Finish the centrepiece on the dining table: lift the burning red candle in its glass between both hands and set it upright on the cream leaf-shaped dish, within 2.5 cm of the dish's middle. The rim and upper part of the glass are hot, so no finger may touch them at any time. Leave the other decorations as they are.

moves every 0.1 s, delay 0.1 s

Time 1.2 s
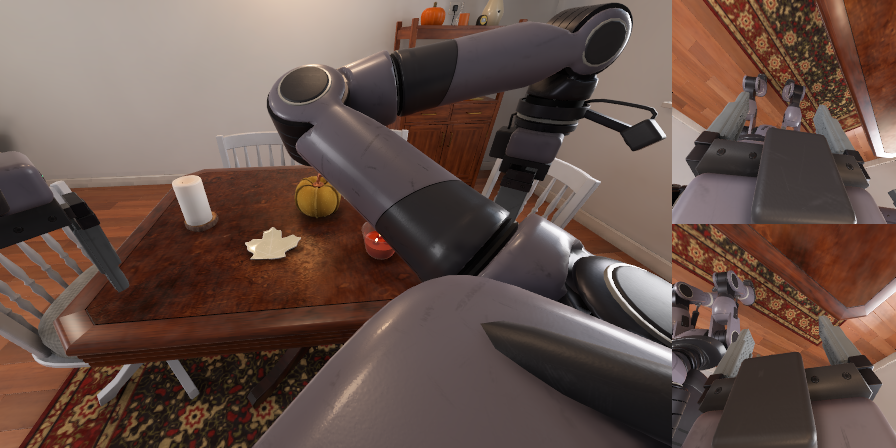C534 R562555333501600500564500577094e492517327 L436550286500600500564500577094e407511222

hold
L501500500
L504501501500499498500
L510503502501497494500
L518506504502495490500e498503499
L525506505502493486500e497502497
L532505505501490482500e497504499
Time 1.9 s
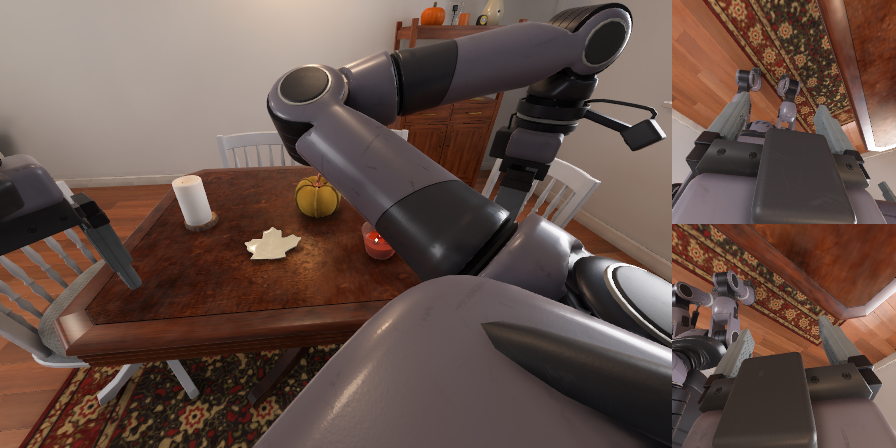C534 R562555333501600500564500577094e492517327 L441551287510599502559492580094e407512222

L538503505500487477500e495508499
L544500506499484473500e494509498
L548494507497481470500e494510498
L550488508493478466500e494511499
L549482510489475463500e494513499
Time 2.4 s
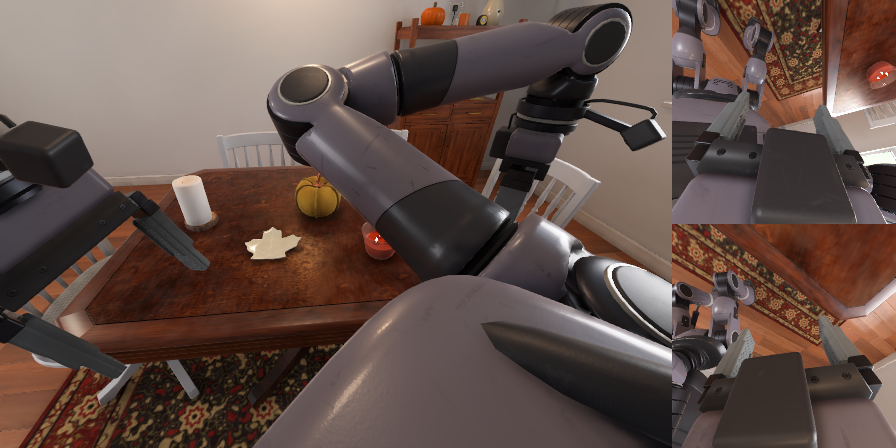C534 R562555333501600500564500577094e492517327 L463551290552585508527475593094e404517221

L546474512484472460500e493513497
L540467515479470457500e493515498
L530463520474469455500e493514497
L518464525469469454500e493516497
L506467530463469453500e493516496
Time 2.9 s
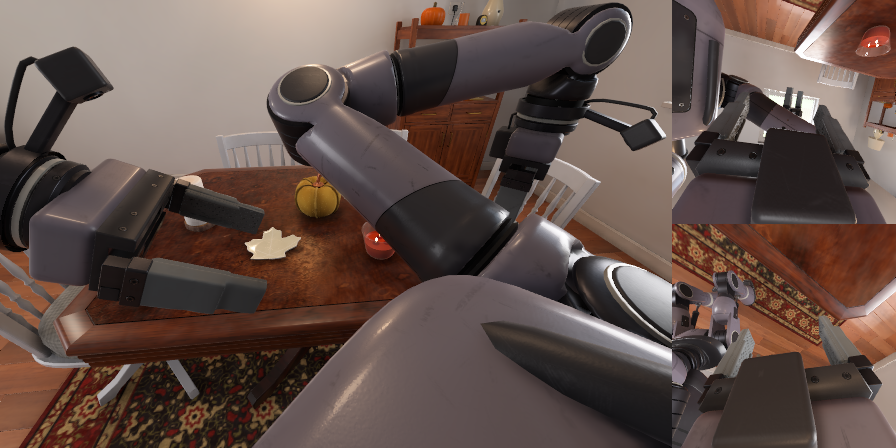C534 R562555333501600500564500577094e492517327 L484535298590536525468515594094e401524220

L493473534459469452500e493518496
L481484537456470452500e494518497
L473498537455472453500e494518496
L467513535453472454500
L464527531453473456500
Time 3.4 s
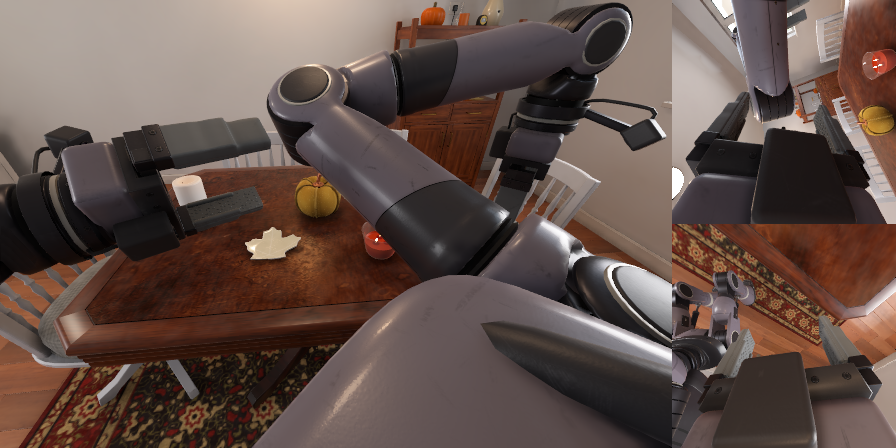C534 R562555333500600500564500577094e492517327 L476527316577495563483594528094e398532218

L465540524453475458500
L467551515454476460500
L471557506456477464500
L477560498459478468500e497515497
L484560490461479472500
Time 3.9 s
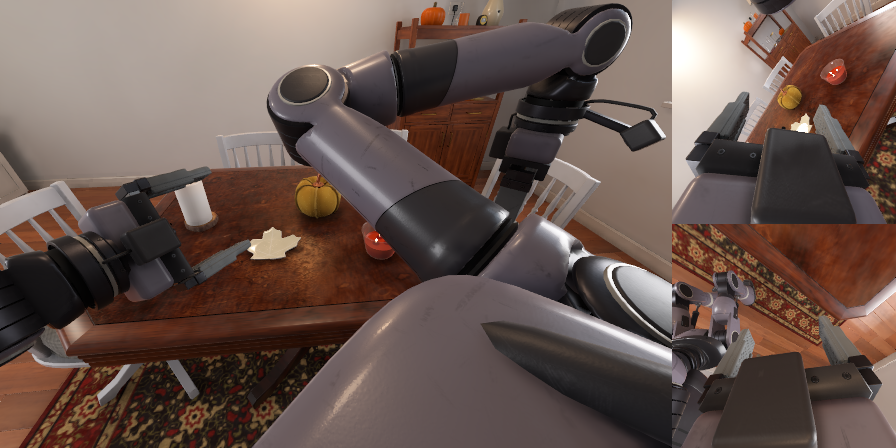C534 R562555333501600500564500577094e492517327 L460551325545518588554573458094e396539216

L488558483463481475500
L492550480468484480500
L495545478472486483500
L498537479476488487500
L499528482481491491500
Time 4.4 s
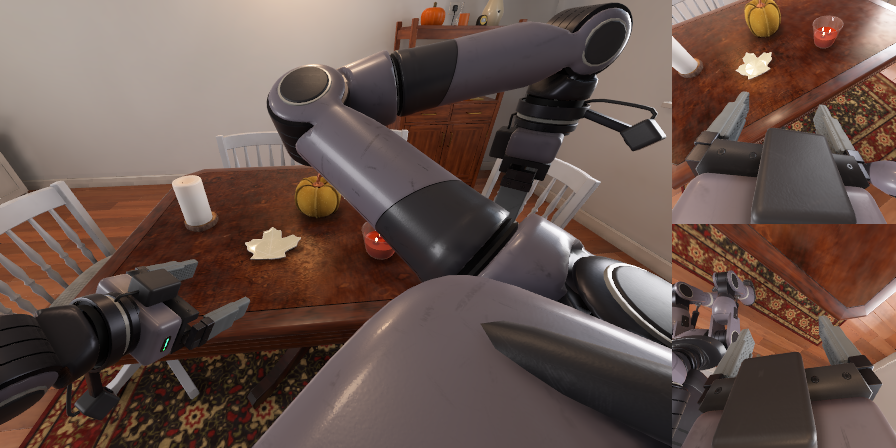C534 R562555333501600500564500577094e492517327 L455578316533554578587515453094e395544214

L501519486487494494500
L501512491492496496500
L500505496
hold
hold
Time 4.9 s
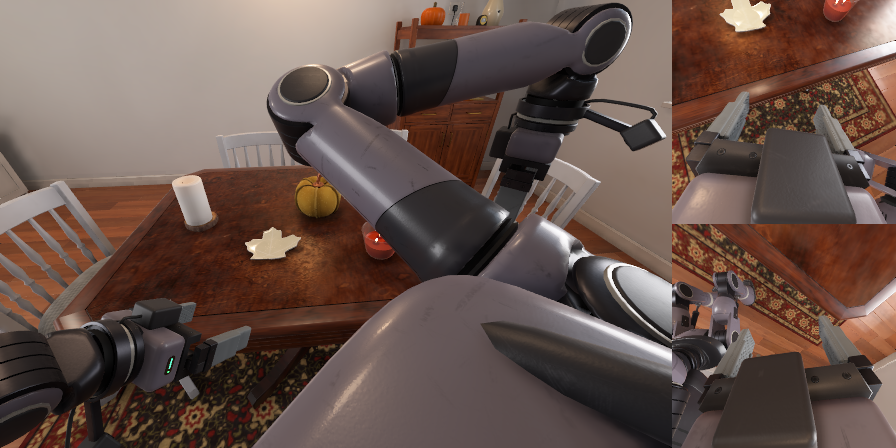C534 R562555333501600500564500577094e492517327 L455586310531564570591500459094e395545214

hold
hold
hold
R501500499499500500500
R502500498498500499500
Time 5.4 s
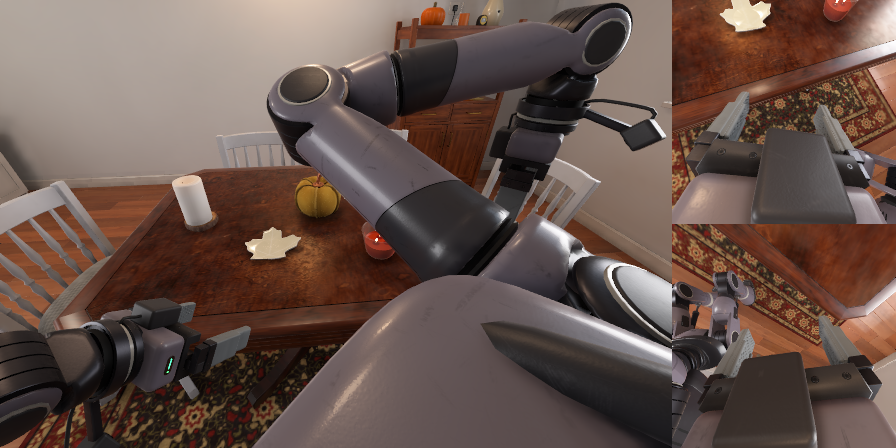C534 R562555333501600500564500577094e492517327 L455585310531564570591500459094e395545214

R503501496496501498500
R504501494493502496500
R506501493491502495500
R507500491489502494500
R509499489487503493500
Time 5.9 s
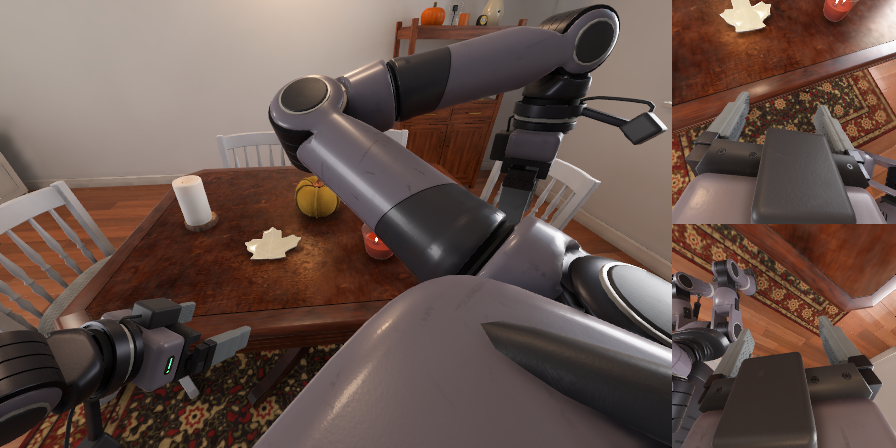C534 R564555331506599489566505575094e492521329 L455585311531564570591500459094e395545214

R510497487485503492500
R511496486483503491500
R512493486481504489500
R513490485479505487500e503521506
R513486485477505486500e502522505
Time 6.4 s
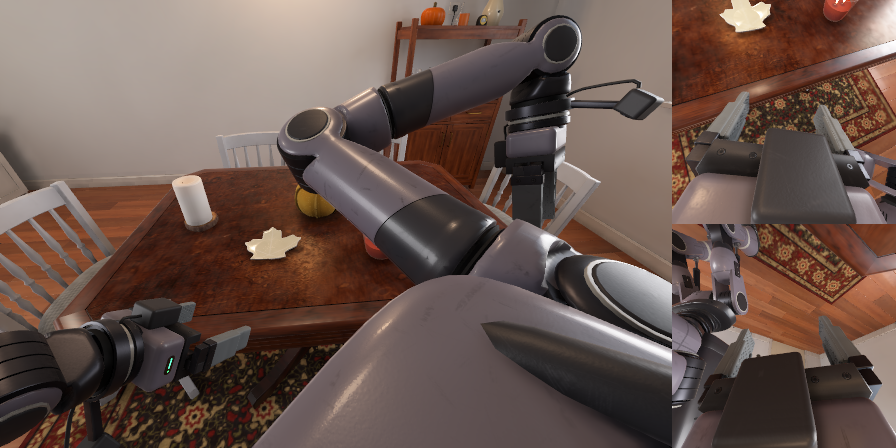C534 R570552324520589459572515568094e493531332 L455585310531564570591500459094e395545214

R512482486476506484500e505526506
R512478489475506482500e506529506
R511473491474506480500e509532506
R509468495472506478500e510533505
R506464500471506476500e512535504
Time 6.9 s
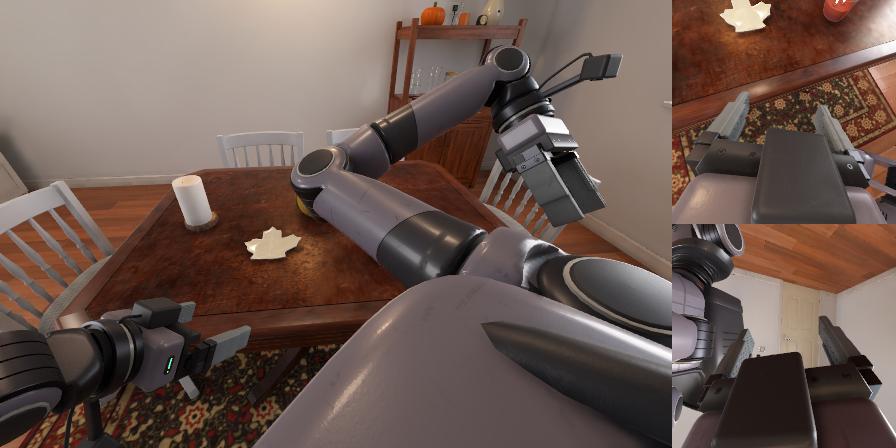C534 R576541317537552423584517551094e497547335 L455586311531564570591500459094e395545214

R502462506470506475500e514535503
R498459513468506473500e517536502
R493459521467506471500e519538500
R487460531466505469500e522538499
R482464540465504468500e524537497
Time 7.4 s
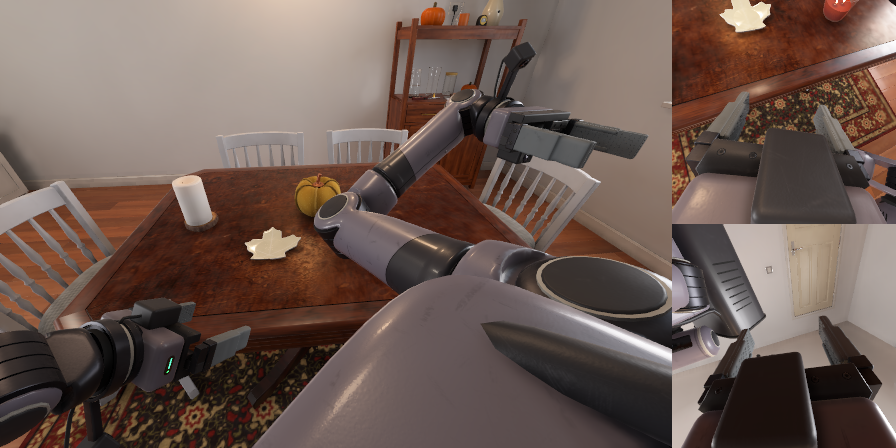C534 R575520324535483408593498536094e506565336 L455585310531564570591500459094e395545214

R477471549464503467500e526536495
R472480558462503466500e529535493
R466489568461501464500e532534492
R447493585459491457500e535531491
R420505600454479451500e536528490
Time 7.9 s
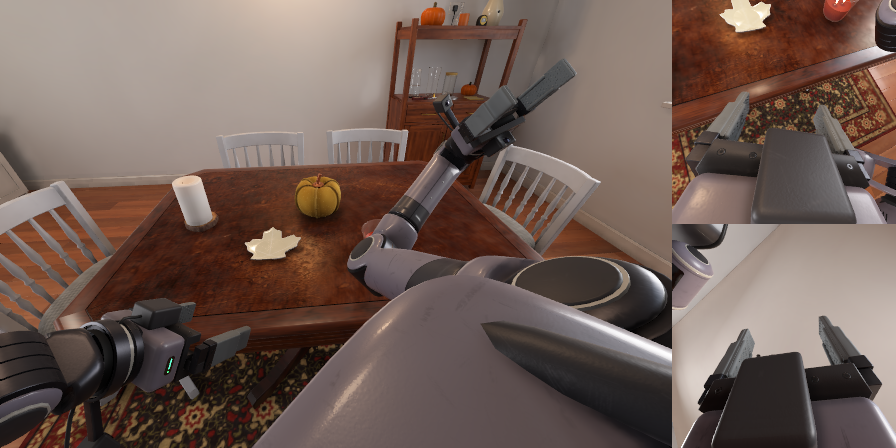C534 R560508355499418443583468545094e522583333 L455586310531564570591500459094e395545214

R403521592455476451500e534523489
R402527559468482457500e528516492
R407526528481488463500e523510494
R408531511487490466500e521508495
R411544504488490466500e521507495
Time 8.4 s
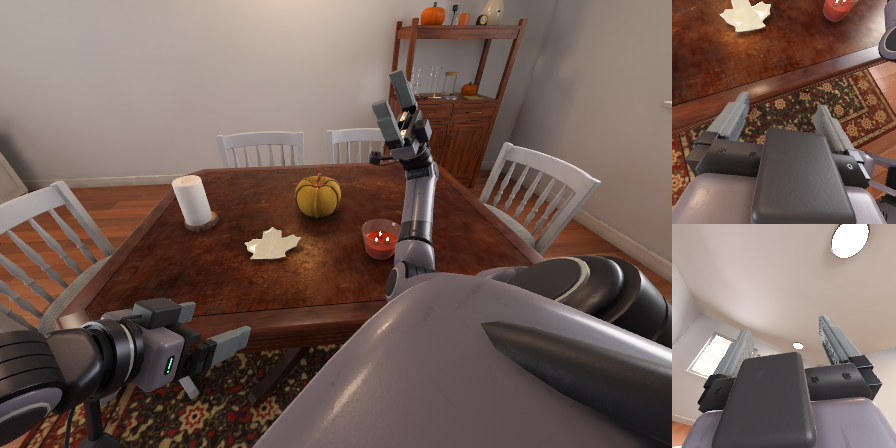C534 R513519388442420486532461586094e536590329 L455585311531564570591500459094e395545214

R414559498489491465500e521506495
R427561493490492469500e522504495
R460528495492497487500e524501497
R492487501493502505500e526497500
R507467505491505513500e527495501
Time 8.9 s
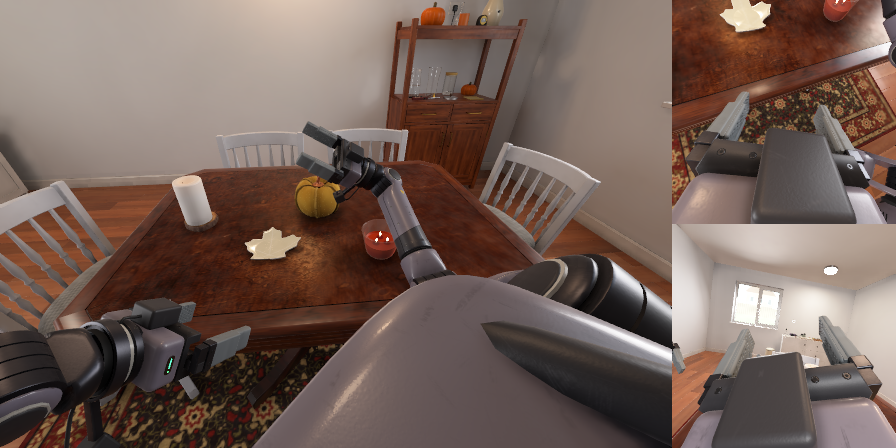C534 R480540387415448490507470595094e547591327 L455586310531564570591500459094e395545214

R507471509487505513500e526493501
R504481513484505511500e525492501
R500491516481504508500e524491501
R495502518478503505500e523490501
R491514519475503501500e522489501
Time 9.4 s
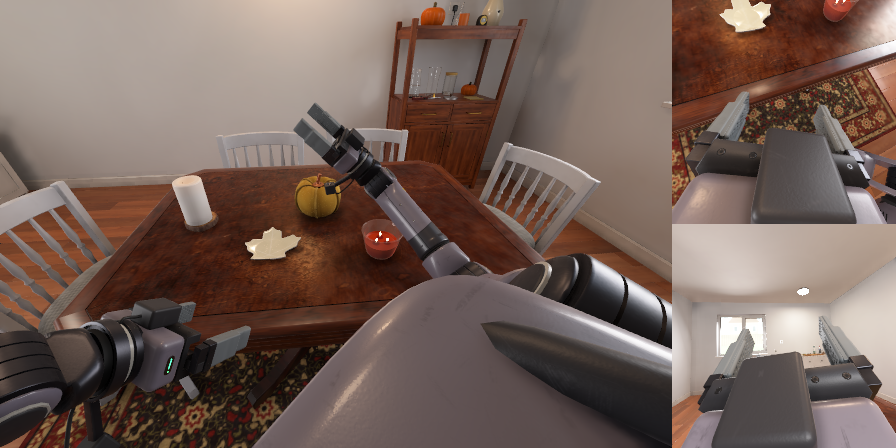C534 R482530394426434513519499598094e560587328 L455586311531564570591500459094e395545214

R487526519473503496500e522489500
R484538517471502492500e521488500
R482550513470501489500e520486501
R481561506469500486500e519485501
R482571498469499483500e517485501
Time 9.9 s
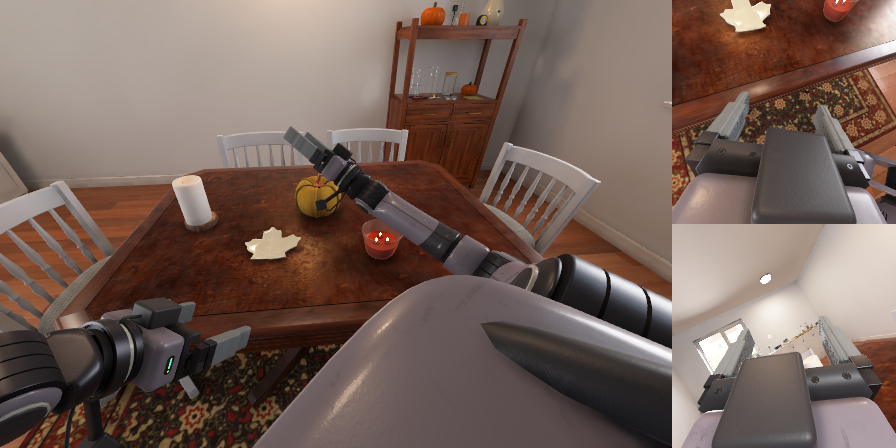C534 R474549402421458545526544586094e571580328 L455585311531564570591500459094e395545214

R484571496473499480500e511486503
R483558503484502478500
R481541512495503476500e487490514
R481532513501500475500e483488517
R484529509502497475500e484487516
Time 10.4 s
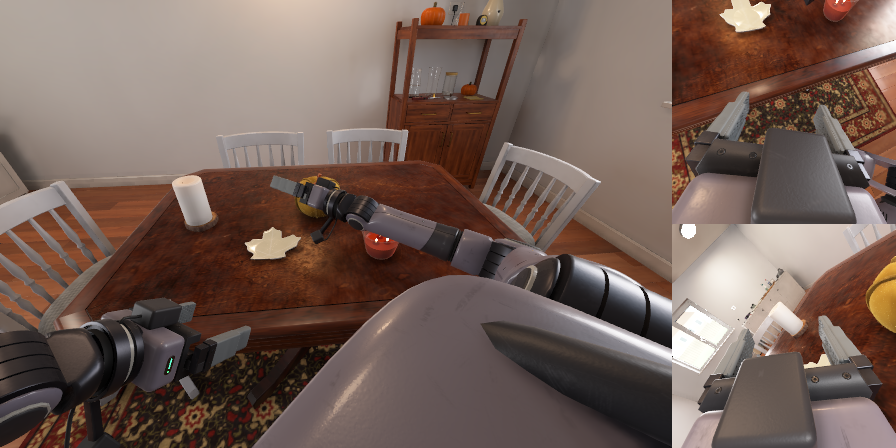C534 R464579404416506554548555569094e569575333 L455586310531564570591500459094e395545214

R486526505502495475500e484488514
R489523502502493476500e485487512
R491520499503491477500
R494518497503489478500
R496515495502487480500e488485511
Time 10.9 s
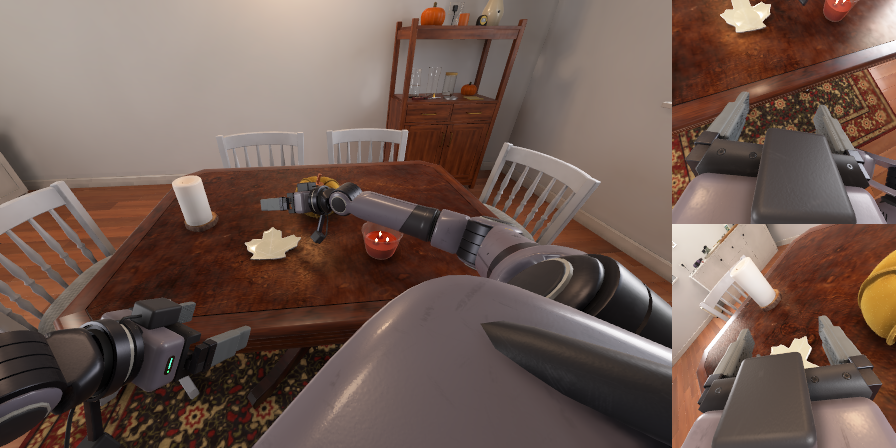C534 R458592405420539545557528577094e561569339 L455586311531564570591500459094e395545214

R499511494502486482500e490484510
R501508494502486483500e491483509
R502505492502486485500e492485507
R503502492502486487500e493487506
R504501492502485489500e493487506
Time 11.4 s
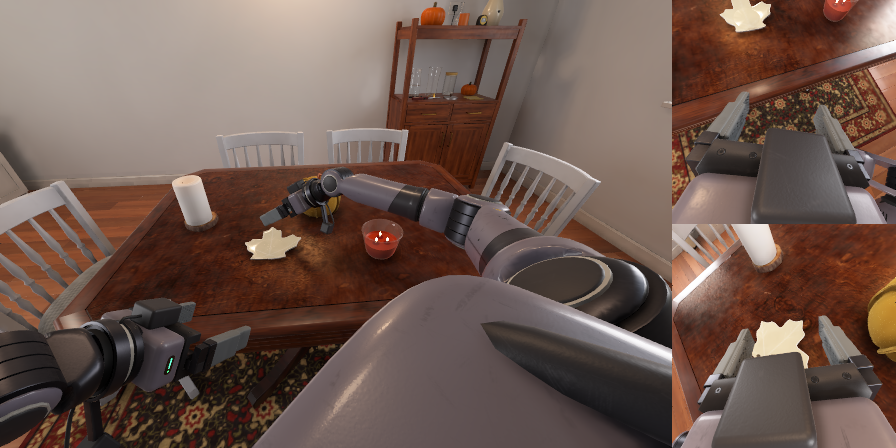C534 R458597402426562528542509590094e556561343 L455586311531564570591500459094e395545214

R505499493501485490500e494486505
R506496493501486492500e495486505
R506495492501487493500e496488504
R506495493501487494500e496489503
R506494494501488496500e497490503
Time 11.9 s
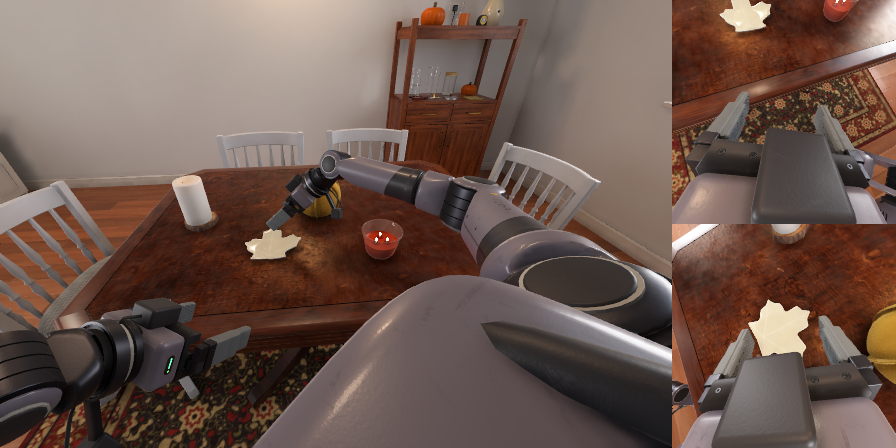C534 R461595398432572511518502598094e554554346 L455585311531564570591500459094e395545214

R506493494501489497500e499490502
R506493494501490497500e499490502
R505492495501491498500e498492502
R504494496500492498500e499494500
R504494496500493499500e499495501
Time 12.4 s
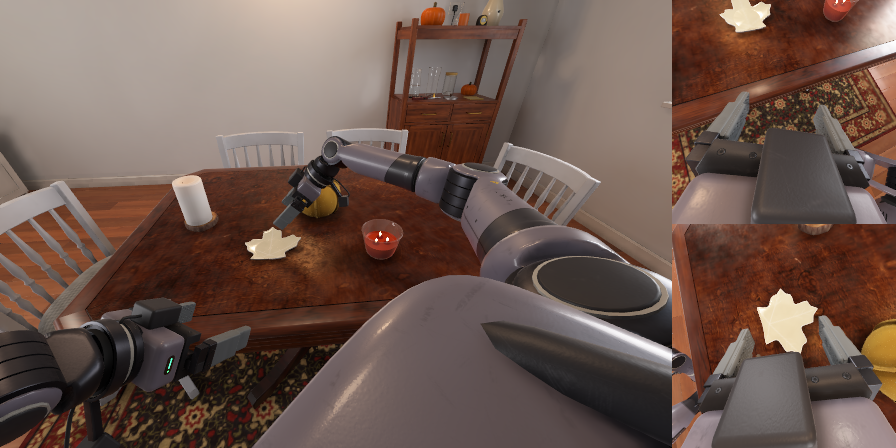C534 R464592395435576499499500600094e553550347 L455586311531564570591500459094e395545214

R503495496500494499500e499495501
R503496498500496499500
R502497499500497500500
R501498499500498500500
hold
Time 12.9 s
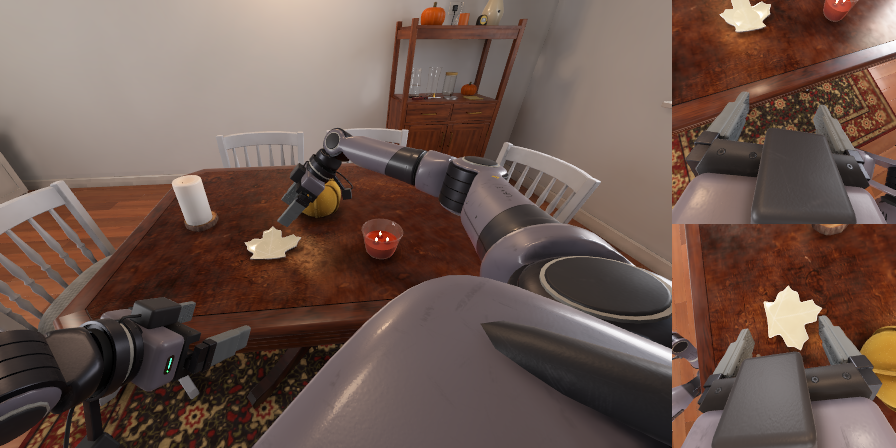C534 R466589393436576494491500600094e553548347 L455585310531564570591500459094e395545214

hold
hold
R489508498500500500460
R478516497500500500460
R472523497500500500460
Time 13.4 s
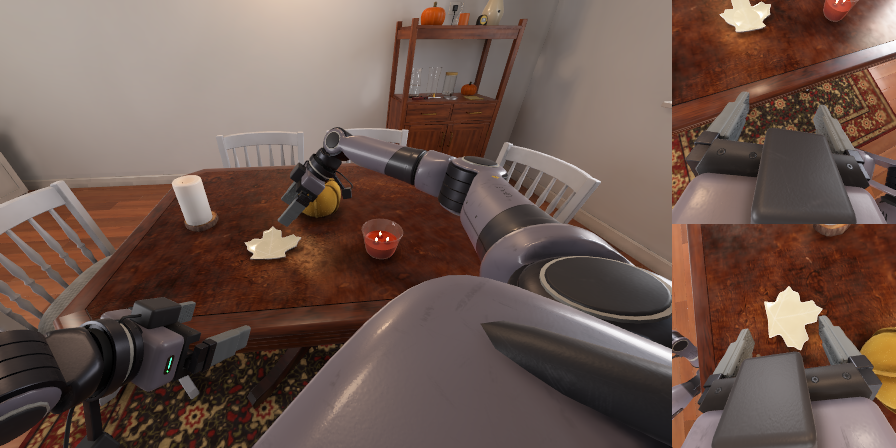C534 R463591393436577493490500600094e549549347 L455585311531564570591500459094e395545214

R473526498
R475530497501500500460
R479534497500500500488
R486534499e482512497
R493534500
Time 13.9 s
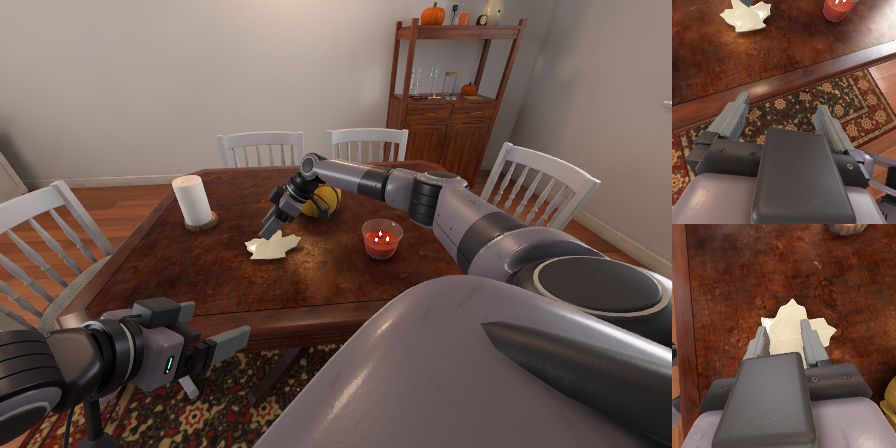C534 R450606391436576493490501599046e538556347 L455585310531564570591500459094e395545214

R497528500
R498521498
R495511490
R490509480
R484509470
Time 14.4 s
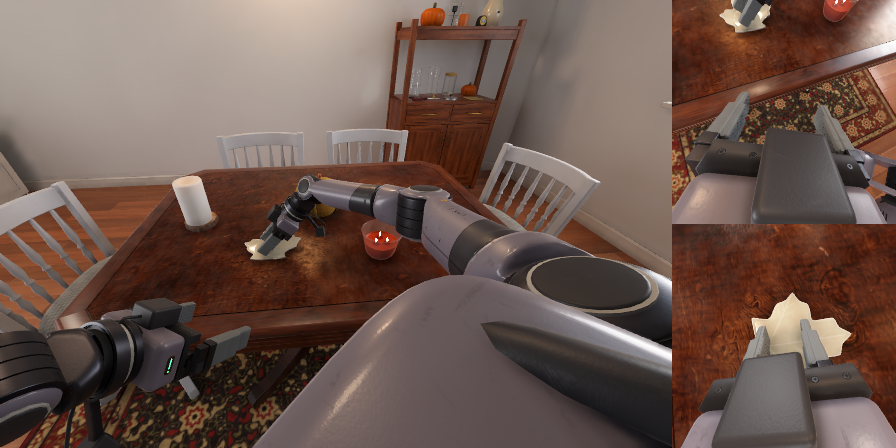C534 R447615390435576494490500600045e536560346 L455585311531564570591500459094e395545214

R481509464
R479509461e500497501
R480509461e498497501
R481509461
R481509461
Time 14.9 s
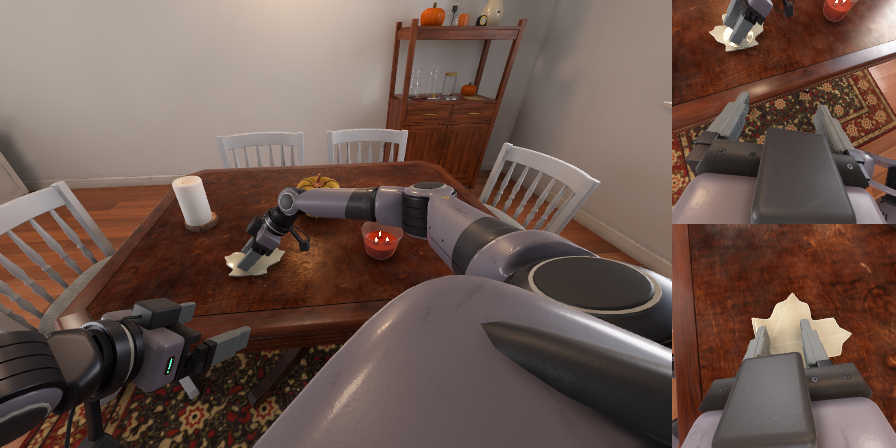C534 R438615373435576494491500600045e537558346 L455585311531564570591500459094e395545214

R480509461
R481509462
R485509468
R489509475
R494509485
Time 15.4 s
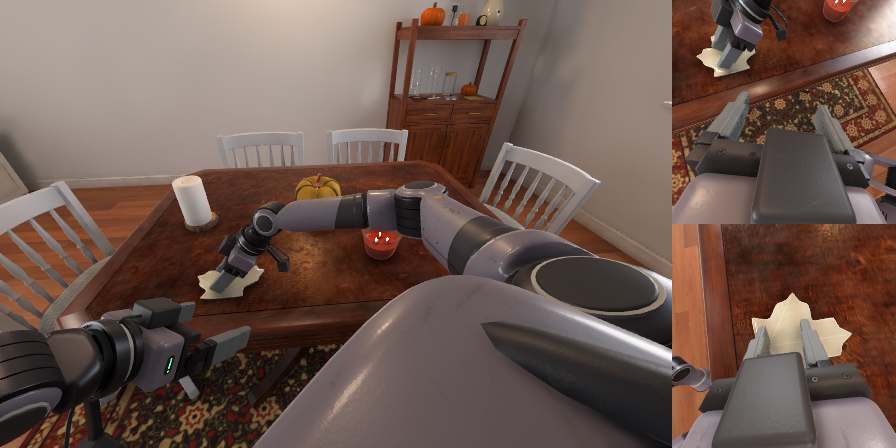C534 R429615358435576494491499600045e533558346 L455585311531564570591500459094e395545214

hold
hold
R501498496
R503486496
R508474499
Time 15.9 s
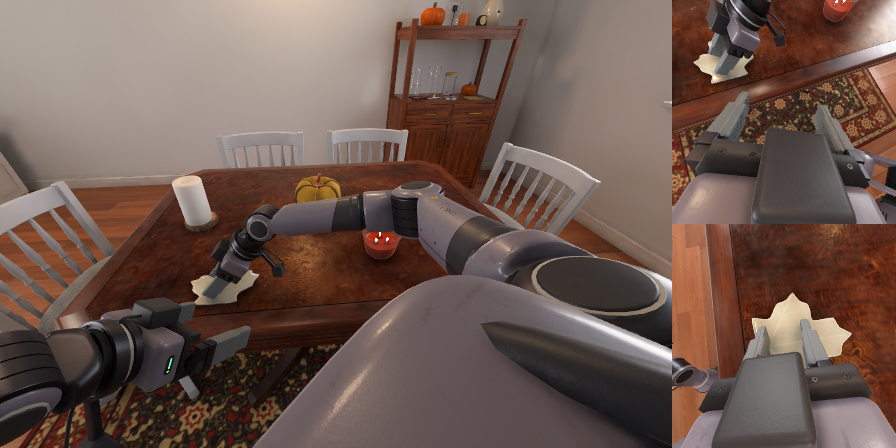C534 R428615354436576493490500600046e533557346 L455585310531564570591500459094e395545214

R516470501e519484504
R528476502e529485503
R538482502e538487501
R545485502500499500500e544489498
R547488501e544489495
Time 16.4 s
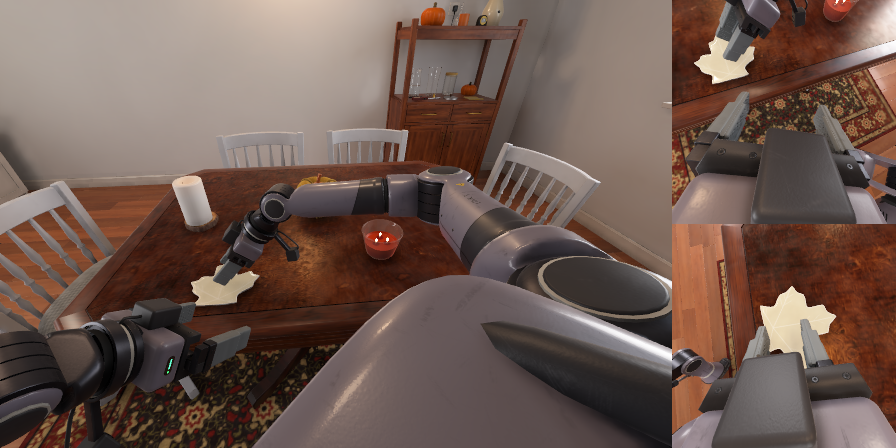C534 R441602355436576494490500600046e550550347 L455586310531564570591500459094e395545214

R548490501
R550492502500499500503
R551493502
R551494502
R552495502500499499500
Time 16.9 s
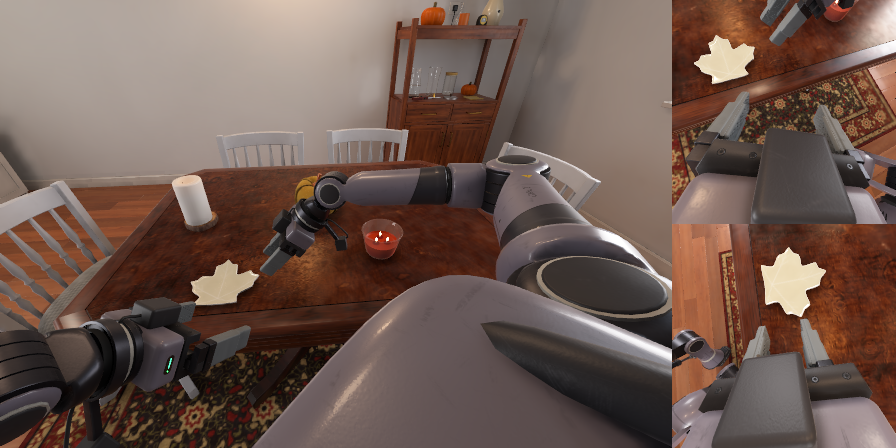C534 R467597356436576493489499599049e574544340 L455585310531564570591500459094e395545214

R553495502
R553496503500498500500
R554497504
R554498505
R555499505499499499500
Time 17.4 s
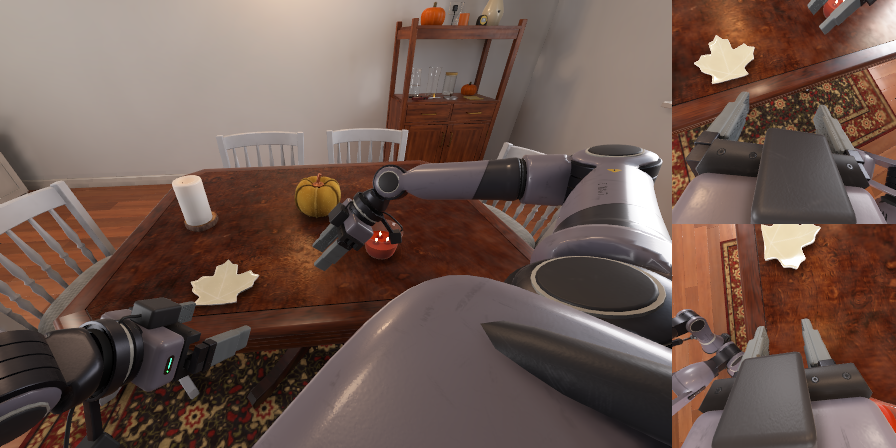C534 R495595357436576492487499599049e593535325 L455585310531564570591500459094e395545214

R555499506e524493471
R556500508500498500503
R556502507
R557504507500497500505
R556507508500497499500
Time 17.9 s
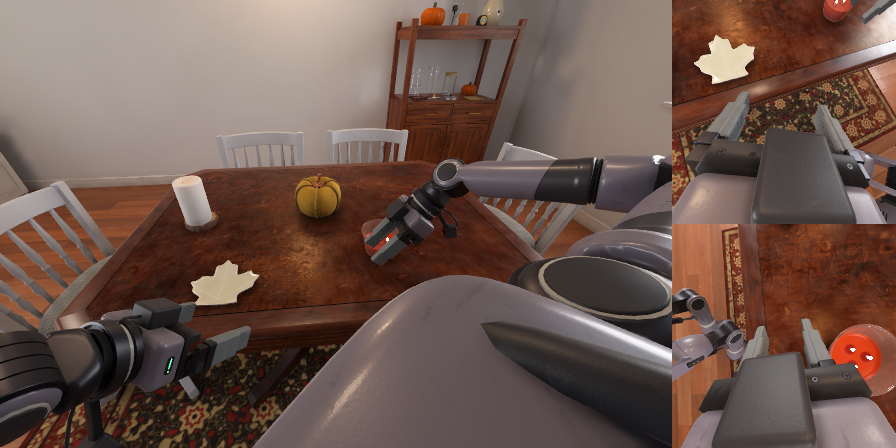C534 R524595360436576490485500599049e604533311 L455586310531564570591500459094e395545214

R554510510500497499507
R552513516500497499500
R547515523500497500500
R533519535
R518522544500500499503
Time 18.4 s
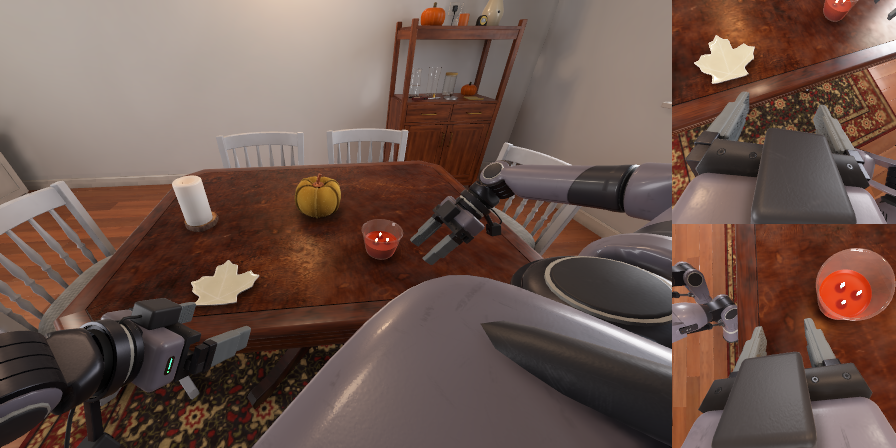C534 R551601369437576487480500598056e603536312 L455586310531564570591500459094e395545214

R502523550501500499500
R492522549
R488519542
R488514532
R492508518
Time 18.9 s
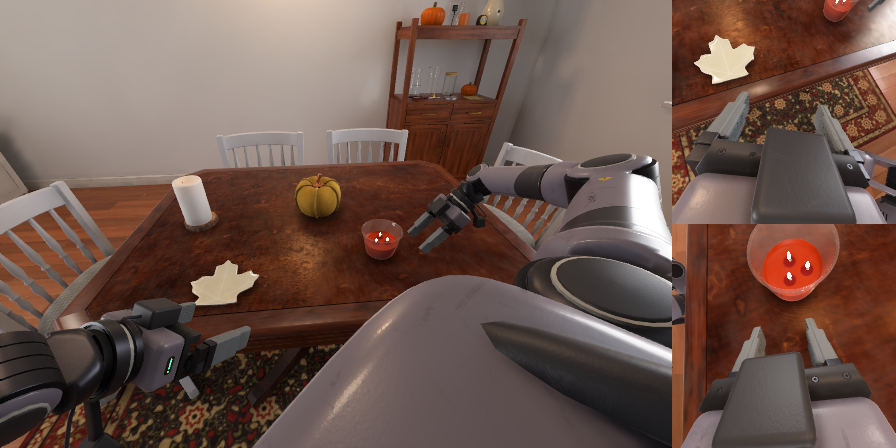C534 R551611391437576487479500598059e584542333 L455586310531564570591500459094e395545214

hold
hold
hold
R490504498
R480507495
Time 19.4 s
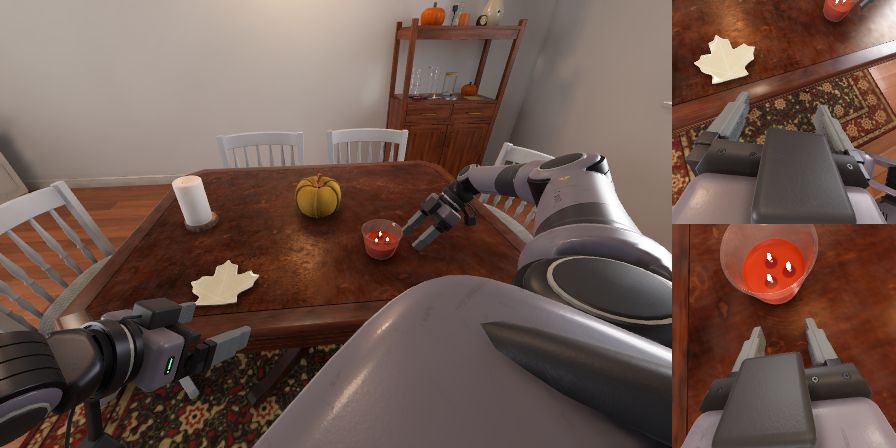C534 R549613394437577487480500598059e582543335 L455586311531564570591500459094e395545214

R475506494
R476503494
R478501494
R481500493
R481500490500499500500
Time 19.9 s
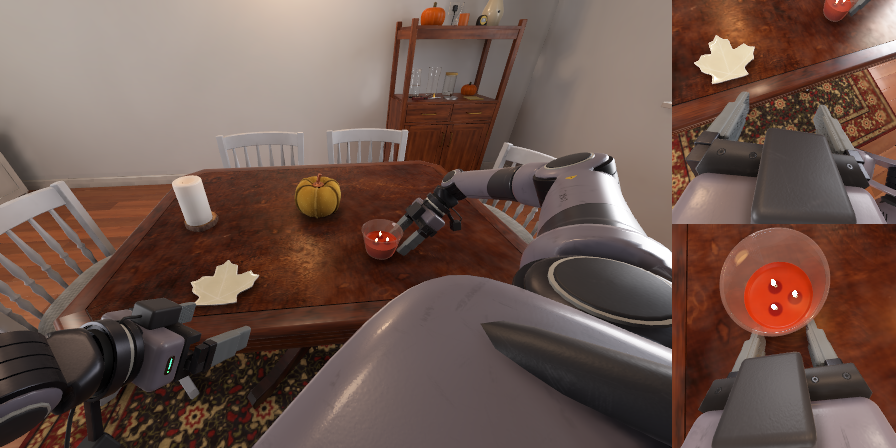C534 R537615391437577487480500598059e584542334 L455586311531564570591500459094e395545214

R481500487
R478500484499498500500
R475500481499497500500
R471500478500496501500
R469500476500497501500
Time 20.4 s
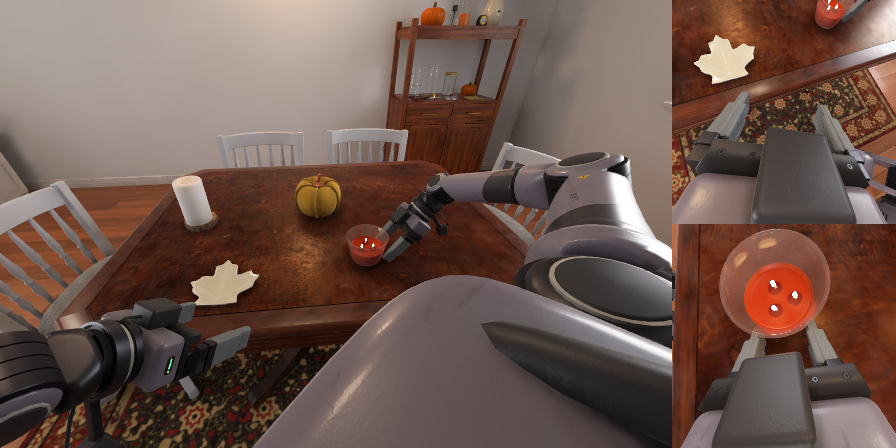C534 R526615383438577485476500597059e586541332 L455586310531564570591500459094e395545214

R466500476500497500500
R466500476500497500500
R465500476500497500500
R465500476500497500496 L500502501500500500491
R465500476500497500500 L502510506
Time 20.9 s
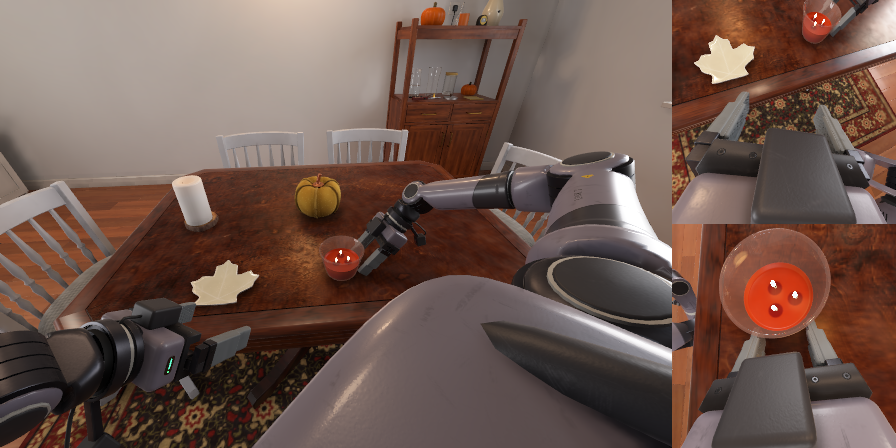C534 R508615371439577482471500596059e585541333 L455586311531564570591500459094e395545214

R465500475500497501493 L504521512500500500475
R465500475499496501500 L506532519
R466500476 L506538523500500500479
R466500476500497500497 L507541524
R468500477500497500496 L507539523500500500493e520519519
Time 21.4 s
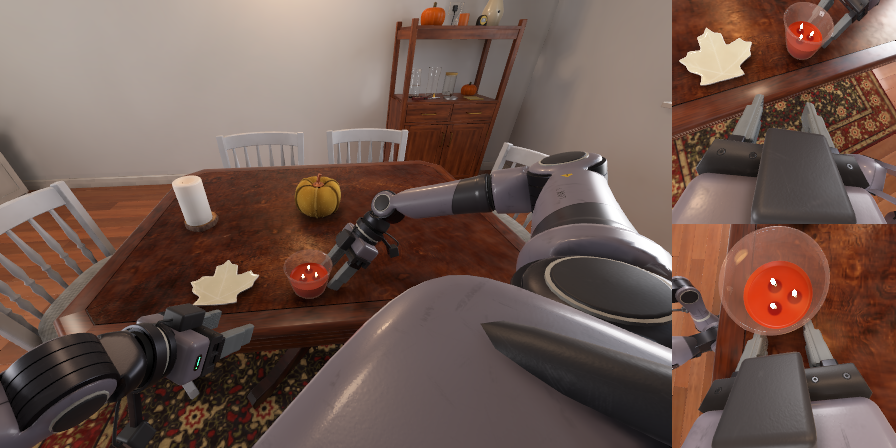C534 R490615358440577478466500594049e579543337 L457600319532564570591500459055e402555222

R473500481500497500500 L505532518
R480499487e488499508 L503522513
R489499492 L502511507
L501504503
hold
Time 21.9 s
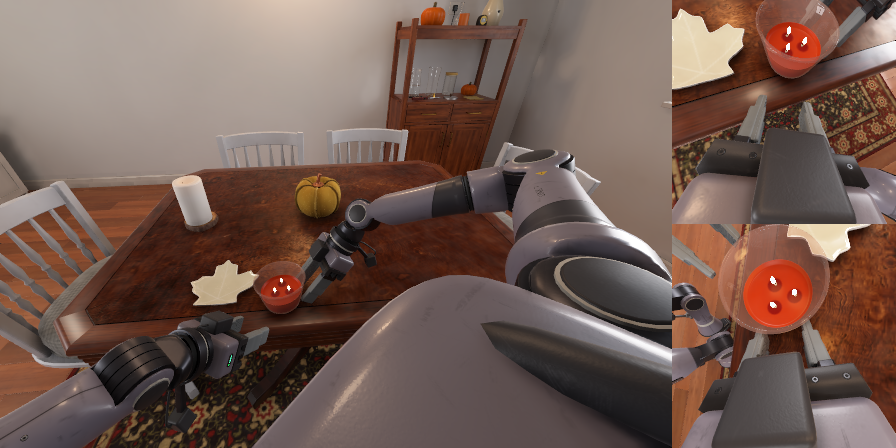C534 R479615351440577477463500593048e573543340 L460612326532564570591500459048e408560227

hold
L503503507
R500499500 L507505515
L510506519
L509504520
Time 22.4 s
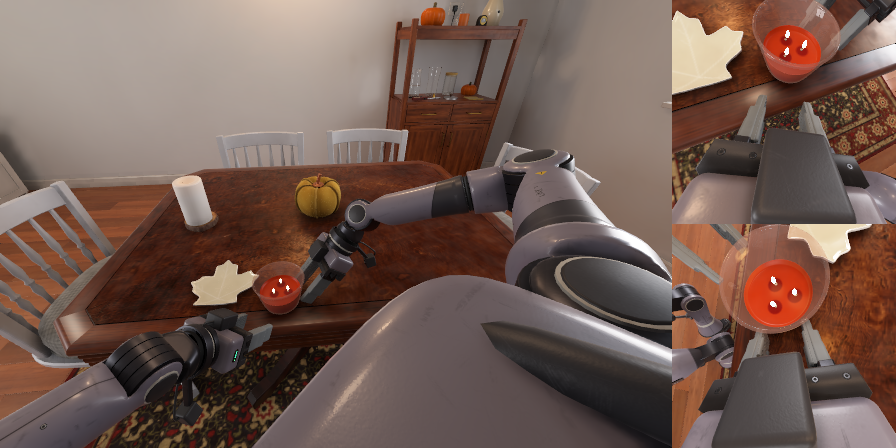C534 R479615351440577476463500593048e573543340 L461613330532564570591500459048e412561231

L508502518
L507500516
R499499498 L505500511
R498499497 L503499507
R498497496 L502497503
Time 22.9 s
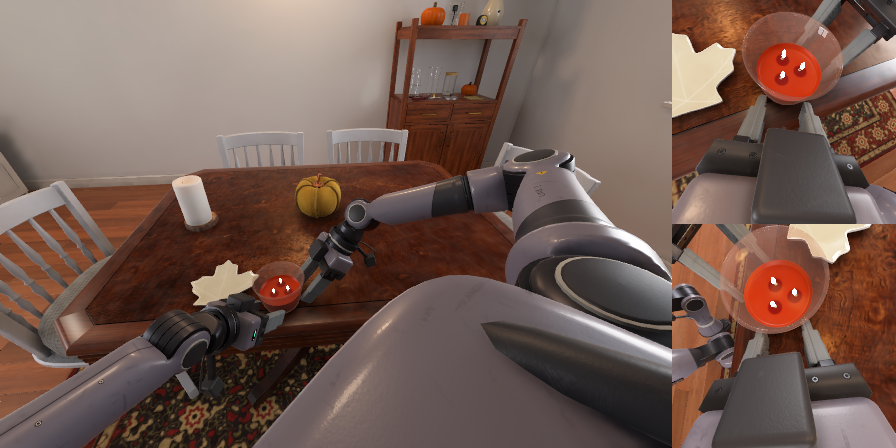C534 R480615351440577477464500593049e574543340 L465614338531565570591500459049e419561236

R498494496 L502493502
R498488495 L502486502
R498483496 L502481502e497486503
R498479496 L502478502e496486502
R498480495 L502478502
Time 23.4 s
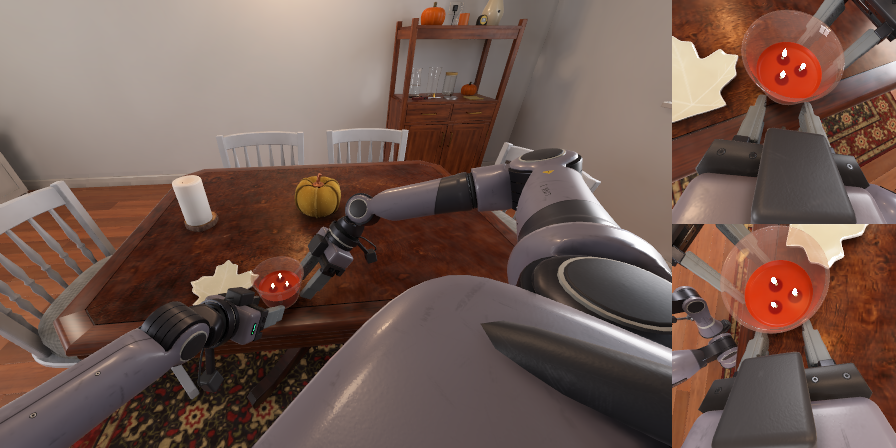C534 R480610351440577478465500594049e576542339 L465609338531565569591500459049e418557236

R498487495 L502485502
R498495495
hold
hold
R487498499499495501500 L493496504501498500500
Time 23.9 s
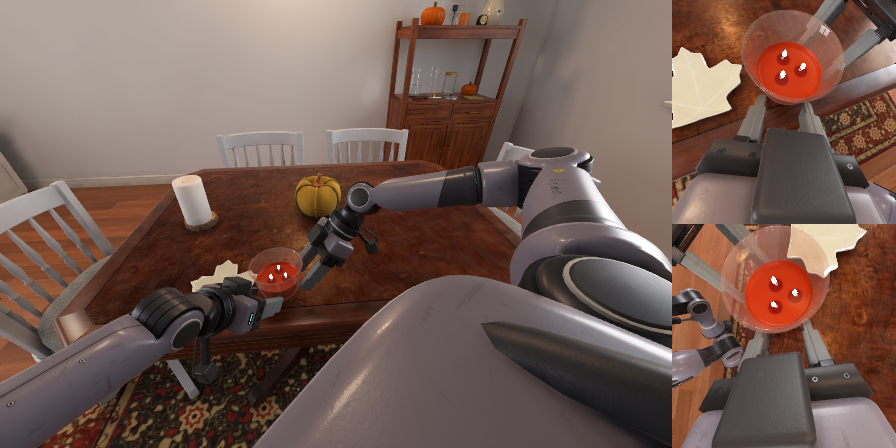C534 R479605351440577478465500594049e577542338 L465605338531565569591500459049e417555236

R476497503499493501500 L483495507501496500500
R465496506499492501500 L473495510501494499500
R460497508500491500500 L468495511501493499500
R456498509500489500500e450501516 L464496512501491499500
R454499510500489501500e444501514 L463498512501491500500
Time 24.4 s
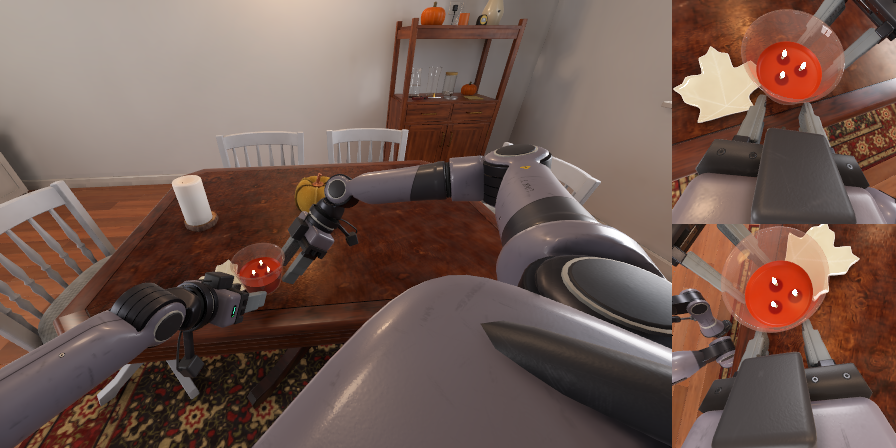C534 R466604356443577472456500590049e558543346 L452604342524565572595500468049e415555235

R457501509500489501500 L466501512502491500500
R461504508500490500500 L469502511502492500500
R466506506499492500500 L474504510501493500500
R471508504499493501500 L478506508501495500500
R480511500 L486510506
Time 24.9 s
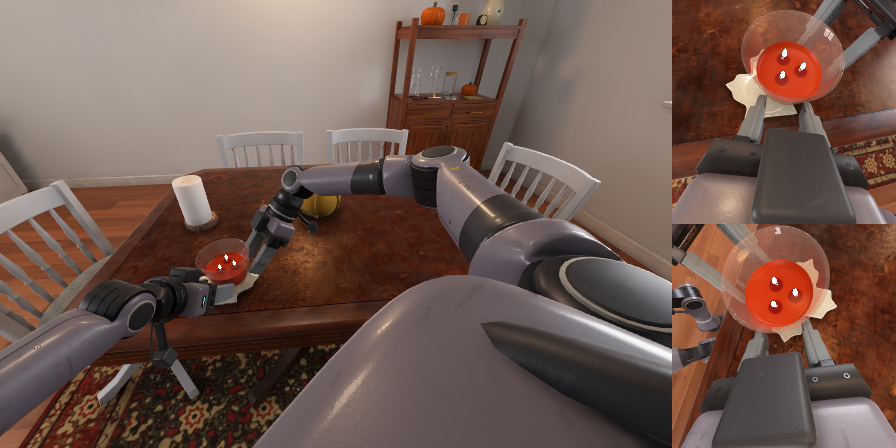C534 R447606363448577463443500582049e534546348 L435606346513565575598500482049e417557235

R488513498 L492511505501499500500
R494514496 L498511503
R496512496 L500509503
R497507495 L501506502
hold
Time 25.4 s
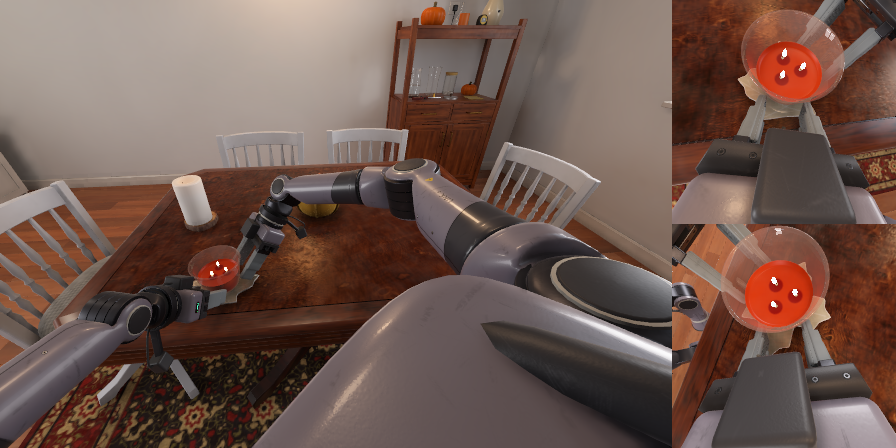C534 R442613364448577463442500581049e529550347 L432613347512565575599500484049e419561236

L502498502
hold
R499500496500498500506 L502497502501500500506
R503498499 L501496497e493494497
R507494502499498500509 L500493492501500500509e486491492
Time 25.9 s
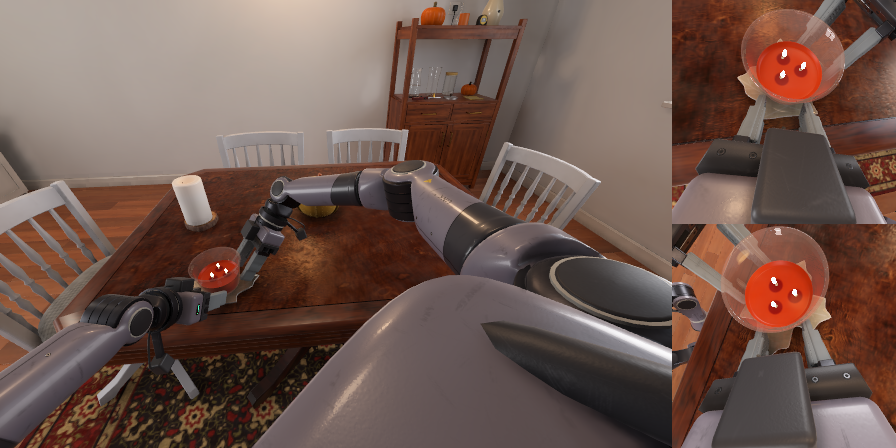C534 R443613364448577463441500581048e530550347 L432613347512565575599500484049e418560235

R511489507 L498489486e480489487
R514486511500499500512 L497485481500501499511e476488484
R517484512 L496482475
R517485510500501500514 L495480469500500500504
R515492499501508498500 L494481464500499500500
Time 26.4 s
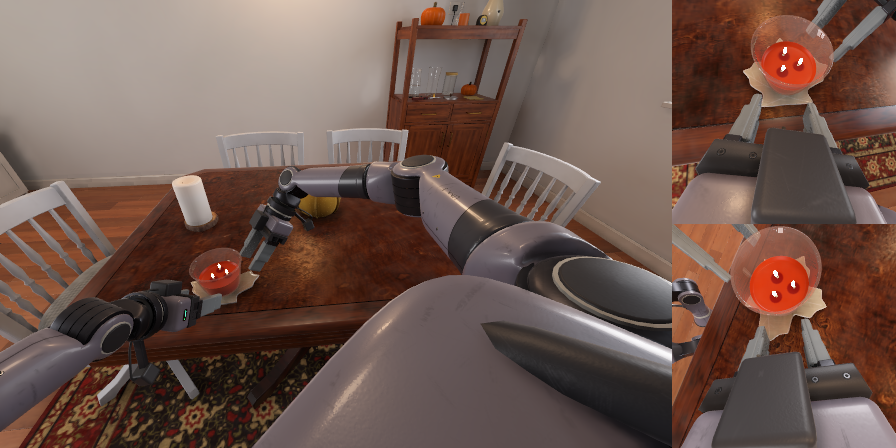C534 R449607368449577462440500580048e535547348 L430606338513564575599500484065e405554226

R511500485502515496514e534485501 L493482460499498500505
R508504476503521495500 L493483457499498500500
R505504474503523494500 L493484458499497500504
R503503478501521495500 L494488464499497500500
R501502483500516497500 L495491472498497500500
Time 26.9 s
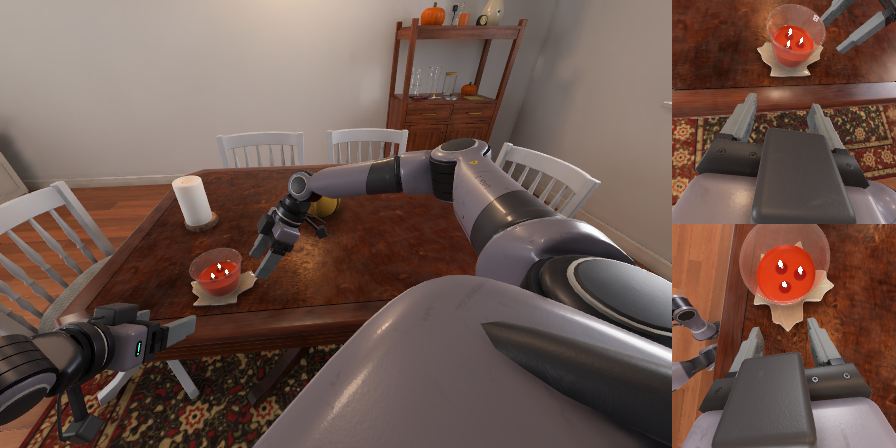C534 R454607359446582482468500595064e549540348 L427597317509565575599500488074e393550209

R502503487500514497500 L495493477498497500500
R501502487500513497503 L495493478498497500505
R500502488500513497500 L496494476498497500500e493492483
R500502489500513496500 L496494476499496500500
R500503488500514496500e493491500 L495494476499496500500
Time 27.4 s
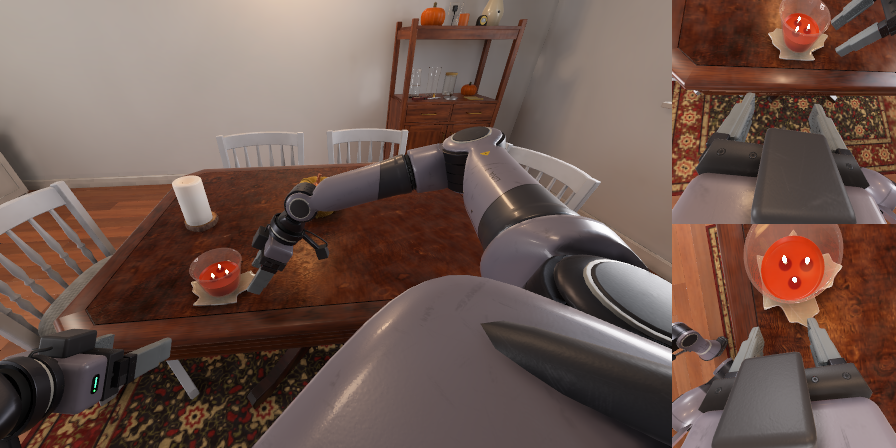C534 R454608353448585496492500600067e550536348 L424593304505567574600500494079e389546199

R499502487499515496500 L495495475498496500504
R499503484499519495500 L494494466497494500500
R496502482499523495504 L492492456496491500505e494491467
R492501481498526496500 L490492450496490499500e495491461
R487500482498528496504 L489494449496489499504e498492461
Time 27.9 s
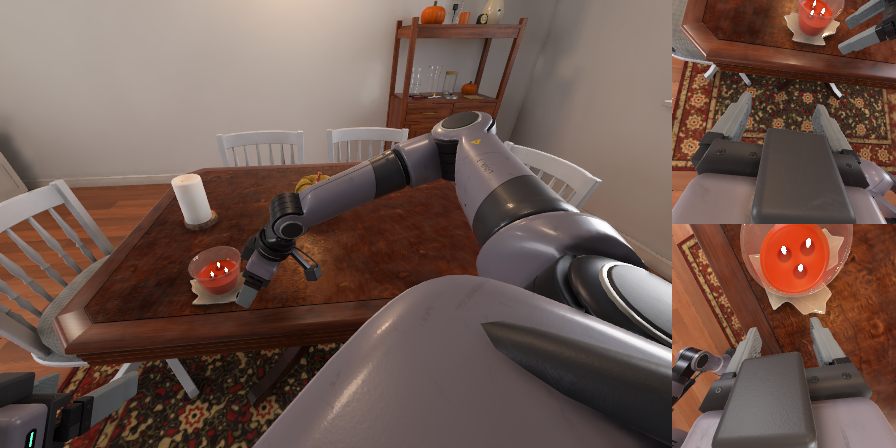C534 R453609345456589512526499597071e541532348 L421589286496571571600500506088e385544183

R482498481498528496500e459499498 L490497449495488499500e499493461
R476493480498527497504 L490498451495488499500
R474491482497528498500 L492500458495490499500
R473489484497528498504 L494499469496492499500
R477492489498527498500 L497500484
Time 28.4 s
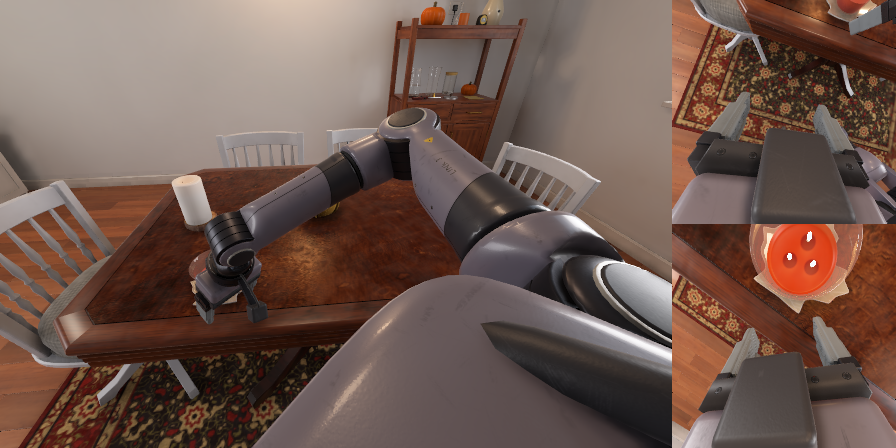C534 R442606336471592527569500572083e518530345 L416587262484576563597500525092e386541165

R480494493498527498500 L499501495
R485497500497527498500e472499488
R489500504496527499504e477500489
R491503507495527499500 L500500500
R491506507495527499500
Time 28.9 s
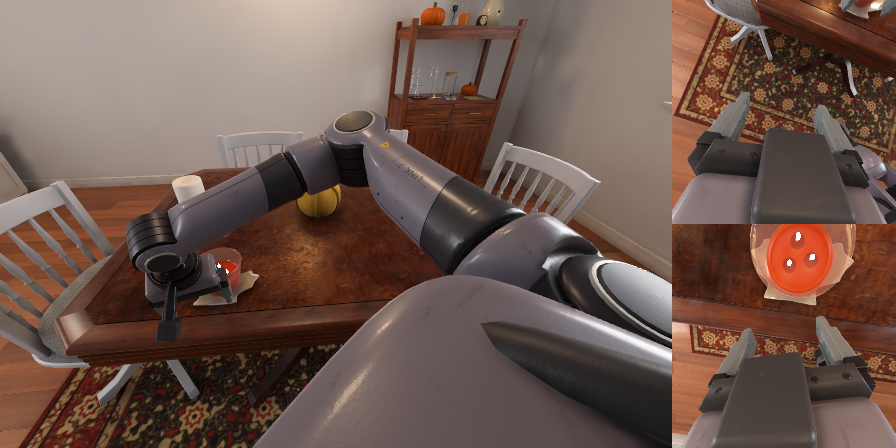C534 R433604334490594532595500531087e503531339 L415588259483577562596500527092e386541164

R491508508495527499500
R490510508495526500505
R489513508495526501500
R490516508495524501500
R493519505497517501500e487512491
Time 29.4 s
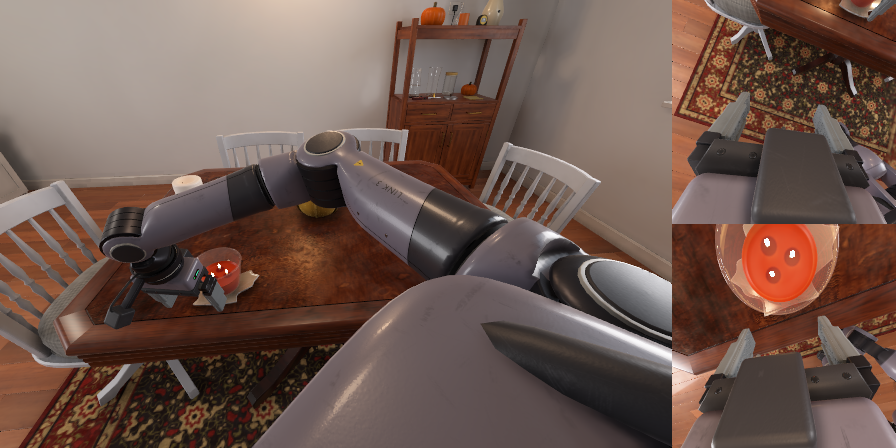C534 R428609338504597524598500483092e494538334 L415587259483577562596500527092e386541164

R496520503499509500500
R498519501
R499516501
R500509500
R500503500
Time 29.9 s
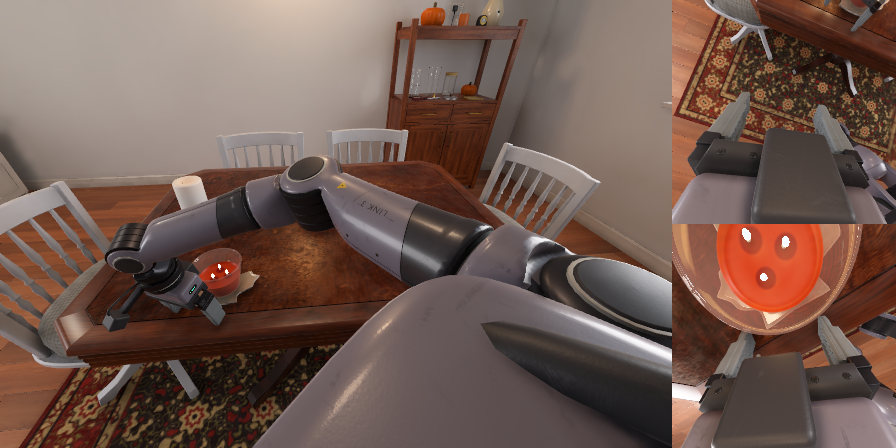C534 R427618340507597522596499471092e491543331 L415588259483577562596500527092e386541164

hold
hold
R502500502
R505498505
R506498510500500501500
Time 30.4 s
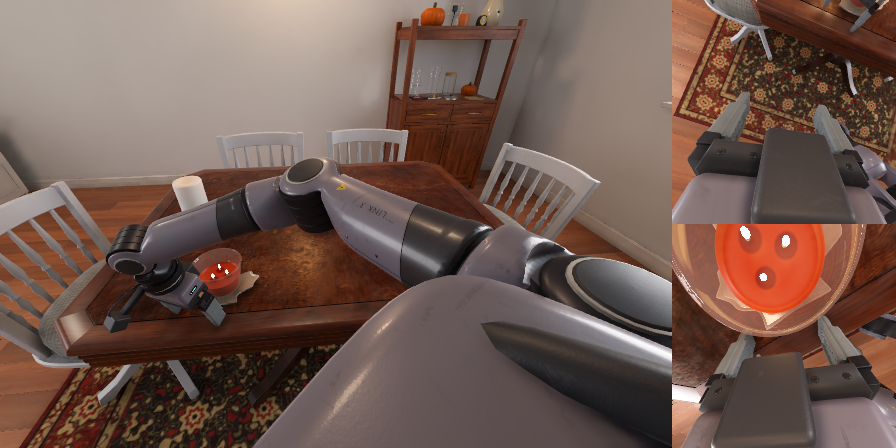C534 R427618340507597522596499471092e492543332 L415588259483577562596500527092e386541164

R504499514
R504500514
R506500514
R507500515
R509500516
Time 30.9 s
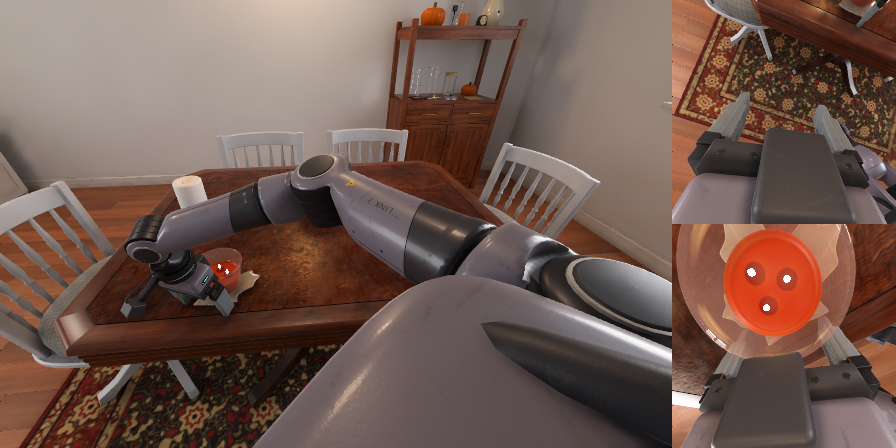C534 R430618347506597521596500471092e496543335 L415588259483577562596500527092e386541164

R511500518
R513500520
R515500524e512496508
R516500525
R517500527
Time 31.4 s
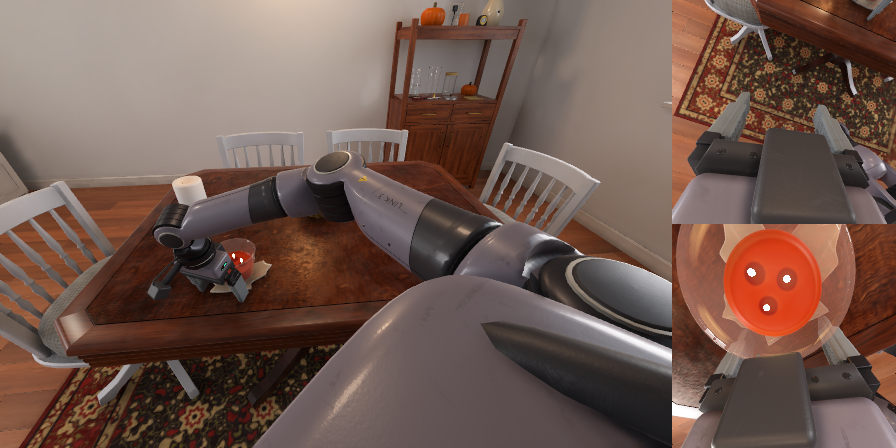C534 R437618357506597521596500471092e502542339 L415588259483577562596500527092e386541164

R518499529
R518499529
R517500529
R516500527
R516500527
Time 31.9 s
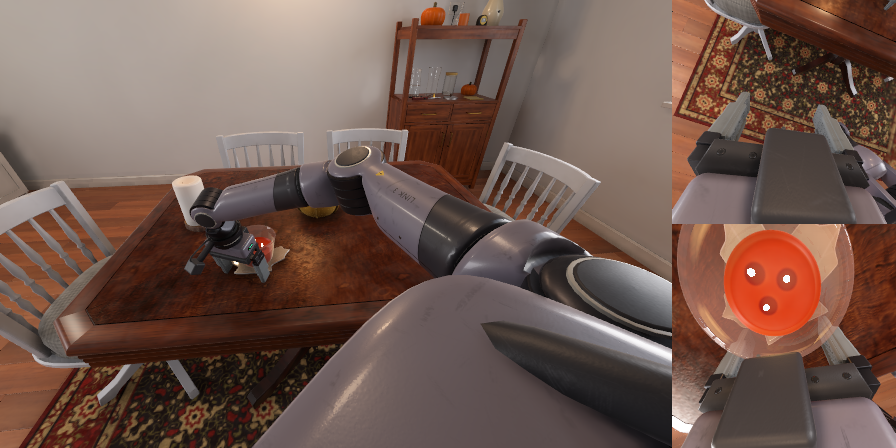C534 R445618371506597521596500471092e509543342 L415588259483577562596500527092e386541164

R513500523
R511500518
R506500510
hold
hold
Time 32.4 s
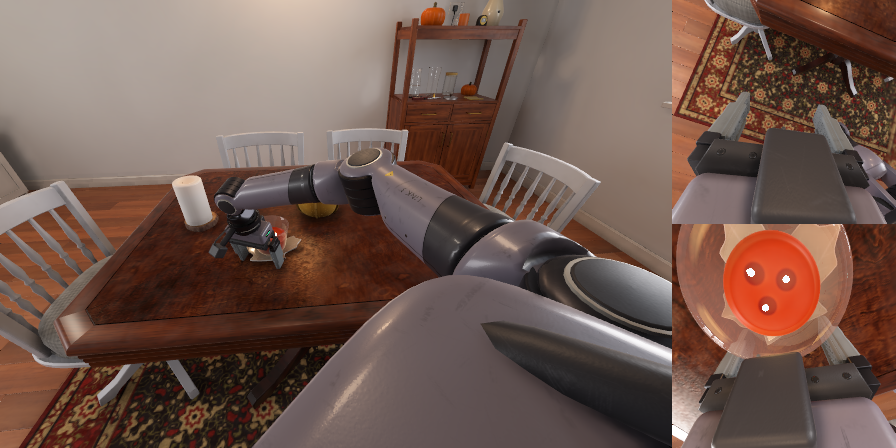C534 R451618380506598521596500471092e512544343 L415588259483577562596500527092e386541164

R497493489e500491501
R493485478
R491477471501499500500
R491474471501497500500
R491471471503493499500
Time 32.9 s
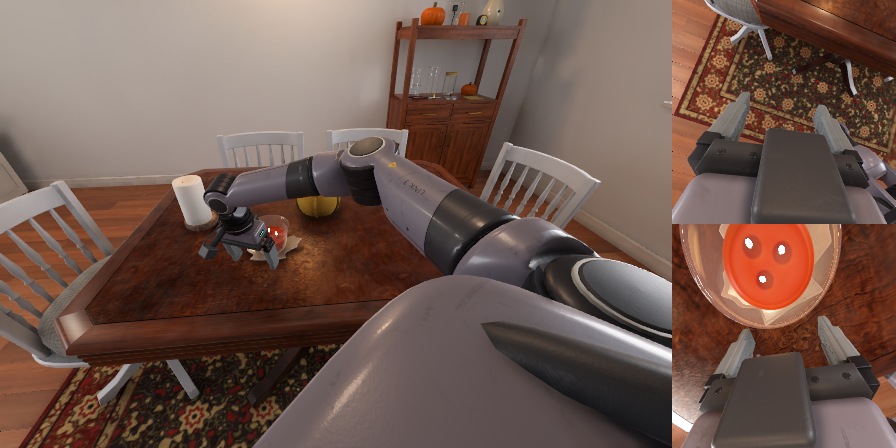C534 R448611372506597523596500472092e513537344 L415587259483577562596500527092e386541164

R491469472505488498500
R492471477507485498500
R493474482508484499500e500480498
R494478487508484499500
R495482490507486500500
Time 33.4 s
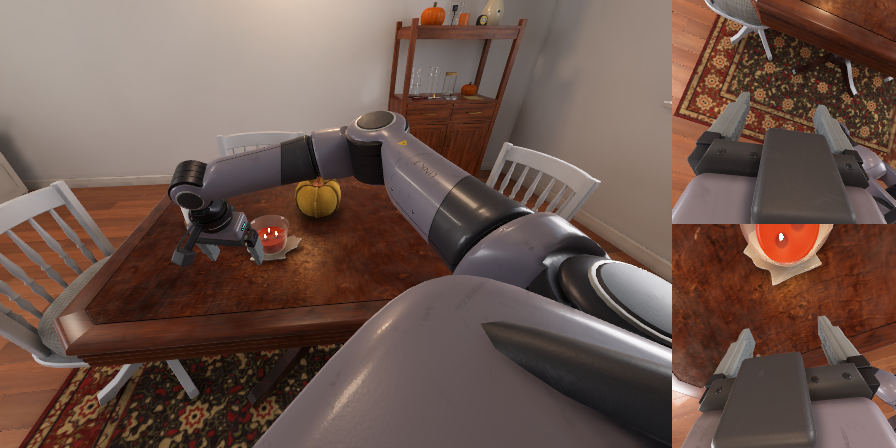C534 R444596360502594534600500495092e514528343 L415588259483577562596500527092e386541164

R498490495504492500500
hold
hold
hold
hold
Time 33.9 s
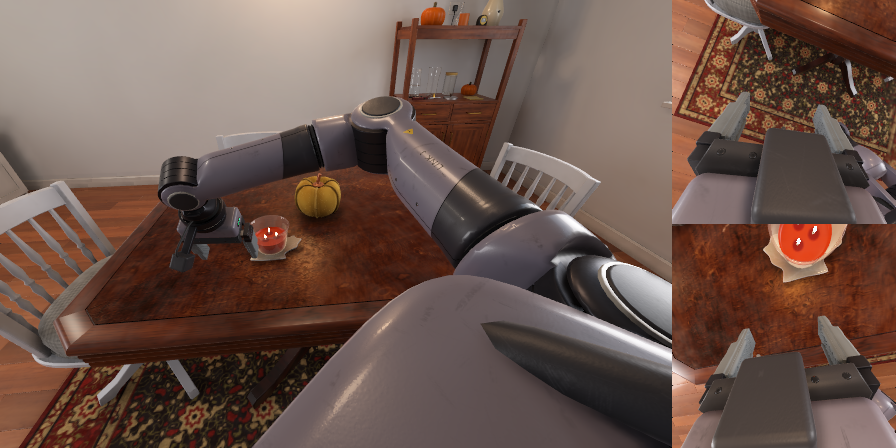C534 R443592358498592539600500505092e514526343 L415588259483577562596500527092e386541164

hold
hold
hold
hold
hold
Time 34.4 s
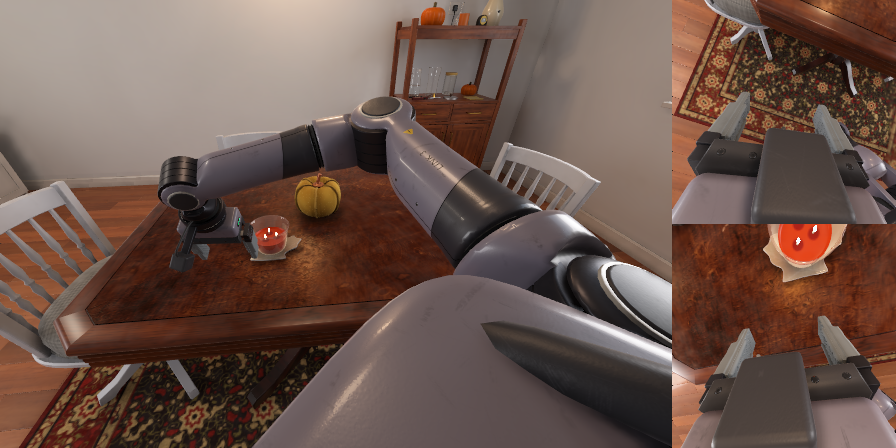C534 R443593358498592539600500505092e514526343 L415588259483577562596500527092e386541164

hold
hold
hold
hold
hold
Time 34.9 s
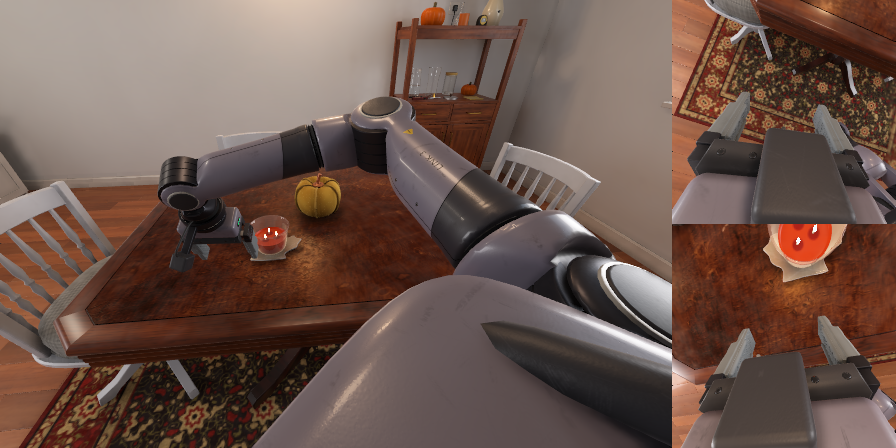C534 R443593358498592539600500505092e514526343 L415588259483577562596500527092e386541164

hold
hold
hold
hold
hold
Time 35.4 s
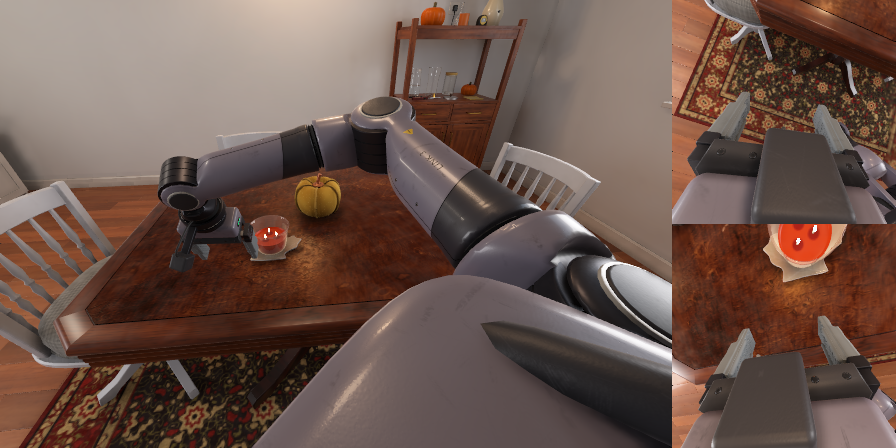C534 R443593358498592539600500505092e514526343 L415588259483577562596500527092e386541164

done
